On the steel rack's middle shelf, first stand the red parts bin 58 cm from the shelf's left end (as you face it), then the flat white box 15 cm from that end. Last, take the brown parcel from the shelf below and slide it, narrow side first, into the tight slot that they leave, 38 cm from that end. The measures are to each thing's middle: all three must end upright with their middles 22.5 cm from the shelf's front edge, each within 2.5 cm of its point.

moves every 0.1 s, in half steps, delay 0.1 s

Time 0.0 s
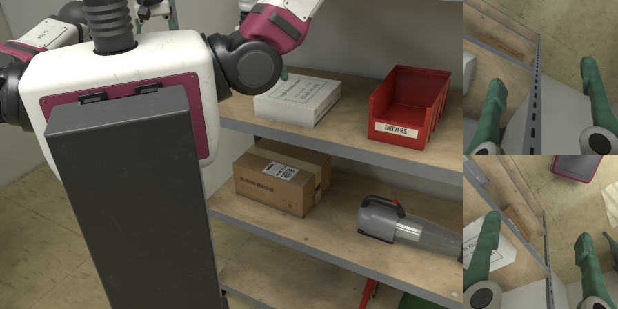C533 R507600476500600500402500480100e549515445 L444594529500600500402500480100e414557479

hold
R500504500 L500504500
R500512500e500512500 L500512500e500512500
R500524500e501526498 L500524500e500524500
R500534500e501536498 L500534500e500536500
R500544500e496538503 L500544500e499544502
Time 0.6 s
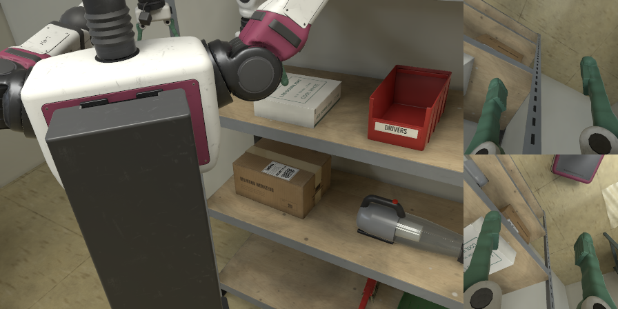C533 R508604476500600500402500480100e549518445 L444598529500600500402500480100e414560480

R498550499e494538506 L500550500e499552502
R498544499e496540503 L498544499e500546500
R500542500e500540500 L498542499e500544500
R500538500e501540498 L500538500e500538500
R500538500e501540498 L500538500e500538500
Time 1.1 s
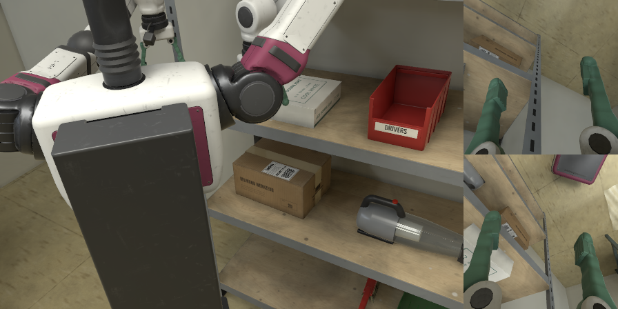C533 R507617476500600500402500480100e548528446 L444611529500600500402500480100e414573480

R500538500e501540498 L500538500e500540500
R500540500e500540500 L500540500e500542500
R500540500e500540500 L498542499e500542500
R500540500e500540500 L498540499e500540500
R498538499e500540500 L500538500e500538500
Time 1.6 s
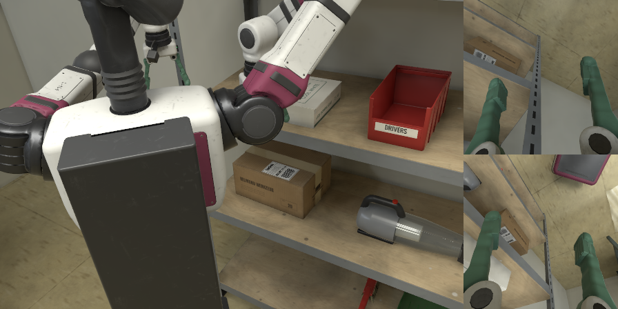C533 R508628476500600500402500480100e548540446 L444622529500600500402500480100e414584480

R498538499e500540500 L500538500e500538500
R500540500e500540500 L500540500e500540500
R500538500e501540498 L500538500e500540500
R500536500e501540498 L500538500e500538500
R500532500e505542496 L500532500e500532500
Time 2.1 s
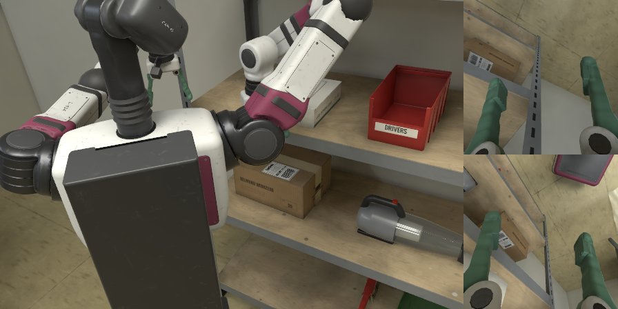C533 R507639476500600500402500480100e548551446 L444633529500600500402500480100e414595480

R500522500e506536494 L500520500e501520498
Re503518495
L499500497
hold
hold
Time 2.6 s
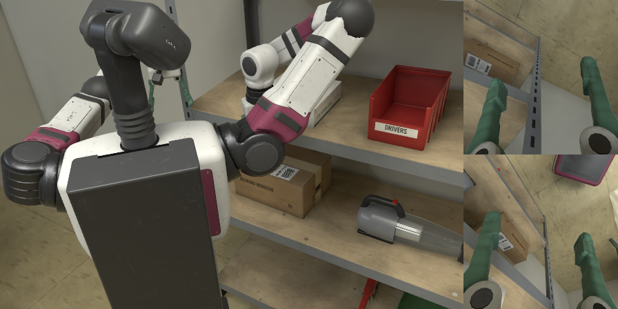C533 R508642476500600500402500480100e549558445 L444636529500600500402500480100e414599479

hold
hold
R503500504502502501500
R513492518504510500500 L500500500
R527484538510522499500
R542478557512532499500
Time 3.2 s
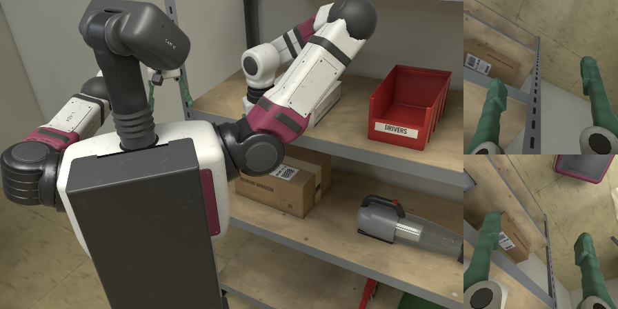C533 R509642478500600502401500483100e551560445 L443637529500600500402500480100e414600480

R557474567513544500500
R569474569515554501500
R576478566512562504500
R576488557504568505500
R570498542499566506500e524570518
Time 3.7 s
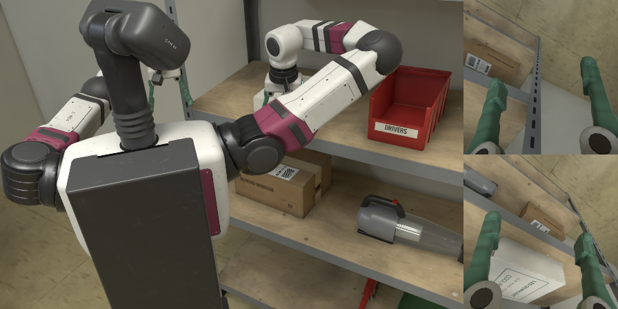C533 R525635496500599513404497527100e565578445 L444637529500600500402500480100e414600480

R559506530494560506500e523586524
R543512521493550505500e512572525
R530512512494538503500e507546520
R516508504495522502500
hold
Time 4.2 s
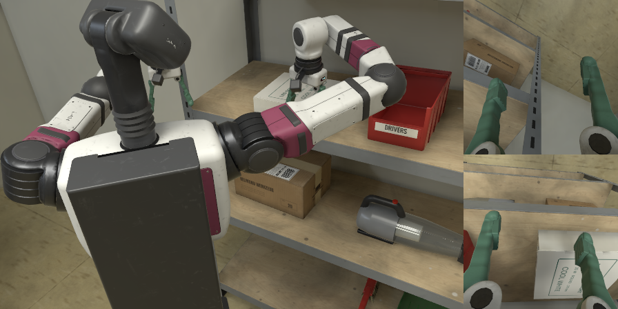C533 R539636504499600508430493571100e569595450 L444637529500600500402500480100e414600480

R500500500501502498500
hold
R500500500500500500500
R502500501500502500464
R509498505503510499500
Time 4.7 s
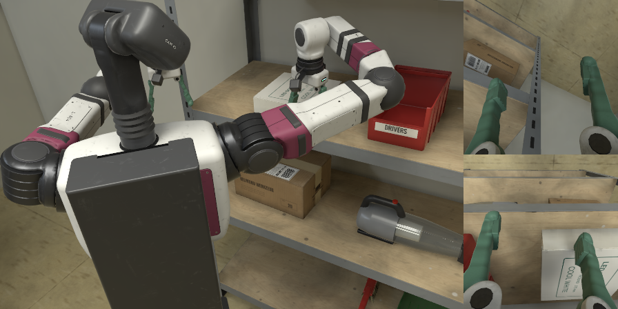C533 R540637504499600507433494574100e569597451 L443637529500600500402500480100e414600480

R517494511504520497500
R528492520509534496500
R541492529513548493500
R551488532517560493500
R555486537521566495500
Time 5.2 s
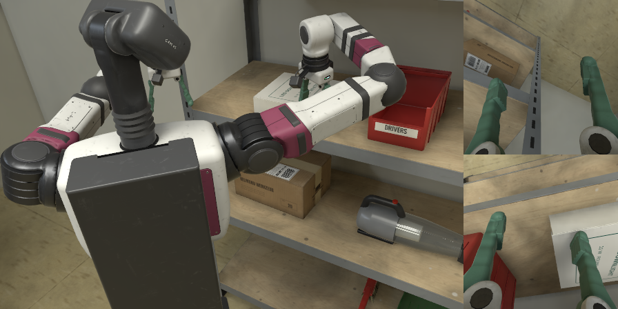C533 R546635508505599513454491588085e569595450 L443637529500600500402500480100e414600480

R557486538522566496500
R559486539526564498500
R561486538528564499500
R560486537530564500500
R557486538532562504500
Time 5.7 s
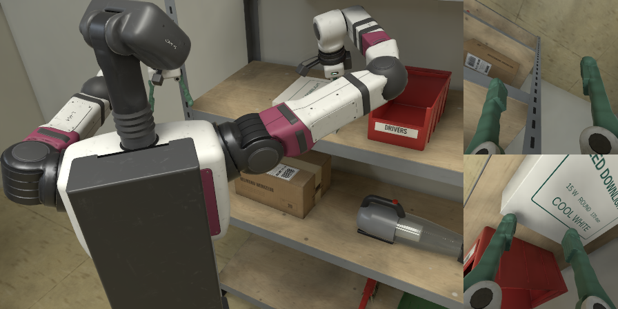C533 R563632518519595526514471595064e569590448 L444637529500600500402500480100e414600480

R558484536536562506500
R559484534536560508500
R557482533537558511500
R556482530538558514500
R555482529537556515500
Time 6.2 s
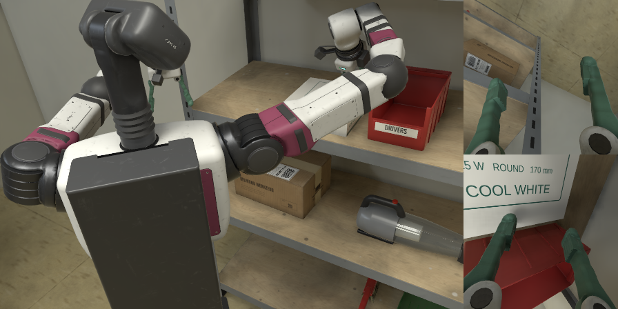C533 R579628528532586540564449557064e568589447 L443637529500600500402500480100e414600480

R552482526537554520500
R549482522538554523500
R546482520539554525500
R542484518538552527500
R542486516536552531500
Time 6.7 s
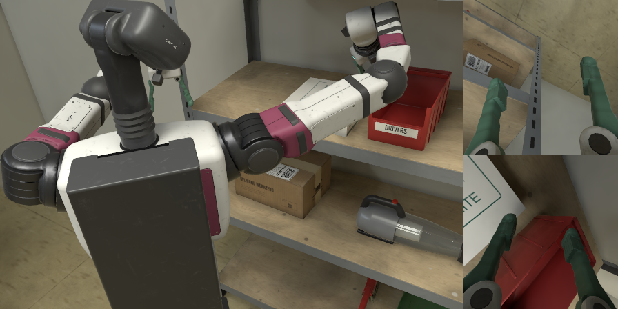C533 R593623534539577550590456497064e569593449 L444637529500600500402500480100e414600480

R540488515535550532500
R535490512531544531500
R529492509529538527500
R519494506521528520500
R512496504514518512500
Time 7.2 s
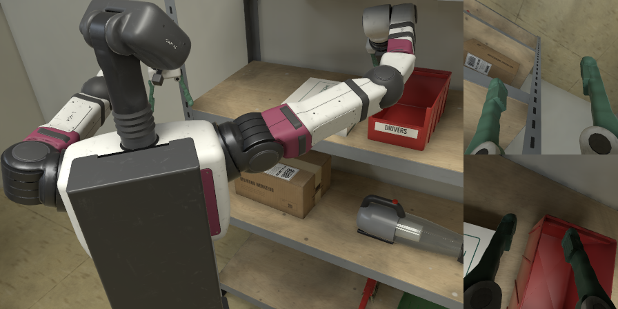C533 R604620538541573555585492448064e569597451 L444637529500600500402500480100e414600480

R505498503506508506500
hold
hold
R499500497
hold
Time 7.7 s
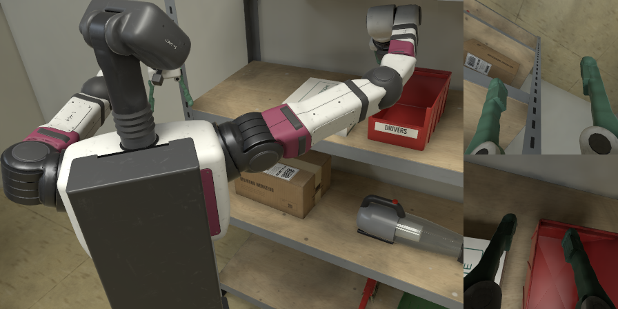C533 R606619538540572556581500441064e569597452 L444637529500600500402500480100e414600480

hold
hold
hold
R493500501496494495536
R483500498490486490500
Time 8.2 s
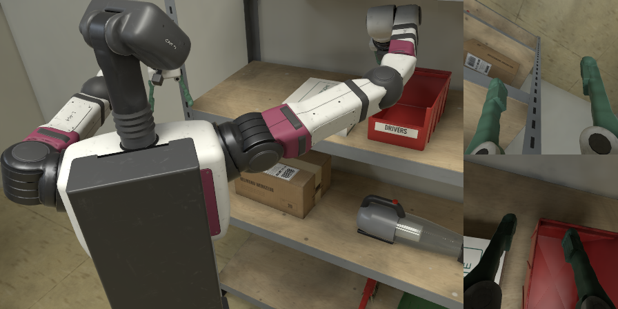C533 R605619538541572556581499442064e569597452 L444637529500600500402500480100e414600480

R471500495483476484500
R458502493476468480500
R443508492472460480500
R430512492471454487500
R418520488470456497500
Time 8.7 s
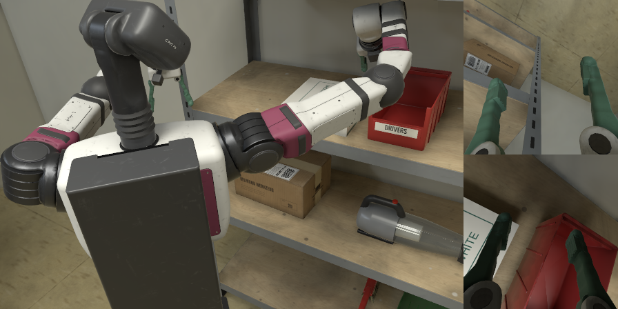C533 R594621537537577553592476471080e569596451 L444637529500600500402500480100e414600480

R411526484471458507500 L500500500
R406530481473462517500
R405532478472468526500
R413530480476476528500
R425526482479482527500
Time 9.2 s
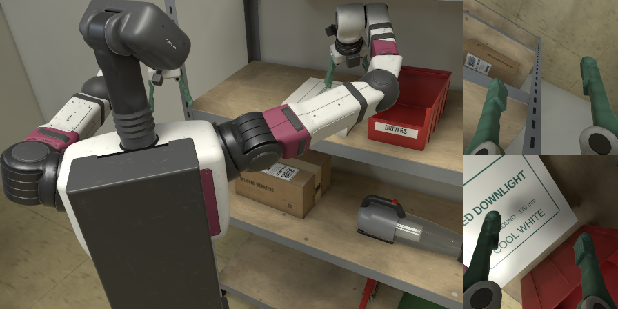C533 R569628532509591540598485510100e568600455 L444637529500600500402500480100e414599480

R448518488484486521500
R468510492491492513500
R485506494
hold
hold
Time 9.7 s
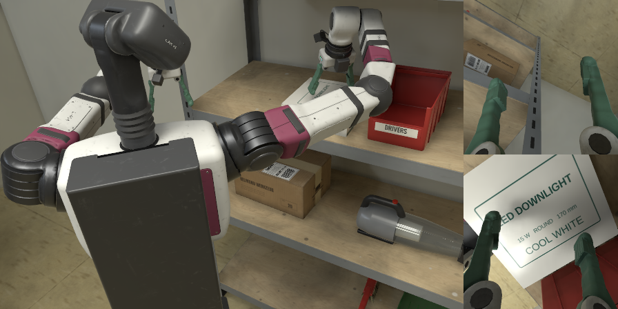C533 R559632530495595531598499520100e567605459 L444637529500600500402500480100e414599479

hold
R499506502
R499512502499500502500
R500520500
R501524498
R500522500500498500500
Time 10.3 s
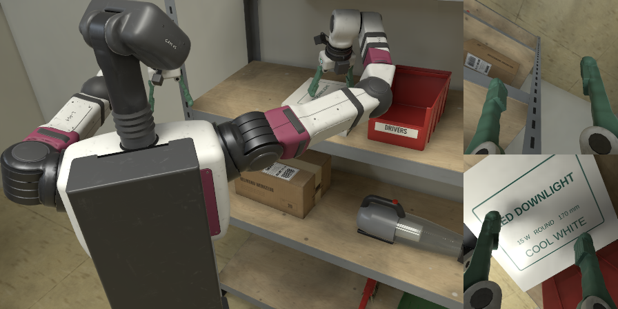C533 R559635530494595530598500520100e567606459 L444637529500600500402500480100e414599479

R500518500
R500510500
R500504500
R500504500
hold
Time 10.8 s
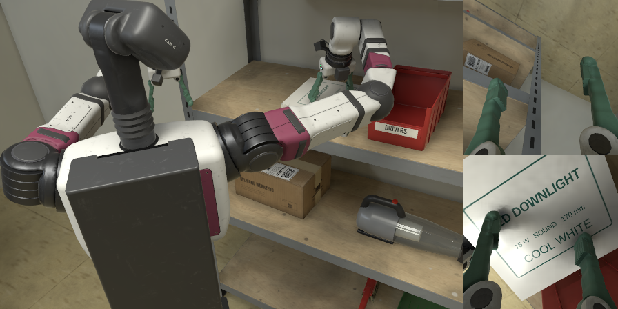C533 R559638530494595530598500520100e567608458 L443637529500600500402500480100e414599480

hold
R494506506502500501500
R487506516504500502500
R477508531507500504500
R466508541510502503500
R461508547510502503500
R462506550512500504500
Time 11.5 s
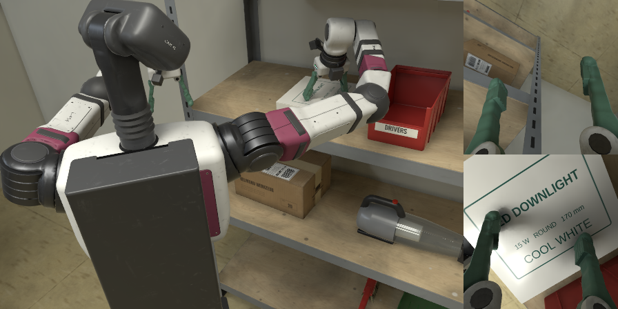C533 R555638534493593535598500520100e565611462 L444637528500600500402500480100e414600480

R467504544510500503500
R477498533508500502500
R492484519506502501500
R508468507504504500490
R530460498505510496464
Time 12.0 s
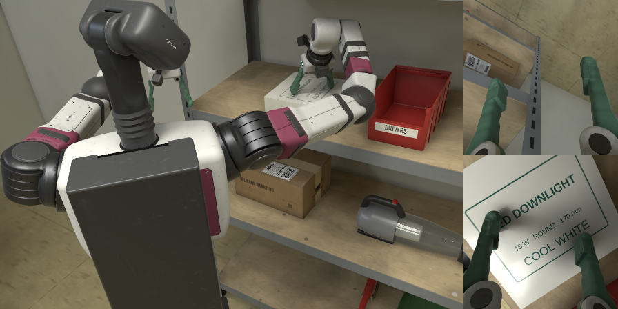C533 R548637544492590542598500519100e561614469 L443637529500600500402500480100e414600480

R551458494507518492500
R573464492510524490500
R589470491512528486500
R599472490512532486500
R601474491514534487500
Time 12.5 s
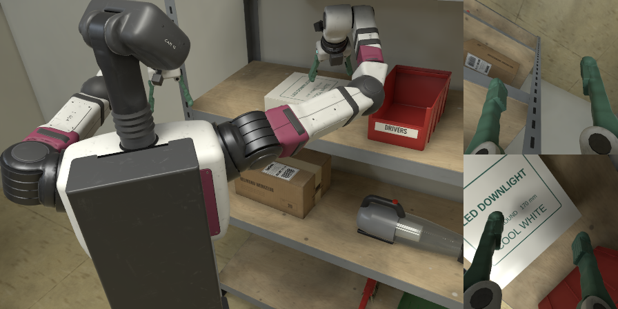C533 R564627543507587549600491501090e565606463 L444637529500600500402500480100e414599479

R599476490517536489500
R597476489518538492500
R594480490519540499500
R589484491522540505500
R575490493521536507500
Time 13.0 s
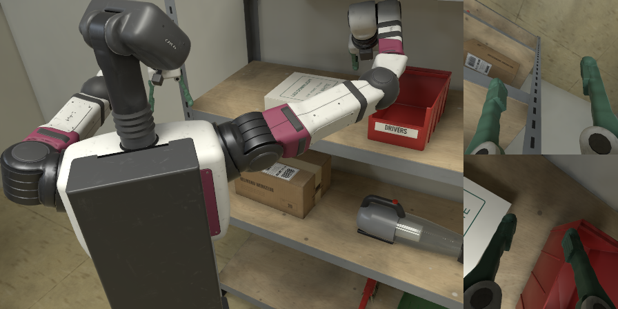C533 R591620540532578555593487464064e568599454 L444637529500600500402500480100e414599480

R556494494519532508500
R534496496512522507500
R517498498507510504500
R505500498504504502500
hold
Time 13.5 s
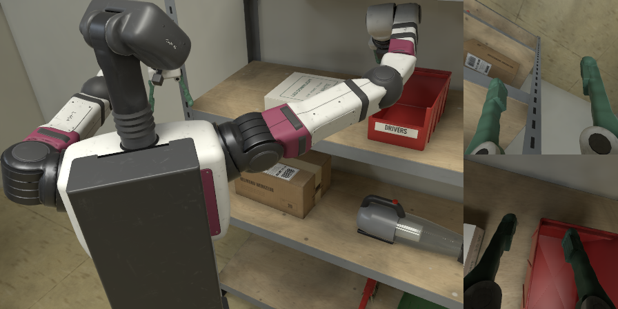C533 R605619538540572557582500442064e569597452 L444637529500600500402500480100e414600480

hold
hold
R496510495494500503492
R491520491489500508470
R489532487483500511500
R487540482479500514500
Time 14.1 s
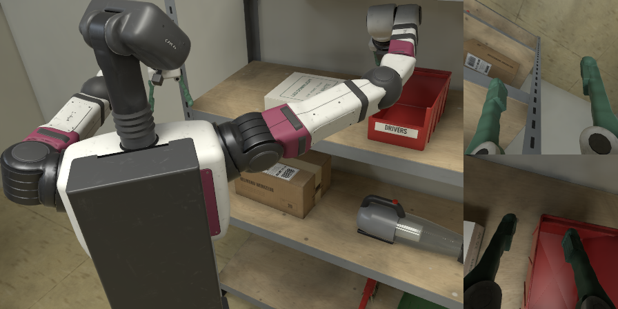C533 R604621537538575554581501442064e568598453 L444637529500600500402500480100e414600480

R484544480478500515500
R484540480479500514500
R488530484483500511500
R491520488489500508500
R495510493494500503500
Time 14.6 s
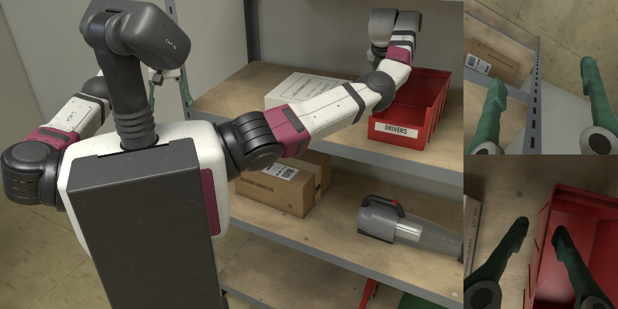C533 R601632532528588538581500442034e567602458 L444637529500600500402500480100e414599479

R497504496496500503500
hold
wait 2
R500500500500500500466
hold
hold
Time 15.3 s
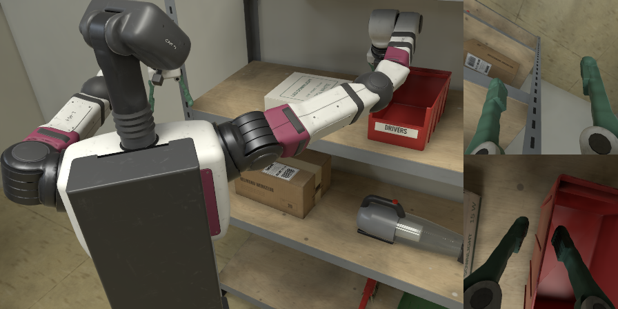C533 R600633531525590535581500442034e566603459 L444637529500600500402500480100e414599479

hold
hold
hold
hold
hold
hold
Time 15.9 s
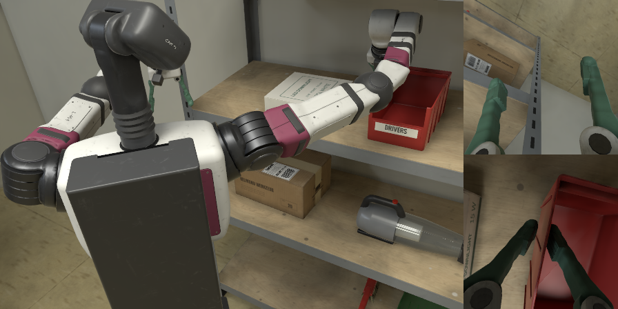C533 R600633531525590535581500442007e566603459 L444637529500600500402500480100e414599479

hold
hold
hold
R498496504
R494496511
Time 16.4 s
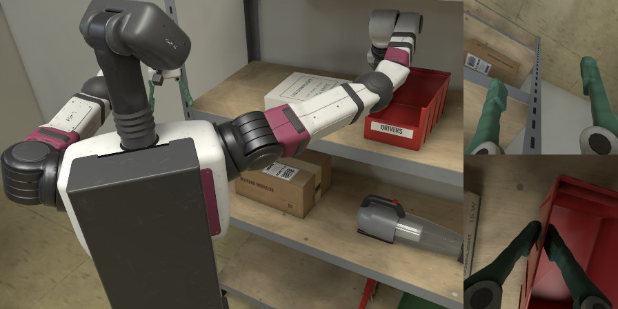C533 R600633531525590535581500442002e566603459 L444637529500600500402500480100e414599479

R488494526501500498500
R480494541501498498500
R475494555504496497500
R473494563505496496500
R475496564
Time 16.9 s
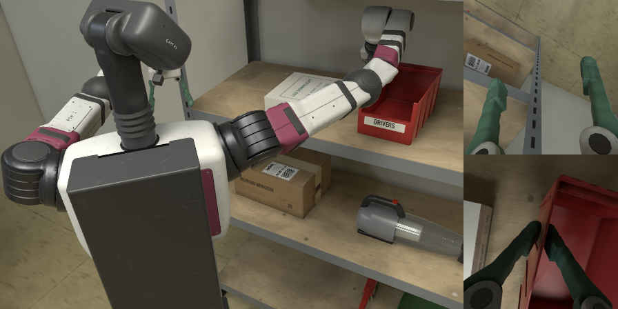C533 R597633540525590536582500443002e562604468 L444637529500600500402500480100e414600480

R478498558504498497500
R481500544504498497500
R488500530504498497500
R494500519
R499500511
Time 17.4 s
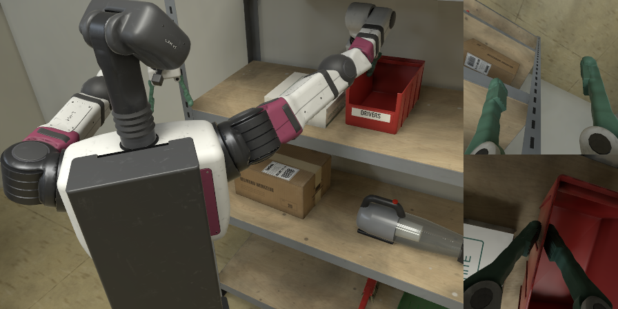C533 R591633554525589538584499445002e551599480 L443637529500600500402500480100e414600479

R502500505
hold
hold
R499498502504500497500
hold
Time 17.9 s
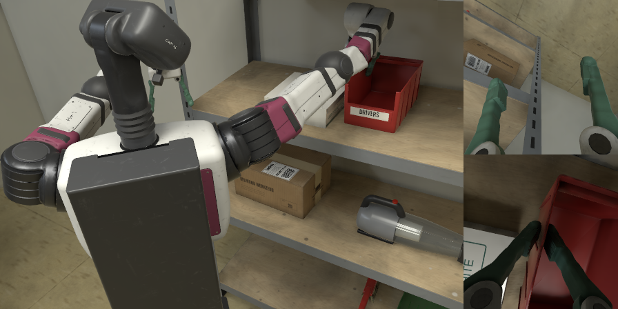C533 R591633555526589538584499445002e550598481 L444637529500600500402500480100e414599479

R502498501502500501520
hold
hold
hold
hold
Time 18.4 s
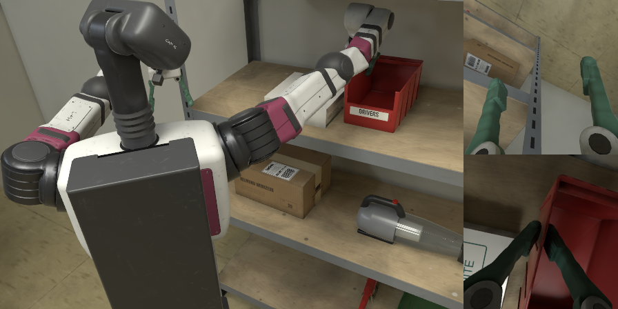C533 R591633555525588539584500445002e551598481 L444637529500600500402500480100e414600480

hold
hold
hold
R500494500501500498534
R499484502505500496500
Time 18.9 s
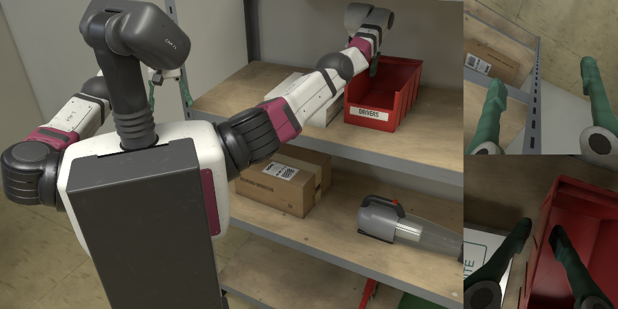C533 R591633555526588539584500445026e551598481 L444637529500600500402500480100e414600480

R497470501512500491500
R496456500519500485500
R488452496520494484540
R481456494515484481540
R466468491505474478535
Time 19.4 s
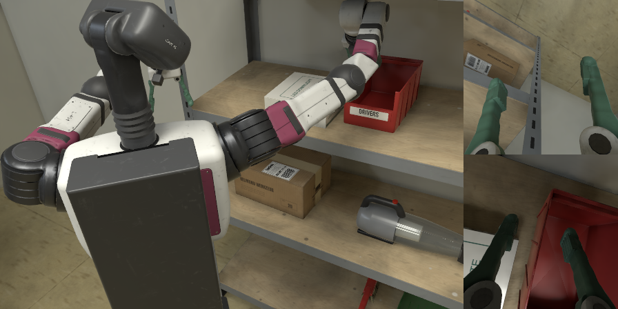C533 R589624555534580550584498447065e557604474 L444637529500600500402500480100e414599479

R452486488491464479500
R440502486480456482500
R432510484475450487500
R422520481473450495500
R413528476472454505500
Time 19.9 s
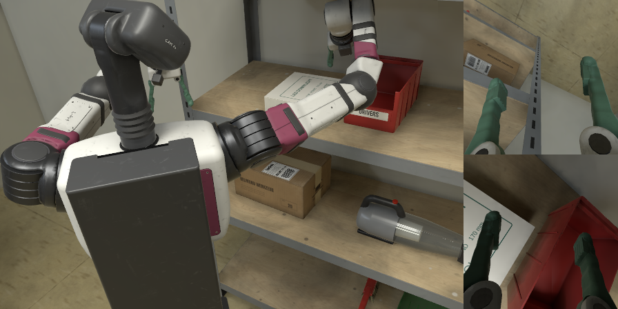C533 R575621552529578555596478481100e561606469 L444637529500600500402500480100e414599479

R411532472474462515500
R412536473473470524500
R426534476477478526500
R446526482481486522500
R466516486487492516500
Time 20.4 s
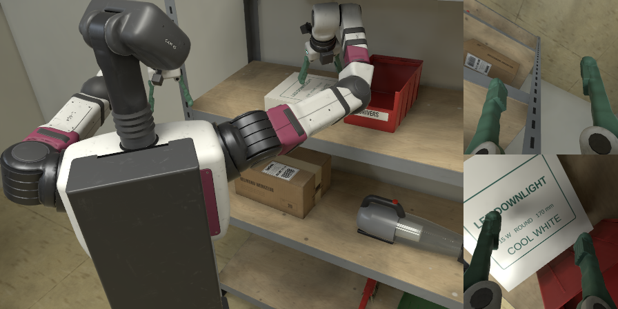C533 R553630545501591541598491517100e559611472 L443637529500600500402500480100e414599480

R483506493
hold
R498500499499500502500
hold
hold
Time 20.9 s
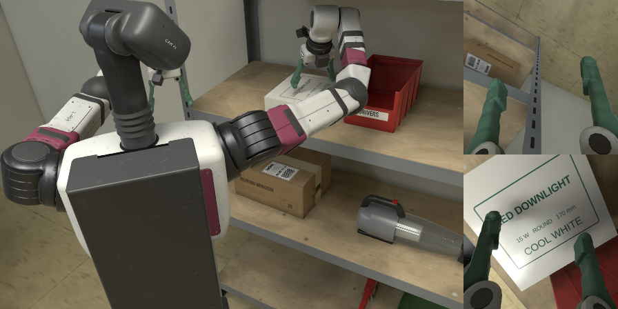C533 R548632543493593535598500520100e558612473 L444637529500600500402500480100e414599479

R500506500
R500512500
R500520500
R500526500
R497526501502500501500
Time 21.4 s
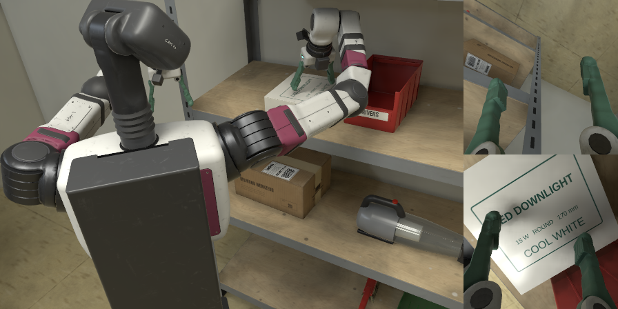C533 R548635543493593535598500520100e558613473 L444637529500600500402500480100e414599480

R492520507
R483512518504500500500
R472510535508500502500
R462510550510500503500
R454510559512500502500
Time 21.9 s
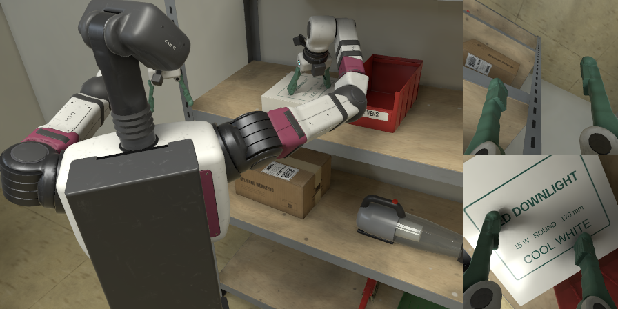C533 R545638546492592539598500520100e557616474 L444636528500600500402500480100e414600480

R450508564514500503500
R449508565514500503500
R449508565514500503500
R450508564514500503500
R451508562514500503500
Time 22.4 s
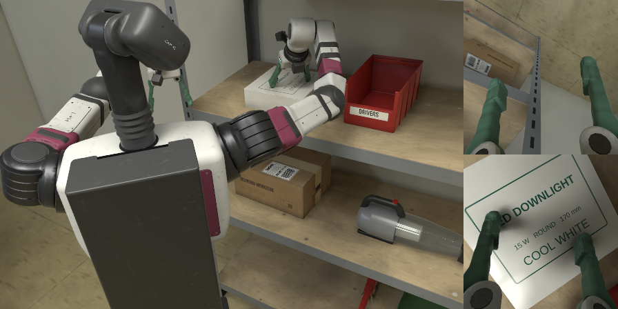C533 R532638562490586550598500521100e546620484 L443637528500600500402500480100e414600480

R451508562514500503500
R451508562516500504500
R451508562516500504500
R452510560516500504500
R456510556514500503500
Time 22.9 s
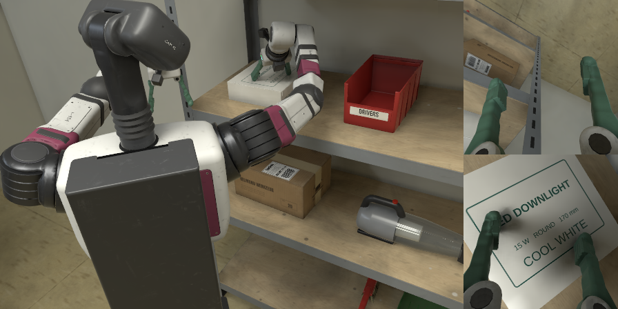C533 R518637578487578562598500521100e535621492 L444637528500600500402500480100e414600479

R464510546512500502500
R471510537510500503500
R482510524506500501500
R490510515
R495510509
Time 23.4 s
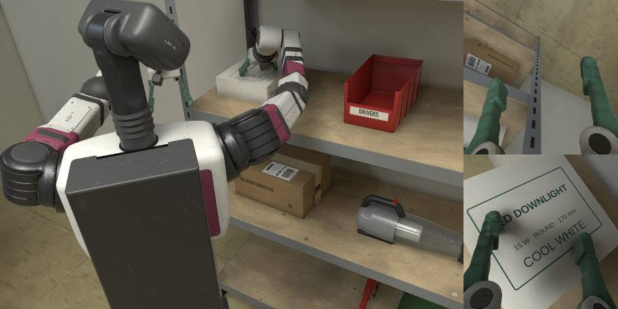C533 R510637588485570570598500521100e527620495 L443637529500600500402500480100e414600479

R499510506500500500500
hold
hold
R499502502
R499492497
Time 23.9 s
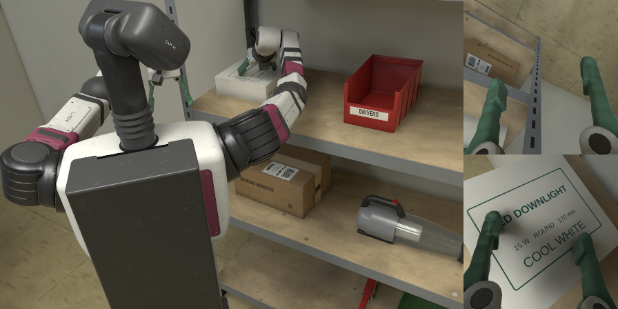C533 R509637589485569571598500521100e526620495 L444637528500600500402500480100e414599480

R496476486499498502500
R492464468501496503500
R486464442500492504500
R480470423502486505500
R475478412502484505500
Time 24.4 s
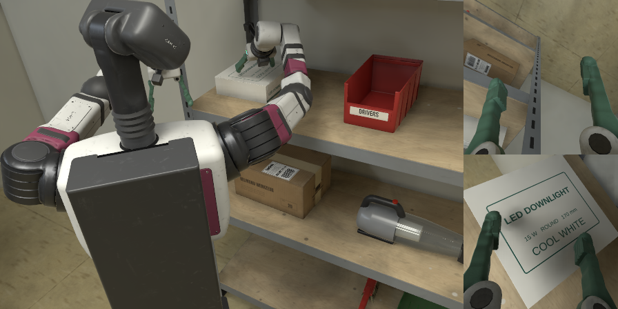C533 R507631582481569570597502524100e531622493 L443637529500600500402500480100e414599479

R473484406502482505500
R473486403502482505500
R472488401502482505500
R472486401501482503500
R472486401502482501500
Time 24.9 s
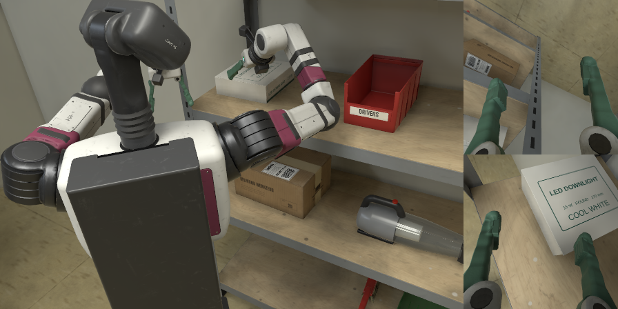C533 R500626556468565568592505539100e546627482 L444637529500600500402500480100e414599479

R472488401503482499500
R472488401501482498500
R471486402501484498500
R472488405501484498500
R477490417501486498500
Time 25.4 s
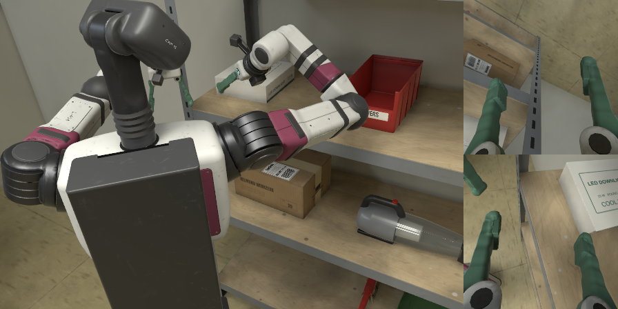C533 R492622529459564565585502552100e559619470 L444637529500600500402500480100e414599480

R482492433501488498500
R486494458499492497500
R493496480
R497498494
hold
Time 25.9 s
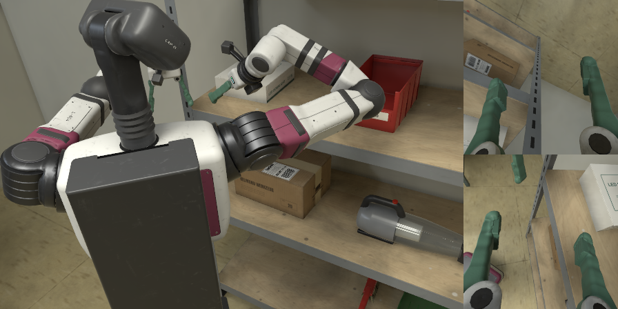C533 R488620514455564562581500559100e564609464 L444637529500600500402500480100e414599480

hold
hold
R498504499 L500504500
R498510499e502508496 L500510500e500510500
R500516500e502514496 L500516500e500518500
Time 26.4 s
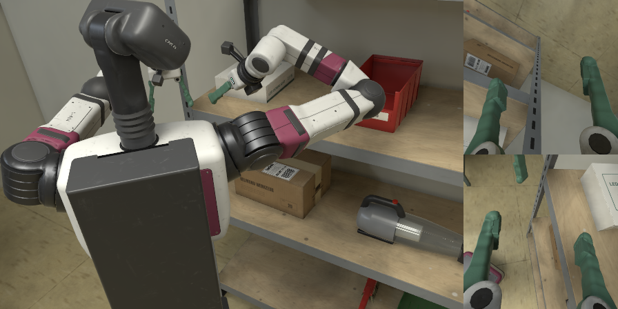C533 R487621513455564562580500559100e564609464 L444637529500600500402500480100e414600480

R500522500e501522498 L500522500e503522499
R500528500e501528498 L500528500e500528500
R500534500e502532496 L500534500e500536500
R500540500e503536495 L498540499e500542500
R500538500e502536496 L498538499e500540500
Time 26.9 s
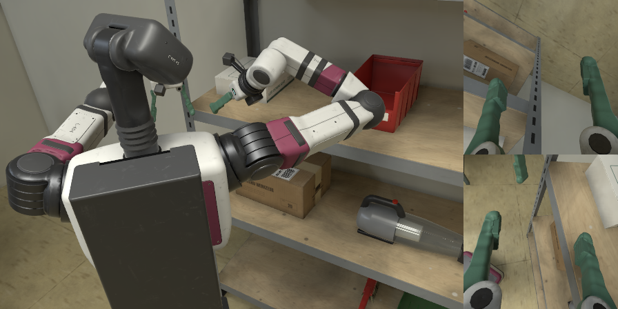C533 R488629513455564562580500559100e565615463 L444645529500600500402500480100e414607480

R500536500e501534498 L500536500e500538500
R498532499e502532501 L500532500e503534499
R498526499e503530499 L500526500e503528499
R500526500e501528498 L500526500e503528499
R500528500e502530501 L500528500e503530499
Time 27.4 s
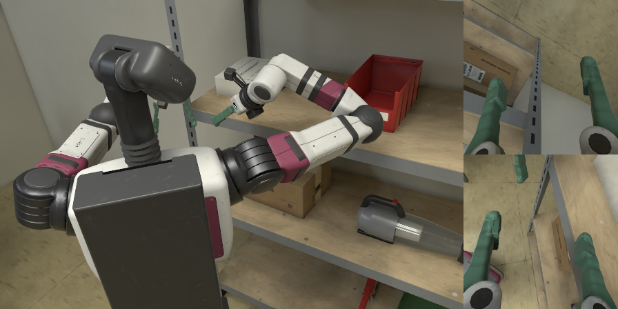C533 R487638513455564562580500559100e565625463 L444655529500600500402500480100e414617480

R500530500e501530498 L500532500e501532498
R500528500e501528498 L500530500e500530500
R500526500e501528498 L498526499e500528500
R499530497e501530498 L498528499e500530500
R499530497e500532500 L500530500e500530500
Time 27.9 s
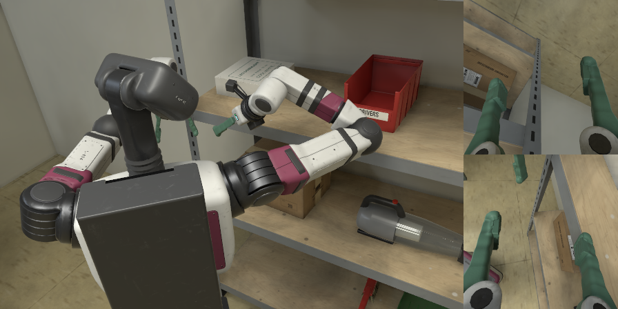C533 R488647514455564562580500559100e565633463 L443663529500600500402500480100e414625480

R500532500e500534500 L500532500e500532500
R499534502e501536498 L500534500e503536499
R500532500e501532498 L500532500e500532500
R500530500e501532498 L500530500e500530500
R500532500e501534498 L498532499e500534500
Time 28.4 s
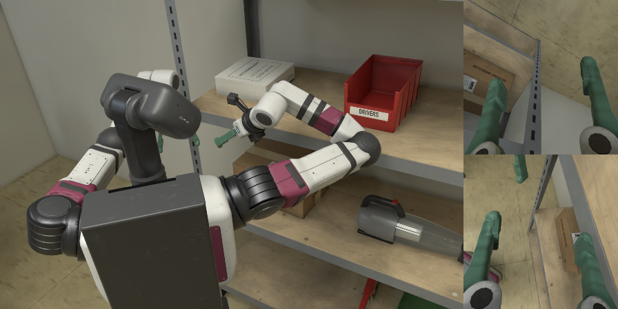C533 R488656513455564562580500559100e565642463 L444672529500600500402500480100e414634480

R498532499e500534500 L498532499e501534498
R500532500e500532500 L500532500e500532500
R500530500e501532498 L500530500e500530500
R500534500e501534498 L501534498e500534500
R500530500e500530500 L500530500e503530499
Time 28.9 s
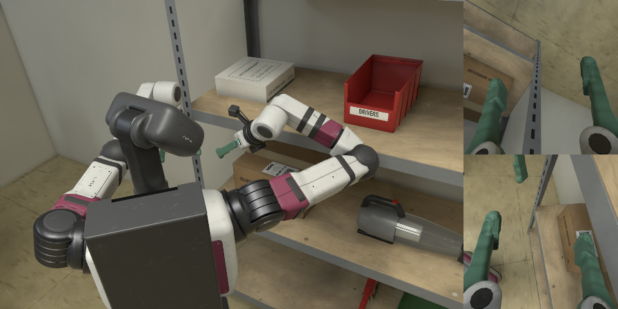C533 R488665514455564562580500559100e565651463 L444681529500600500402500480100e414643480

R498528499e500530500 L500528500e503528499
R498528499e502530501 L500528500e501530498
R500526500e501528498 L500528500e500528500
R500528500e504528497 L500528500e503528499
R500530500e501530498 L500528500e500530500
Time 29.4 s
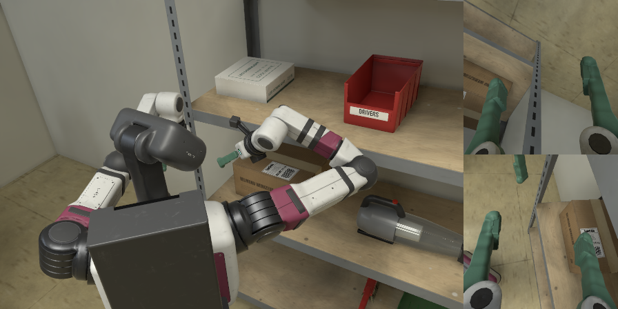C533 R488673514455564562580500559100e565659463 L444689529500600500402500480100e414651480

R500526500e500528500 L498526499e500528500
R500526500e500528500 L498526499e500528500
R498528499e502530501 L500528500e503530499
R498530499e502530501 L500530500e503530499
R500526500e501526498 L500528500e503528499
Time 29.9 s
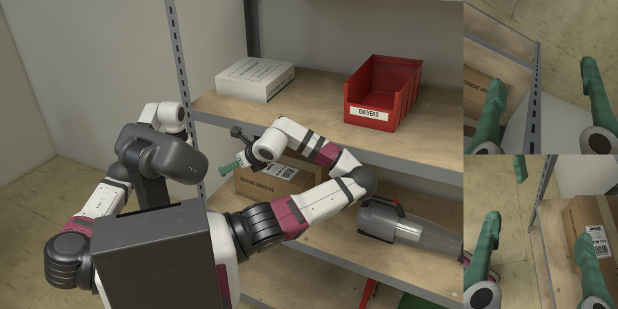C533 R487681513455564562580500559100e565667463 L444697529500600500402500480100e414659480

R500526500e504528497 L500526500e503528499
R500528500e501530498 L500526500e503528499
R500528500e500530500 L500528500e500528500
R500528500e501528498 L500528500e503530499
R500530500e501530498 L500532500e500532500
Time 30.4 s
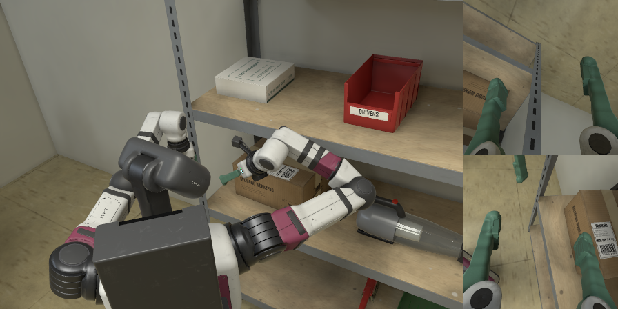C533 R488689514455564562580500559100e565675463 L444705529500600500402500480100e414667480

R499530497e501530498 L500530500e500532500
R498530499e500532500 L500530500e503532499
R500528500e500530500 L498528499e500530500
R500528500e501530498 L498528499e500530500
R500532500e501532498 L500532500e500532500
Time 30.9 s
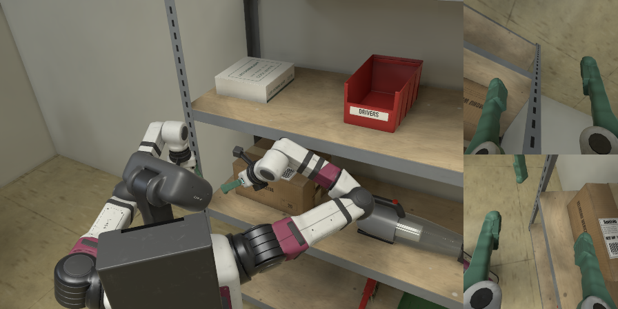C533 R488697513455564562580500559100e565683463 L443713529500600500402500480100e414675480

R500532500e501532498 L500532500e500532500
R500530500e500532500 L500530500e500530500
R500532500e500532500 L500530500e500532500
R500530500e500530500 L500528500e500530500
R498526499e503530499 L500528500e503528499
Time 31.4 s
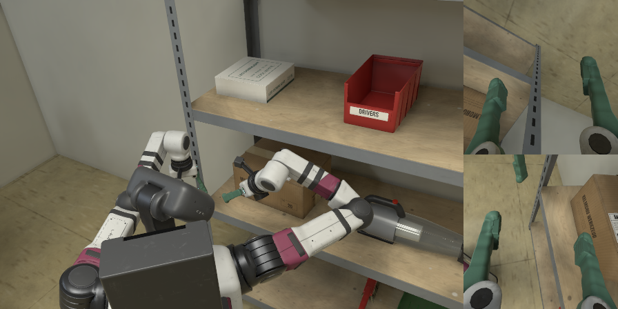C533 R488706514455565562580500559100e565692463 L444722529500600500402500480100e414684480

R498528499e500532500 L500530500e500530500
R500530500e503532499 L500532500e500534500
R500532500e501532498 L500532500e500532500
R500530500e501530498 L500528500e503530499
R500524500e501528503 L500522500e503524499
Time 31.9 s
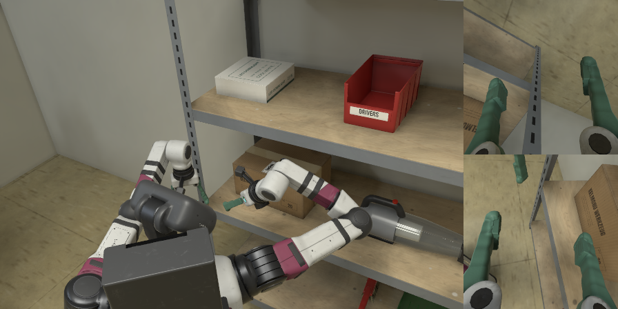C533 R488714513455564562580500559100e565700463 L444730529500600500402500480100e414692480

R500516500e499524502 L500516500e501516498
R500508500e499514502 L498510499e500510500
Re500506500
hold
hold
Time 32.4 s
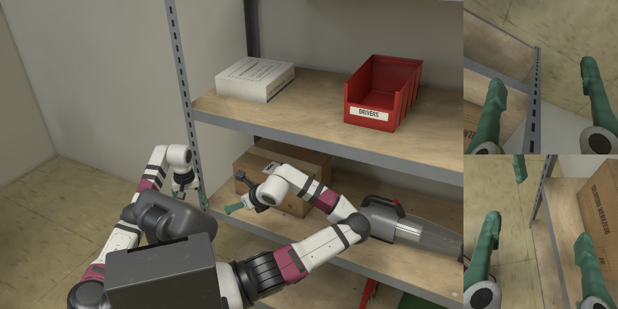C533 R488717514455564561580500559100e565705463 L443733529500600500402500480100e414696480

R509502512502500501500
R520502527503500499500
R533502548503500499500
R545500563504502500500
R556500573508502502500
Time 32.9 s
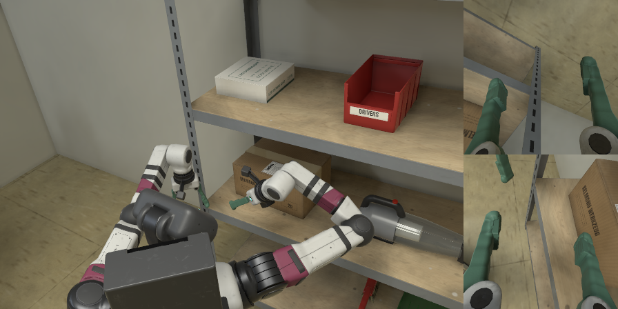C533 R493717521455563563580499559100e566705461 L443733529500600500402500480100e414696480

R562498579511502501500
R565496581511502501500
R566496579510502503500
R569496578510504503500
R569494578509506505500
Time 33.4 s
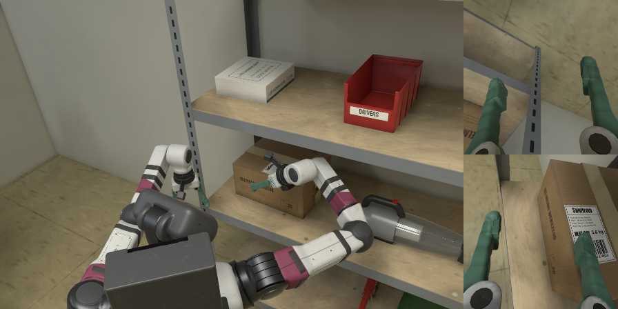C533 R511717543454557568581496558100e566710460 L443734529500600500402500480100e414696480

R569494578508506507500
R570494576509506509500 L500500500
R571494575510508510500
R571494575511510508500
R569496574511512508500
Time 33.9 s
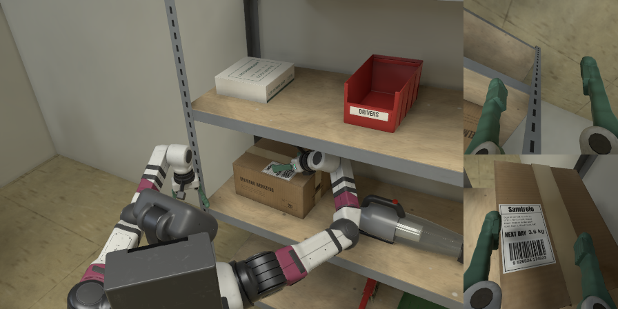C533 R531715564453548574584498554100e559717470 L444733529500600500402500480100e414696480

R566496572511512508500
R556496560511512508500
R543496546509512505500
R528496529505510503500
R510498515504506502500
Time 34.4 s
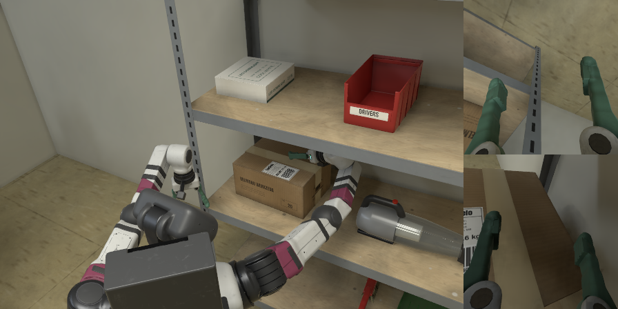C533 R547715580457538582589500546100e549713482 L444734529500600500402500480100e414696480

R503498506
hold
hold
hold
R500506500 L507506499498492495485
R500512500 L514514499496480486500
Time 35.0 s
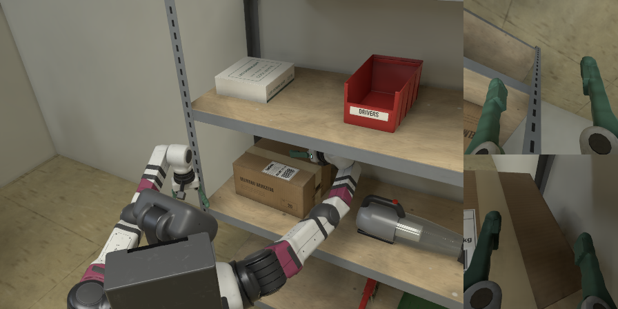C533 R547714581459537583589500545100e548712483 L444733529500600500402500480100e414696480

R499520502 L522522496494468478500
R500526500 L531528497490458472500
R499528497498502499500 L536530497484450466500
R498522495496502498500 L537528495480446466500
R497514485495506497500 L535524494477444467500
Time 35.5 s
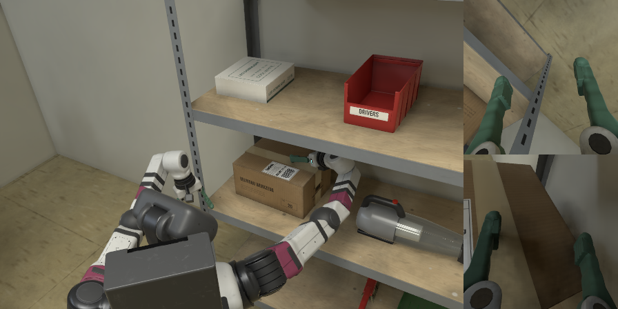C533 R548720581459538583590500544100e549716482 L451740528522597495416517448085e411703480

R495512472488510496500 L535520494473444465500
R491514461483514493500 L532516495471446466500
R489512453483518493500 L528512495467448469500
R487512448484520496500 L525508495463450468500
R485512444484520496500 L522506496460452469500
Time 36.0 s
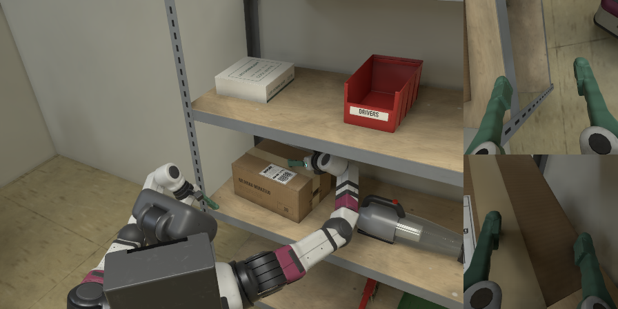C533 R545721573471546584594500533099e557718472 L460745526555583491461516409085e407717479

R482512445486520497500 L518502496457454470500
R482512445488520498500 L515498497455454469500
R482512445489520499500 L512498499453456470500
R479512446491520500500 L509496500450460471500
R478512447491522500500 L504494500447462471500
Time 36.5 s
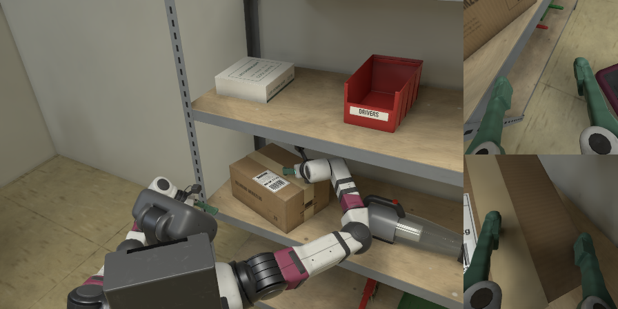C533 R540721558489554583599500513100e566711460 L464745525580560491504480402085e404729476

R478512447491522500500 L502494501447464471500
R476512448494520499500 L498492504445466471500
R473512449496520500500 L494490503444470470500
R473512449496520500500 L489492503444472470500
R472512451497520501500 L485492506444474470500
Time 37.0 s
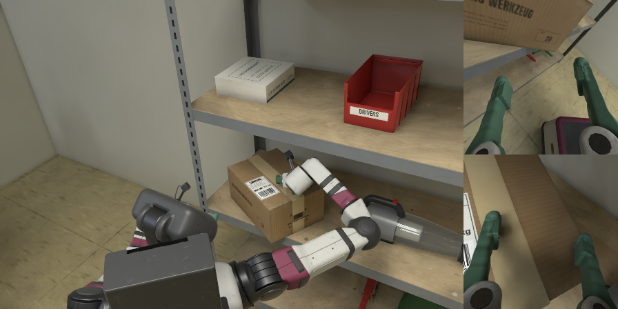C533 R534721544507557582600500491100e568702455 L464742525595532497521431431085e401739471

R471510453501520498500 L483492507444478470500
R472510455503518499500 L483494507445480471500
R474510461505516498500 L484496505454484475500
R475510466505514498500 L487496502468490480500
R481510476503508499500 L494498503482494488500
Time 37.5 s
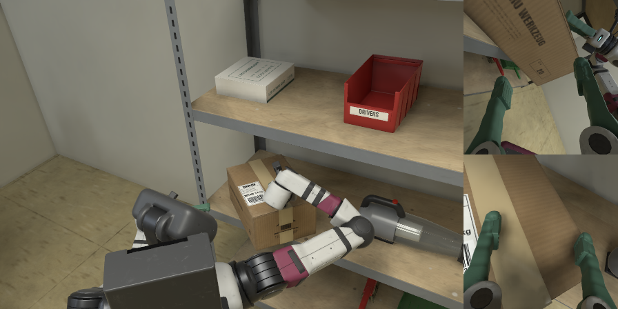C533 R526721531524552582596500472100e566707461 L459740527600506508508403479085e399748465

R487510486502504501500 L498500504491498495500
R493510492500502500500 L499500502496500498500
R495510497
hold
hold
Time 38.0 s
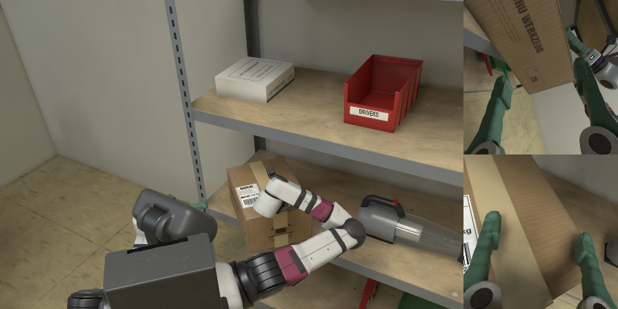C533 R524721528529548583594500467100e563712466 L458739527600501510502401488085e399750463

hold
hold
R496510498 L499502502
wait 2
L501502503
hold
R497510501
R499504502 L506502501
R500496504496498503490 L511504501
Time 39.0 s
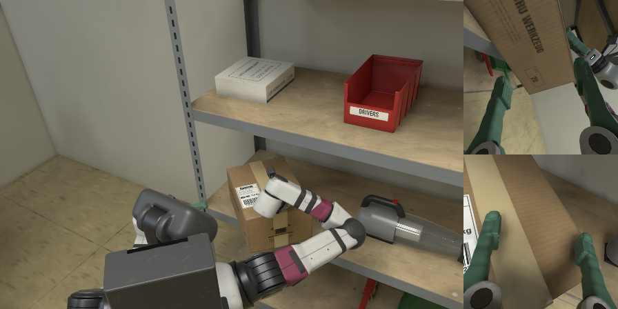C533 R524721528529549582594500467100e563712466 L458739527599501510502401488085e399750464

R509486514497496501490 L517504502
R523480524497496501480 L523504503
R536488535495496509500 L529504505
R543500546495496518500 L532506504500502500500
R544508549495502531500 L532506504
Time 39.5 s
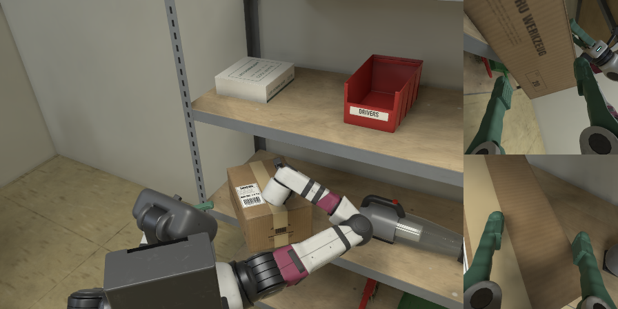C533 R529719534524553581595503470089e566705461 L464741528600501509502401488085e403749464

R542512545495508543500 L532506504
R534514539496514550500 L532506504
R525516534495518556500 L529506505
R519518528494520558500 L529506505499500502500
R517518523492520557500 L530506503
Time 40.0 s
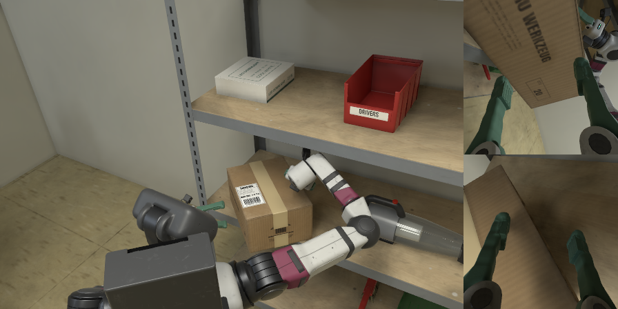C533 R539722545506565576581542458080e568701456 L473742529600501509502401488085e408746466

R515520519489520558500 L529504502
R513522518487520557500 L526504503
R510528519486516556500 L519504503
R507536520486512556500 L512502502
R501548519489508551500
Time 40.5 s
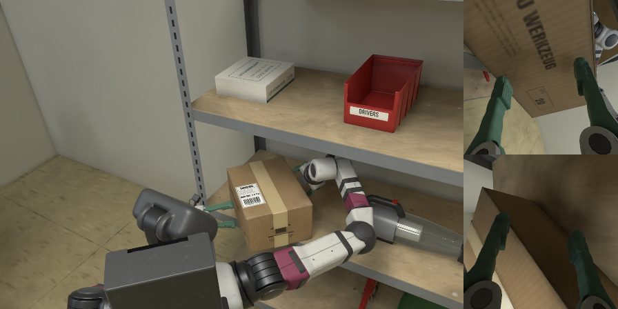C533 R543729551480570569539570440080e567709458 L480743530600501509502401488085e412743467

R497556519490504544500
R493556517495500534500
R489548512500496521500
R492530507501496510500
R495516504 L500500500502500501500
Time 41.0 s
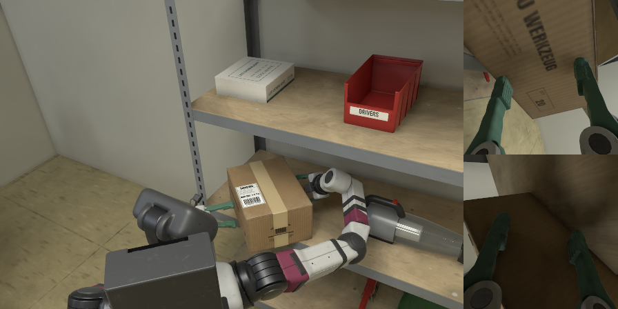C533 R541743555458564565515575435080e563723462 L481744530600502509503401489085e412743467

R497506501502500501500
hold
hold
hold
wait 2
L499498497
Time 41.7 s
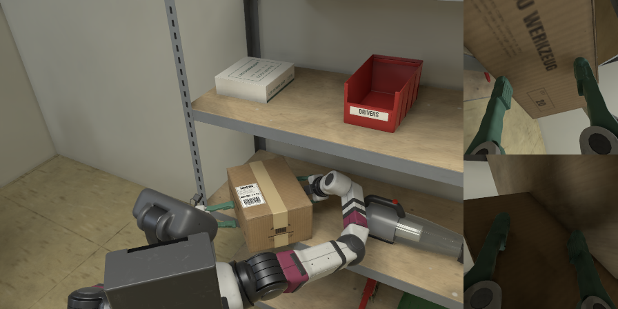C533 R541744555458563565514576436080e562725462 L481744530600502509503401488085e412743467

hold
L501500498
hold
L500500500
hold
R498500499 L502500501
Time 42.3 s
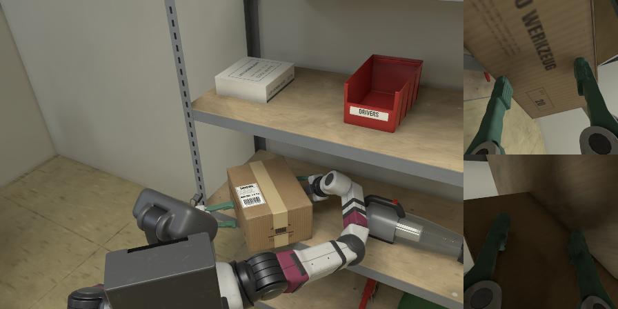C533 R541744555458563565514576436080e562725462 L481743530600502509503401488085e412743467

R492498498497498501500 L508500502
R487498495496496503500 L514498503
R484500491496496503500 L519498503
R484500491496496503500 L519500503
R485498494498496504500 L516500504
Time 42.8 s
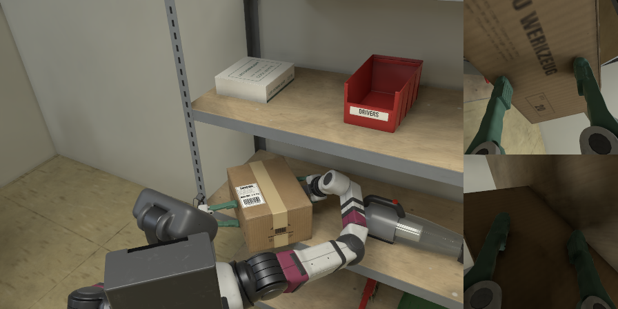C533 R539744554455564562515574435080e562725462 L483743530600502509503401488085e414741468

R482498495 L517500502
R484498496499496502500 L515498501499500502500
hold
hold
R481494492499498502500 L511494501
R476490489498500504500 L503490504500498500500
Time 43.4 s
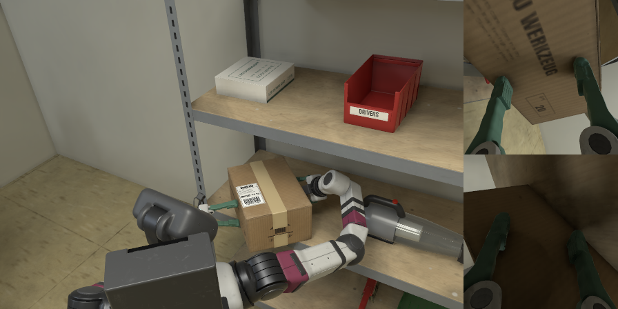C533 R538744554455564562514574434080e562725462 L484743531600502509503401488085e414740468

R469480486500502504500 L493482508500496500500
R466472484500506504500 L485474510501496498500
R464470483500506504500 L483472511501496498500
R467472485499506506500 L483472511501496498500
R473478488499504506500 L490478510501496498500
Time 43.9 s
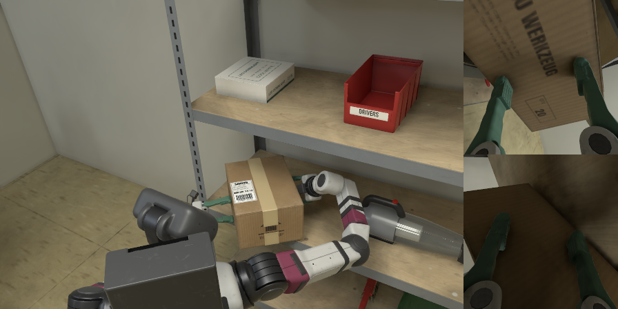C533 R534740552459564565508574433080e564722459 L478740533599500512502401488085e411741468

R478482490 L497484505
L504488502500498500500
R487490495501498503500
hold
hold
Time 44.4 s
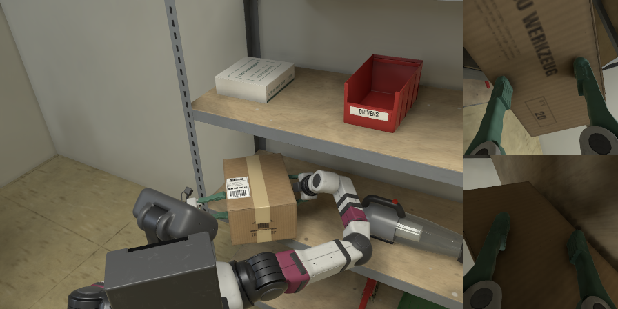C533 R532738550460563566504573432080e566720458 L474737535599499514501401488085e409741469

R483488493501500503500 L504488502501498498500
R475480487501504503500 L495482504501496498500
R468470480501510503500 L483472507501494498500
R460462474501512503500 L474464511502492496500
R454456468501516503500 L469458511500492496500
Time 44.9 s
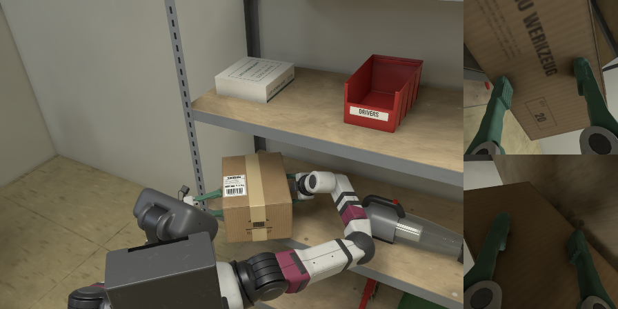C533 R529735548463563568501574432080e567716456 L471734536599499516500401488085e407742469

R451452464501518503500 L466454509500492496500
R448450461501516503500 L466450504502492496500
R450450457501516503500 L468450501502494496500
R452452454501516503500 L472452494502496496500
R455452453501514503500 L477452488
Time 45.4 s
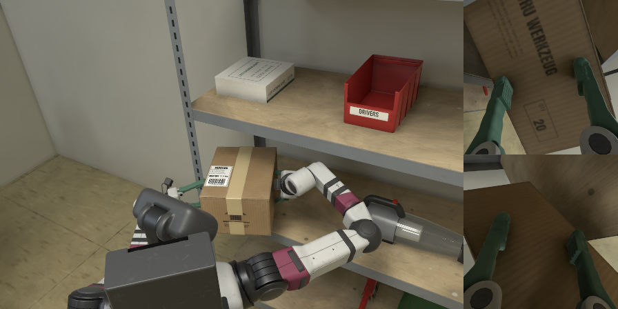C533 R519724539477563574488574434080e569702454 L458723538597495523498401488085e400742469

R456452451499510502500 L479454480501500498500
R459452450499508502500 L483454473501502498500
R461454450501506503500 L484456466501506498500
R462456448501504503500 L486456458503508499500
R461458450 L485456451502510501500
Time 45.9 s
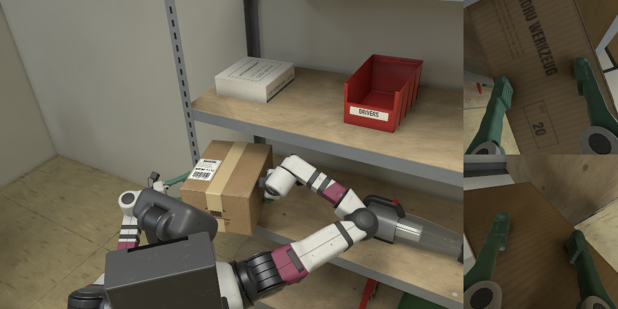C533 R510712526488563577479574436080e567695457 L450712533597494522496401489085e393743468

R459460453501496503500 L483458448502510501500
R458460459501490503500 L480460444504510502500
R456462463500486504500 L479462441504512502500
R455466465502484505500 L478464440502512501500
R455468466503482506500 L478466440504510502500
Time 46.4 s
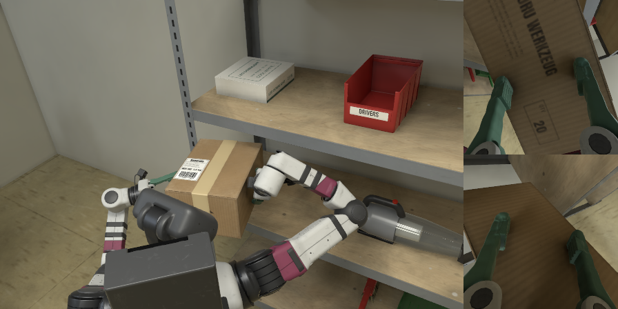C533 R501702514486563576481574435080e562694467 L441702519599495513497401489085e385743467

R456466467502480508500 L478466440504510502500
R456466467501480507500 L479464438502510501500
R456464467501480507500 L480464439502508501500
R459462466501480510500 L481462442504508502500
R462458466501480510500 L486458442504508502500
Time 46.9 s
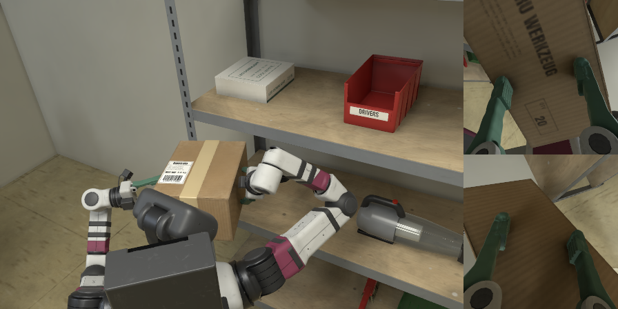C533 R492694505472562573489574433080e557691474 L432693504600498505498401489085e375741465

R467454464501480510500 L489454444502506501500
R470450463501482512500 L494450449502504501500
R477446463503484511500 L499446452
R486442463503486511500 L506444455502502501500
R493440462501488512500 L514440462502502501500
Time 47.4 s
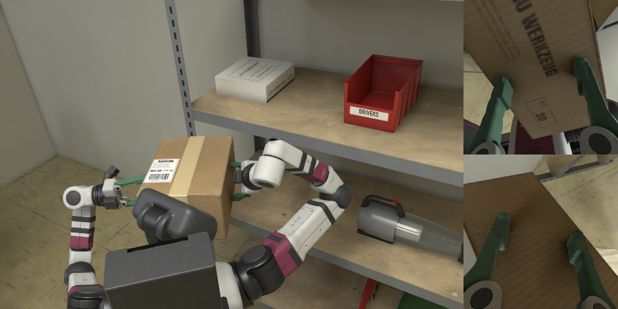C533 R486682496456558568494574433080e554685475 L427681490600499500499401488085e365735464

R501438464501492512500 L522438468502502501500
R508436468503494511500 L526438473503502499500
R513436471503494511500 L533438481501502498500
R519436474502496513500 L536438488
R524436477502496513500 L541438495501500498500
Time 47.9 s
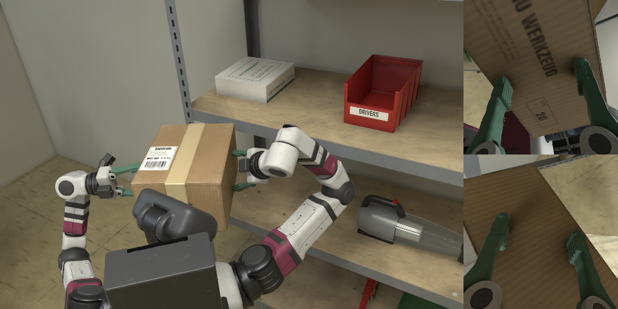C533 R489666487448554566493574433080e555677470 L430664482600499497499401488085e364722469

R528438479504496514500 L546438500
R530440482503498515500e507488479 L549440506501498498500
R533440486503498515500 L552442510501494498500
R532444492504498514500 L553444515501492498500
R533446493506498515500 L554446518502492496500
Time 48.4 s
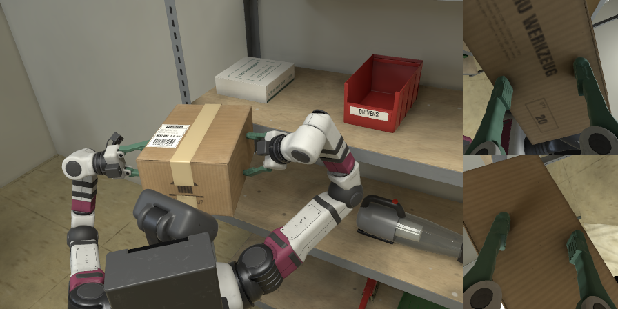C533 R499650481442547566485574434080e558673463 L440648483600498498498401489085e373707476

R534448496506498515500 L557450521500492496500
R535450498506498515500 L557450524499490497500
R535452503508496515500 L558452527499488497500
R534454505508496515500 L560456528500486496500
R535458507509498514500 L561460531500486496500
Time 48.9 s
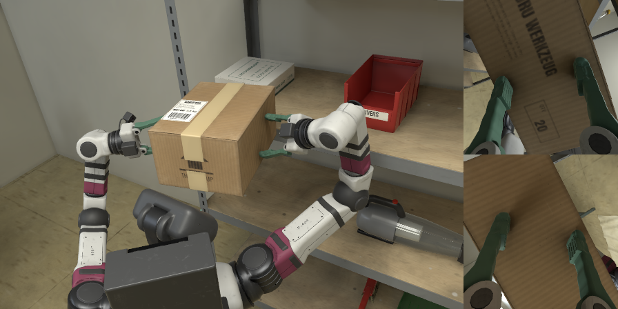C533 R511636481435537567476574437080e560672458 L452635490600495505496401489085e384695479

R534462509507498513500 L558462531499486497500
R531466510508498511500 L555468528499486497500
R527472510506498510500 L551474523501486498500
R516480509505498507500 L541480517501490498500
R507486508504500505500 L531486510500494500500
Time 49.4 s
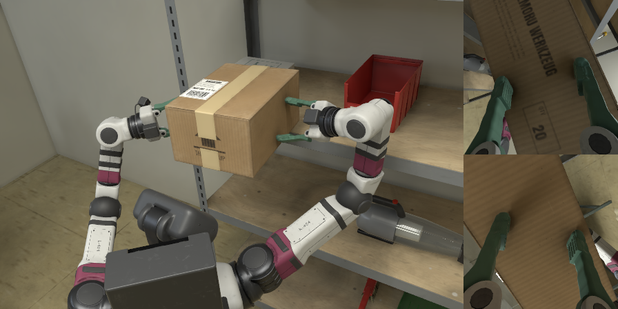C533 R522627483431526568469574440080e561671456 L465626499598492518494401490085e394687480

R497490505504500502500 L521492502500496500500
R492494502 L515494497
R490496501 L512496495502500501500
hold
L511498492
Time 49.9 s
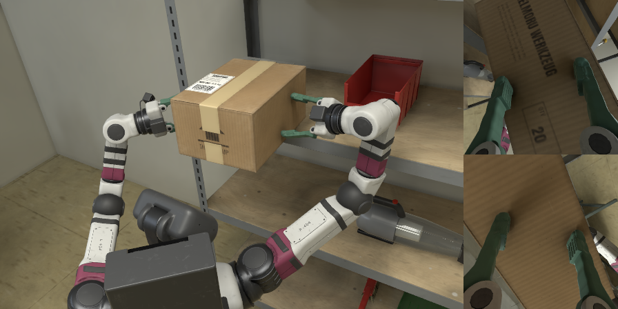C533 R525626483431523568467574441080e561671455 L468624501597491521493401490085e397685479

hold
R492496502
R497494505502498501500 L519496499502498501500
R504492509504498502500 L526494507500496500500
R514492512504500505500 L540492515500492500500
R523492517504502505500 L549492522500488500500
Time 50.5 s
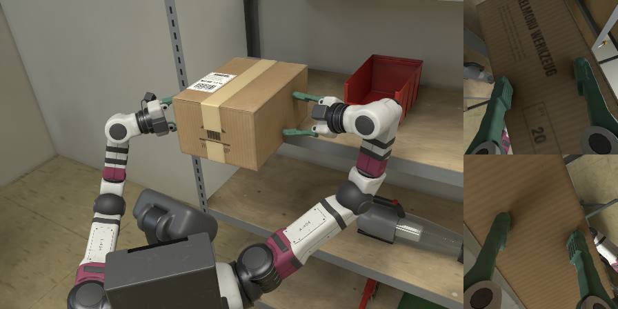C533 R526625484430522568466574442080e561671455 L470624503597491523493401490085e398685479

R531494523505502503500 L555492528500486500500
R532496529504504502500 L559496534501486498500
R533502531502506501500 L560502537499484497500
R531506535500506500500 L557508538498484499500
R531512539499508497500 L555512537500486500500
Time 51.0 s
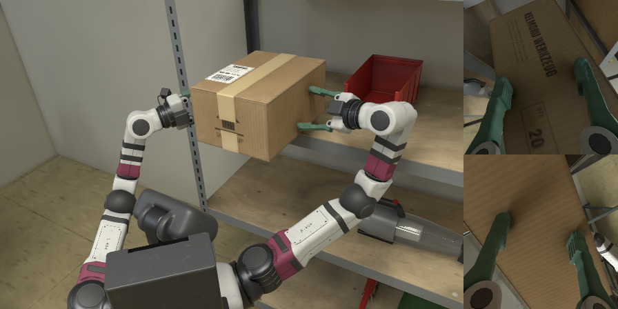C533 R537625490433519572461574445080e562673452 L481624513593489536492401491085e407682478

R527518542498508495500 L551518537501486498500
R525522543496510491500 L544522533501488498500
R519524540496510491500 L540522526502490501500
R515522535496510491500 L534520521502492501500
R515522531494510490500 L533522515502494501500
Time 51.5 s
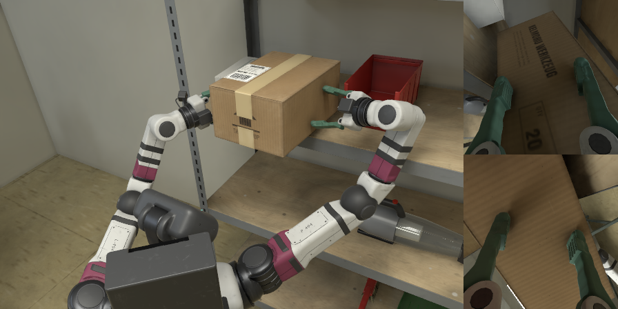C533 R547631500441524577460574446080e563674452 L492629525587488548492401491085e415684477

R513522530494508490500 L530522512500496500500
R512520529496508491500 L527522508500498500500
R509518525496508491500 L525518504502498501500
R507514520498506492500 L522514501
R503510515498504495500 L519510499500500500500
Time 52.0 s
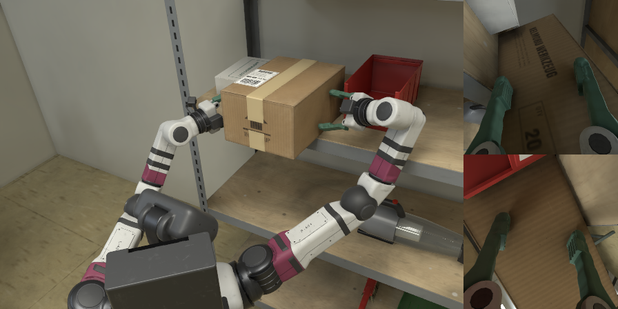C533 R553637507451533580461574445080e563674453 L497636531584488553492401490085e419687477

R501508514497504496500 L517508498
hold
hold
R500506509498502499500 L511504497
R504506509 L507504499
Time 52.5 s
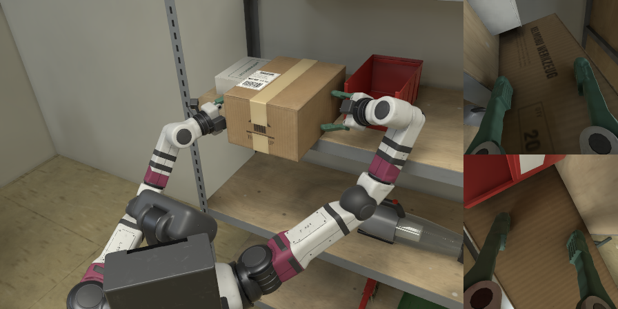C533 R555639509454536581463575446080e563675453 L498637531583488554492401489085e421688477

R509504505501504494500 L501504503
R513498498506504489520 L493502505
R507482483515502481500 L485500508
R496466470525500470500 L479498505500500500500
R484456462533498461500 L479498500
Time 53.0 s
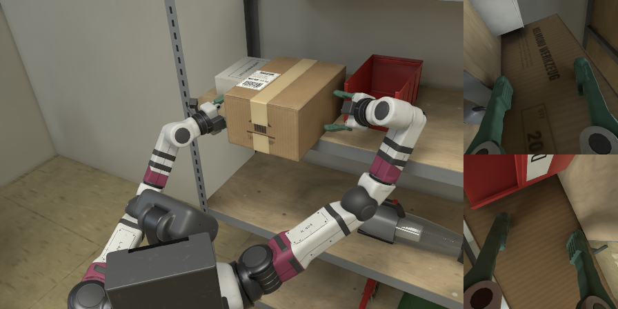C533 R557638508459536584469581450080e563674452 L497638532584488553493401490085e419688477

R477452458536496454500 L482498499
R474452461538494450500 L484500500
R470456463537494447500 L485500499
R468462467536494447500 L487500500
R467468469534494446500 L487500500
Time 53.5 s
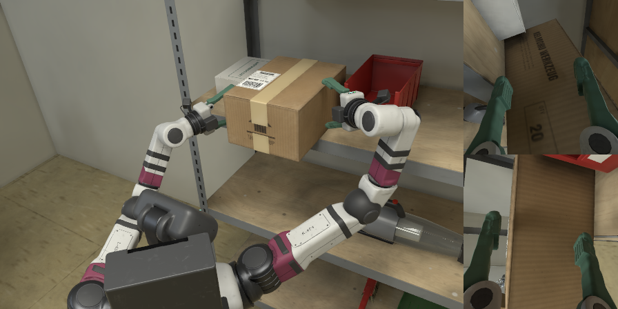C533 R550626497469522593511597481100e564673448 L492638532584488553493401490085e416690478

R466472470532496445500 L487500500
R465474472530498444500 L488500501
R466478475530500444500 L489500499
R465480477530500444500 L489500499
R467482477529502443500 L489500499
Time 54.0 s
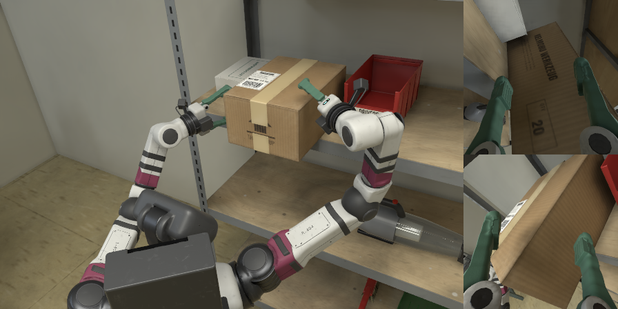C533 R541618489476508597561578509100e563671449 L488638532584488553493401490085e414691479

R466484479529504443500 L487500500
R465488481529506443500 L485500499
R467488482527508442500 L486498497
R467492482525508441500 L484500496
R465496485525510441500 L482502495500500500515
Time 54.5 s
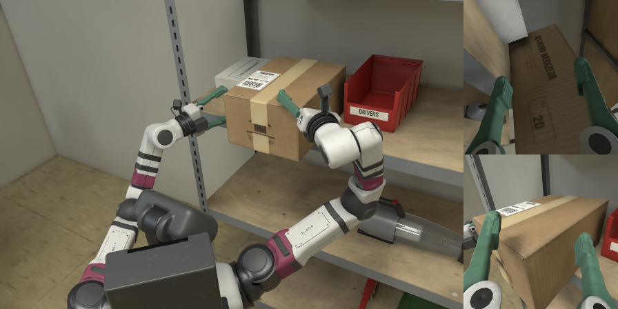C533 R532614483481493598594528520100e562670450 L485638532584488553493401490085e412692480

R467500489523512440500 L482502495
R466502491522514442500 L481500494
R465506493521514441500 L481500494
R463510496521516441500 L481502494
R462514498518516442500 L481502494
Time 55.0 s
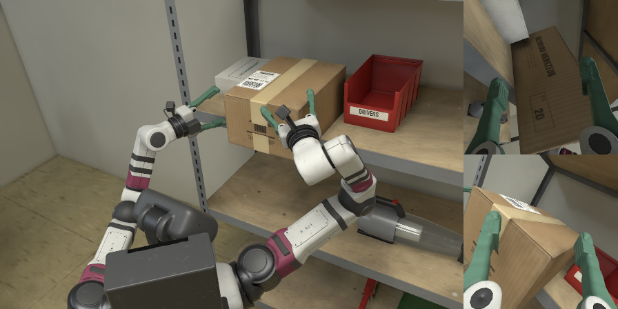C533 R522615480486481597595468507100e561669452 L480638531584488553493401490100e408694480

R461520501516516441500 L479500493
R456528506518518442500 L474500493
R453536511516516445500 L473502492
R450544516511514449500 L471502491
R451550519509512455500 L471502491
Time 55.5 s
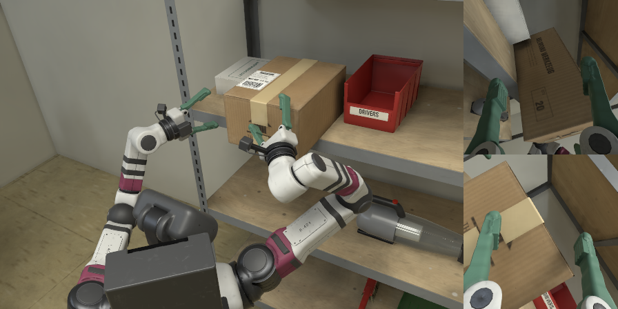C533 R510622481489470595562424483100e560669454 L473639529584488553493401490100e403697481

R459544517505508466500 L474502493
R470534513501504478500 L483500493
R484520509500502487500 L490500497
R493510505
L498500499
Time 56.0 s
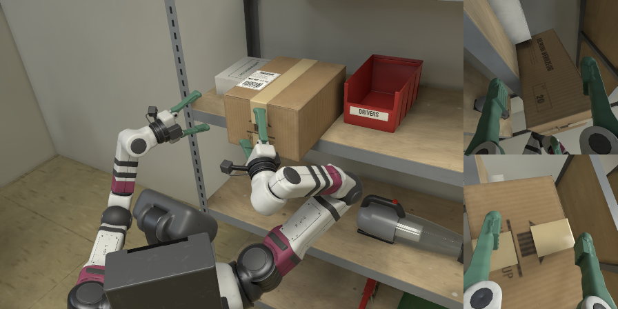C533 R501632486488469594536410475100e556669462 L467639527584488553493401490100e399698481

R498500499500500500500
hold
hold
R504500505499502502500
R509500512497504501500
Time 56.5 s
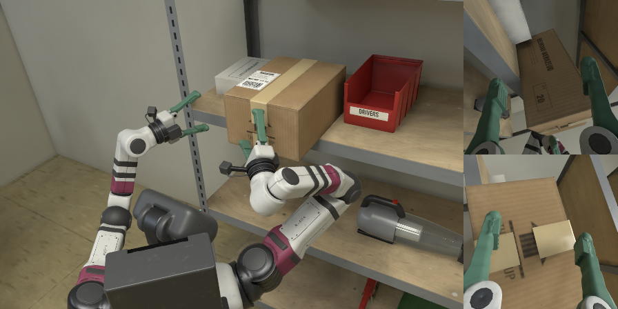C533 R500632486488469594536410475100e556669462 L467639527584488553493401490100e399698481

R517500523496508503500
R526500532495510504500
R530500541493514505500
R535500549493516505500
R537502554493516505500
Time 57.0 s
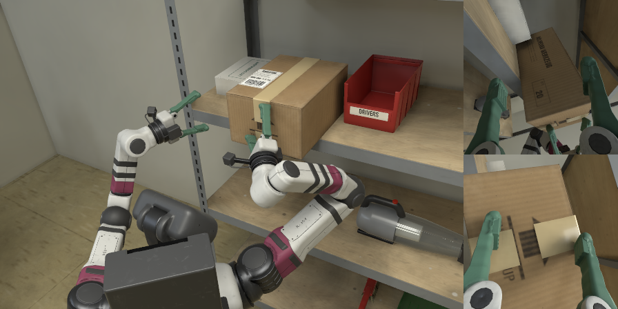C533 R506632493497472596536410476100e557672462 L467639527584488553493401490100e399698481

R540502556493516505500 L502500501
R539500558494516503500
R538500557494516503500
R536500556494514503500
R536502556495512504500
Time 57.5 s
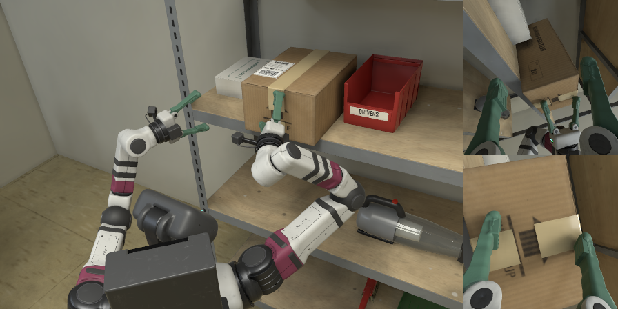C533 R516632509512479597536410476100e559677464 L467639527584488553493401490100e399698481

R539502555495512504500
R540502556495510504500
R538502557496508503500
R531500551496508503500
R527500542496506503500
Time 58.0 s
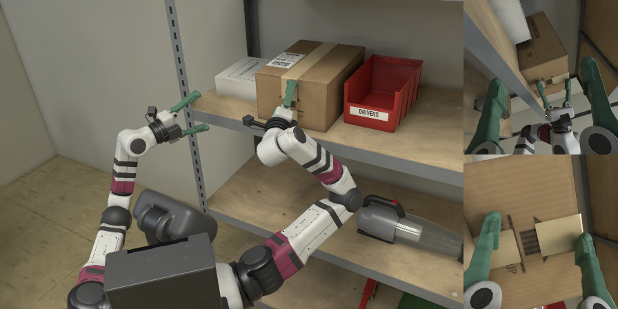C533 R527632524523484596537410476100e558681467 L467639527584488553493401490100e399698481

R522500535497504501500
R515500522499504502500
R509500514
hold
L500500500
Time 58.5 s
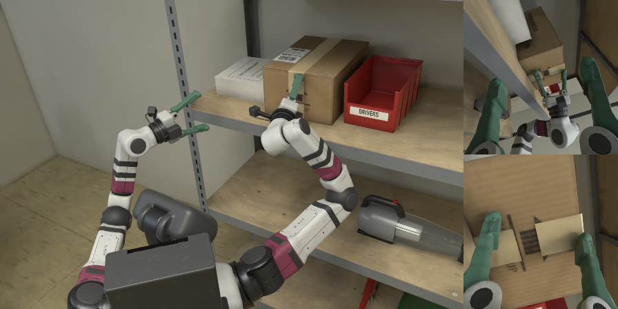C533 R532632532528486595537410476100e557684470 L467639527584488553493401490100e399698481

hold
hold
R491500486501498498500
R481500472501496498500
R471498453504494497500
R459498437504490497500
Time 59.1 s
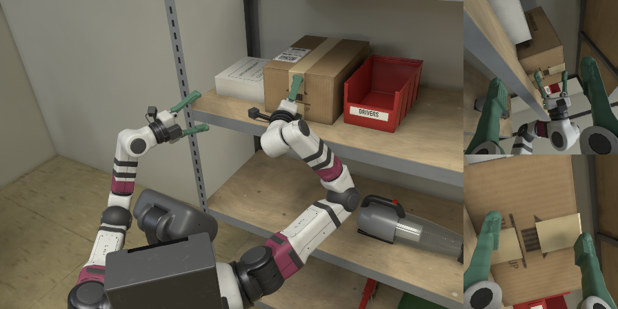C533 R530633529526485595537410476100e558683469 L467639527584488553493401490100e399698481

R452500429505486496500
R450500425506486497500
R455500432506486497500
R461498445505486496500
R474500463
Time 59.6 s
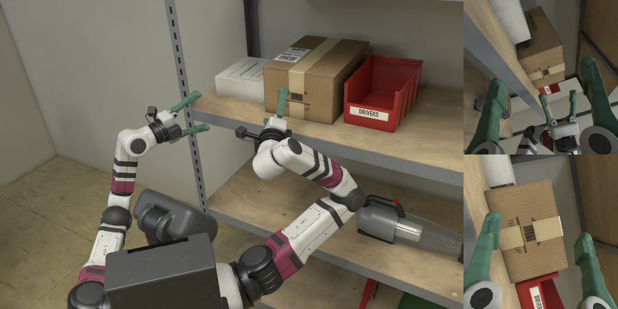C533 R518633510514479597536410475100e559677464 L467639527584488553493401490100e399698481

R486500479501494498500
R492500493
hold
hold
hold
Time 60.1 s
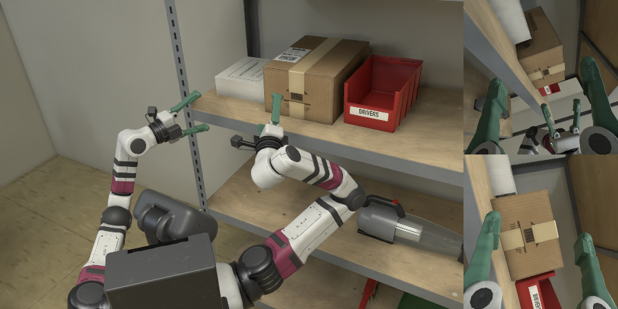C533 R514633505509478597536410476100e559675463 L467639527584488553493401490100e399698481

hold
hold
hold
hold
hold
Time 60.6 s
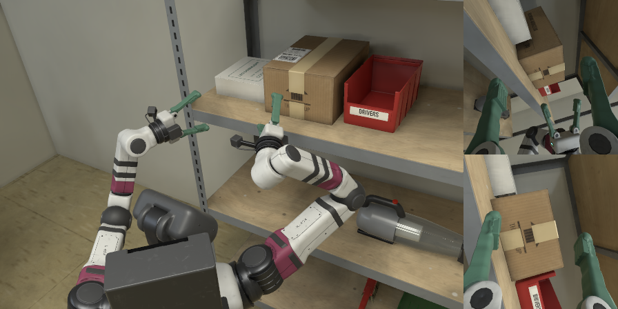C533 R514633505509478597536410476100e559675463 L467639527584488553493401490100e399698481

hold
hold
hold
hold
hold
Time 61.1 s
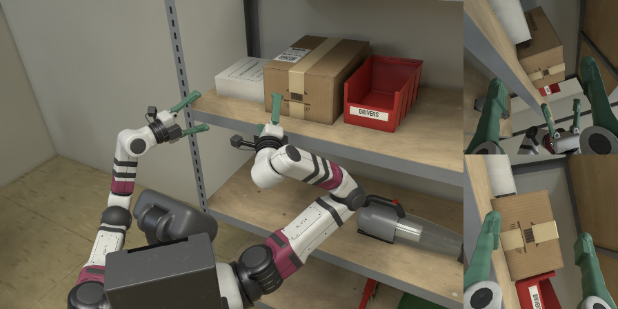C533 R514633505509478597536410476100e559675463 L467639527584488553493401490100e399698481

done
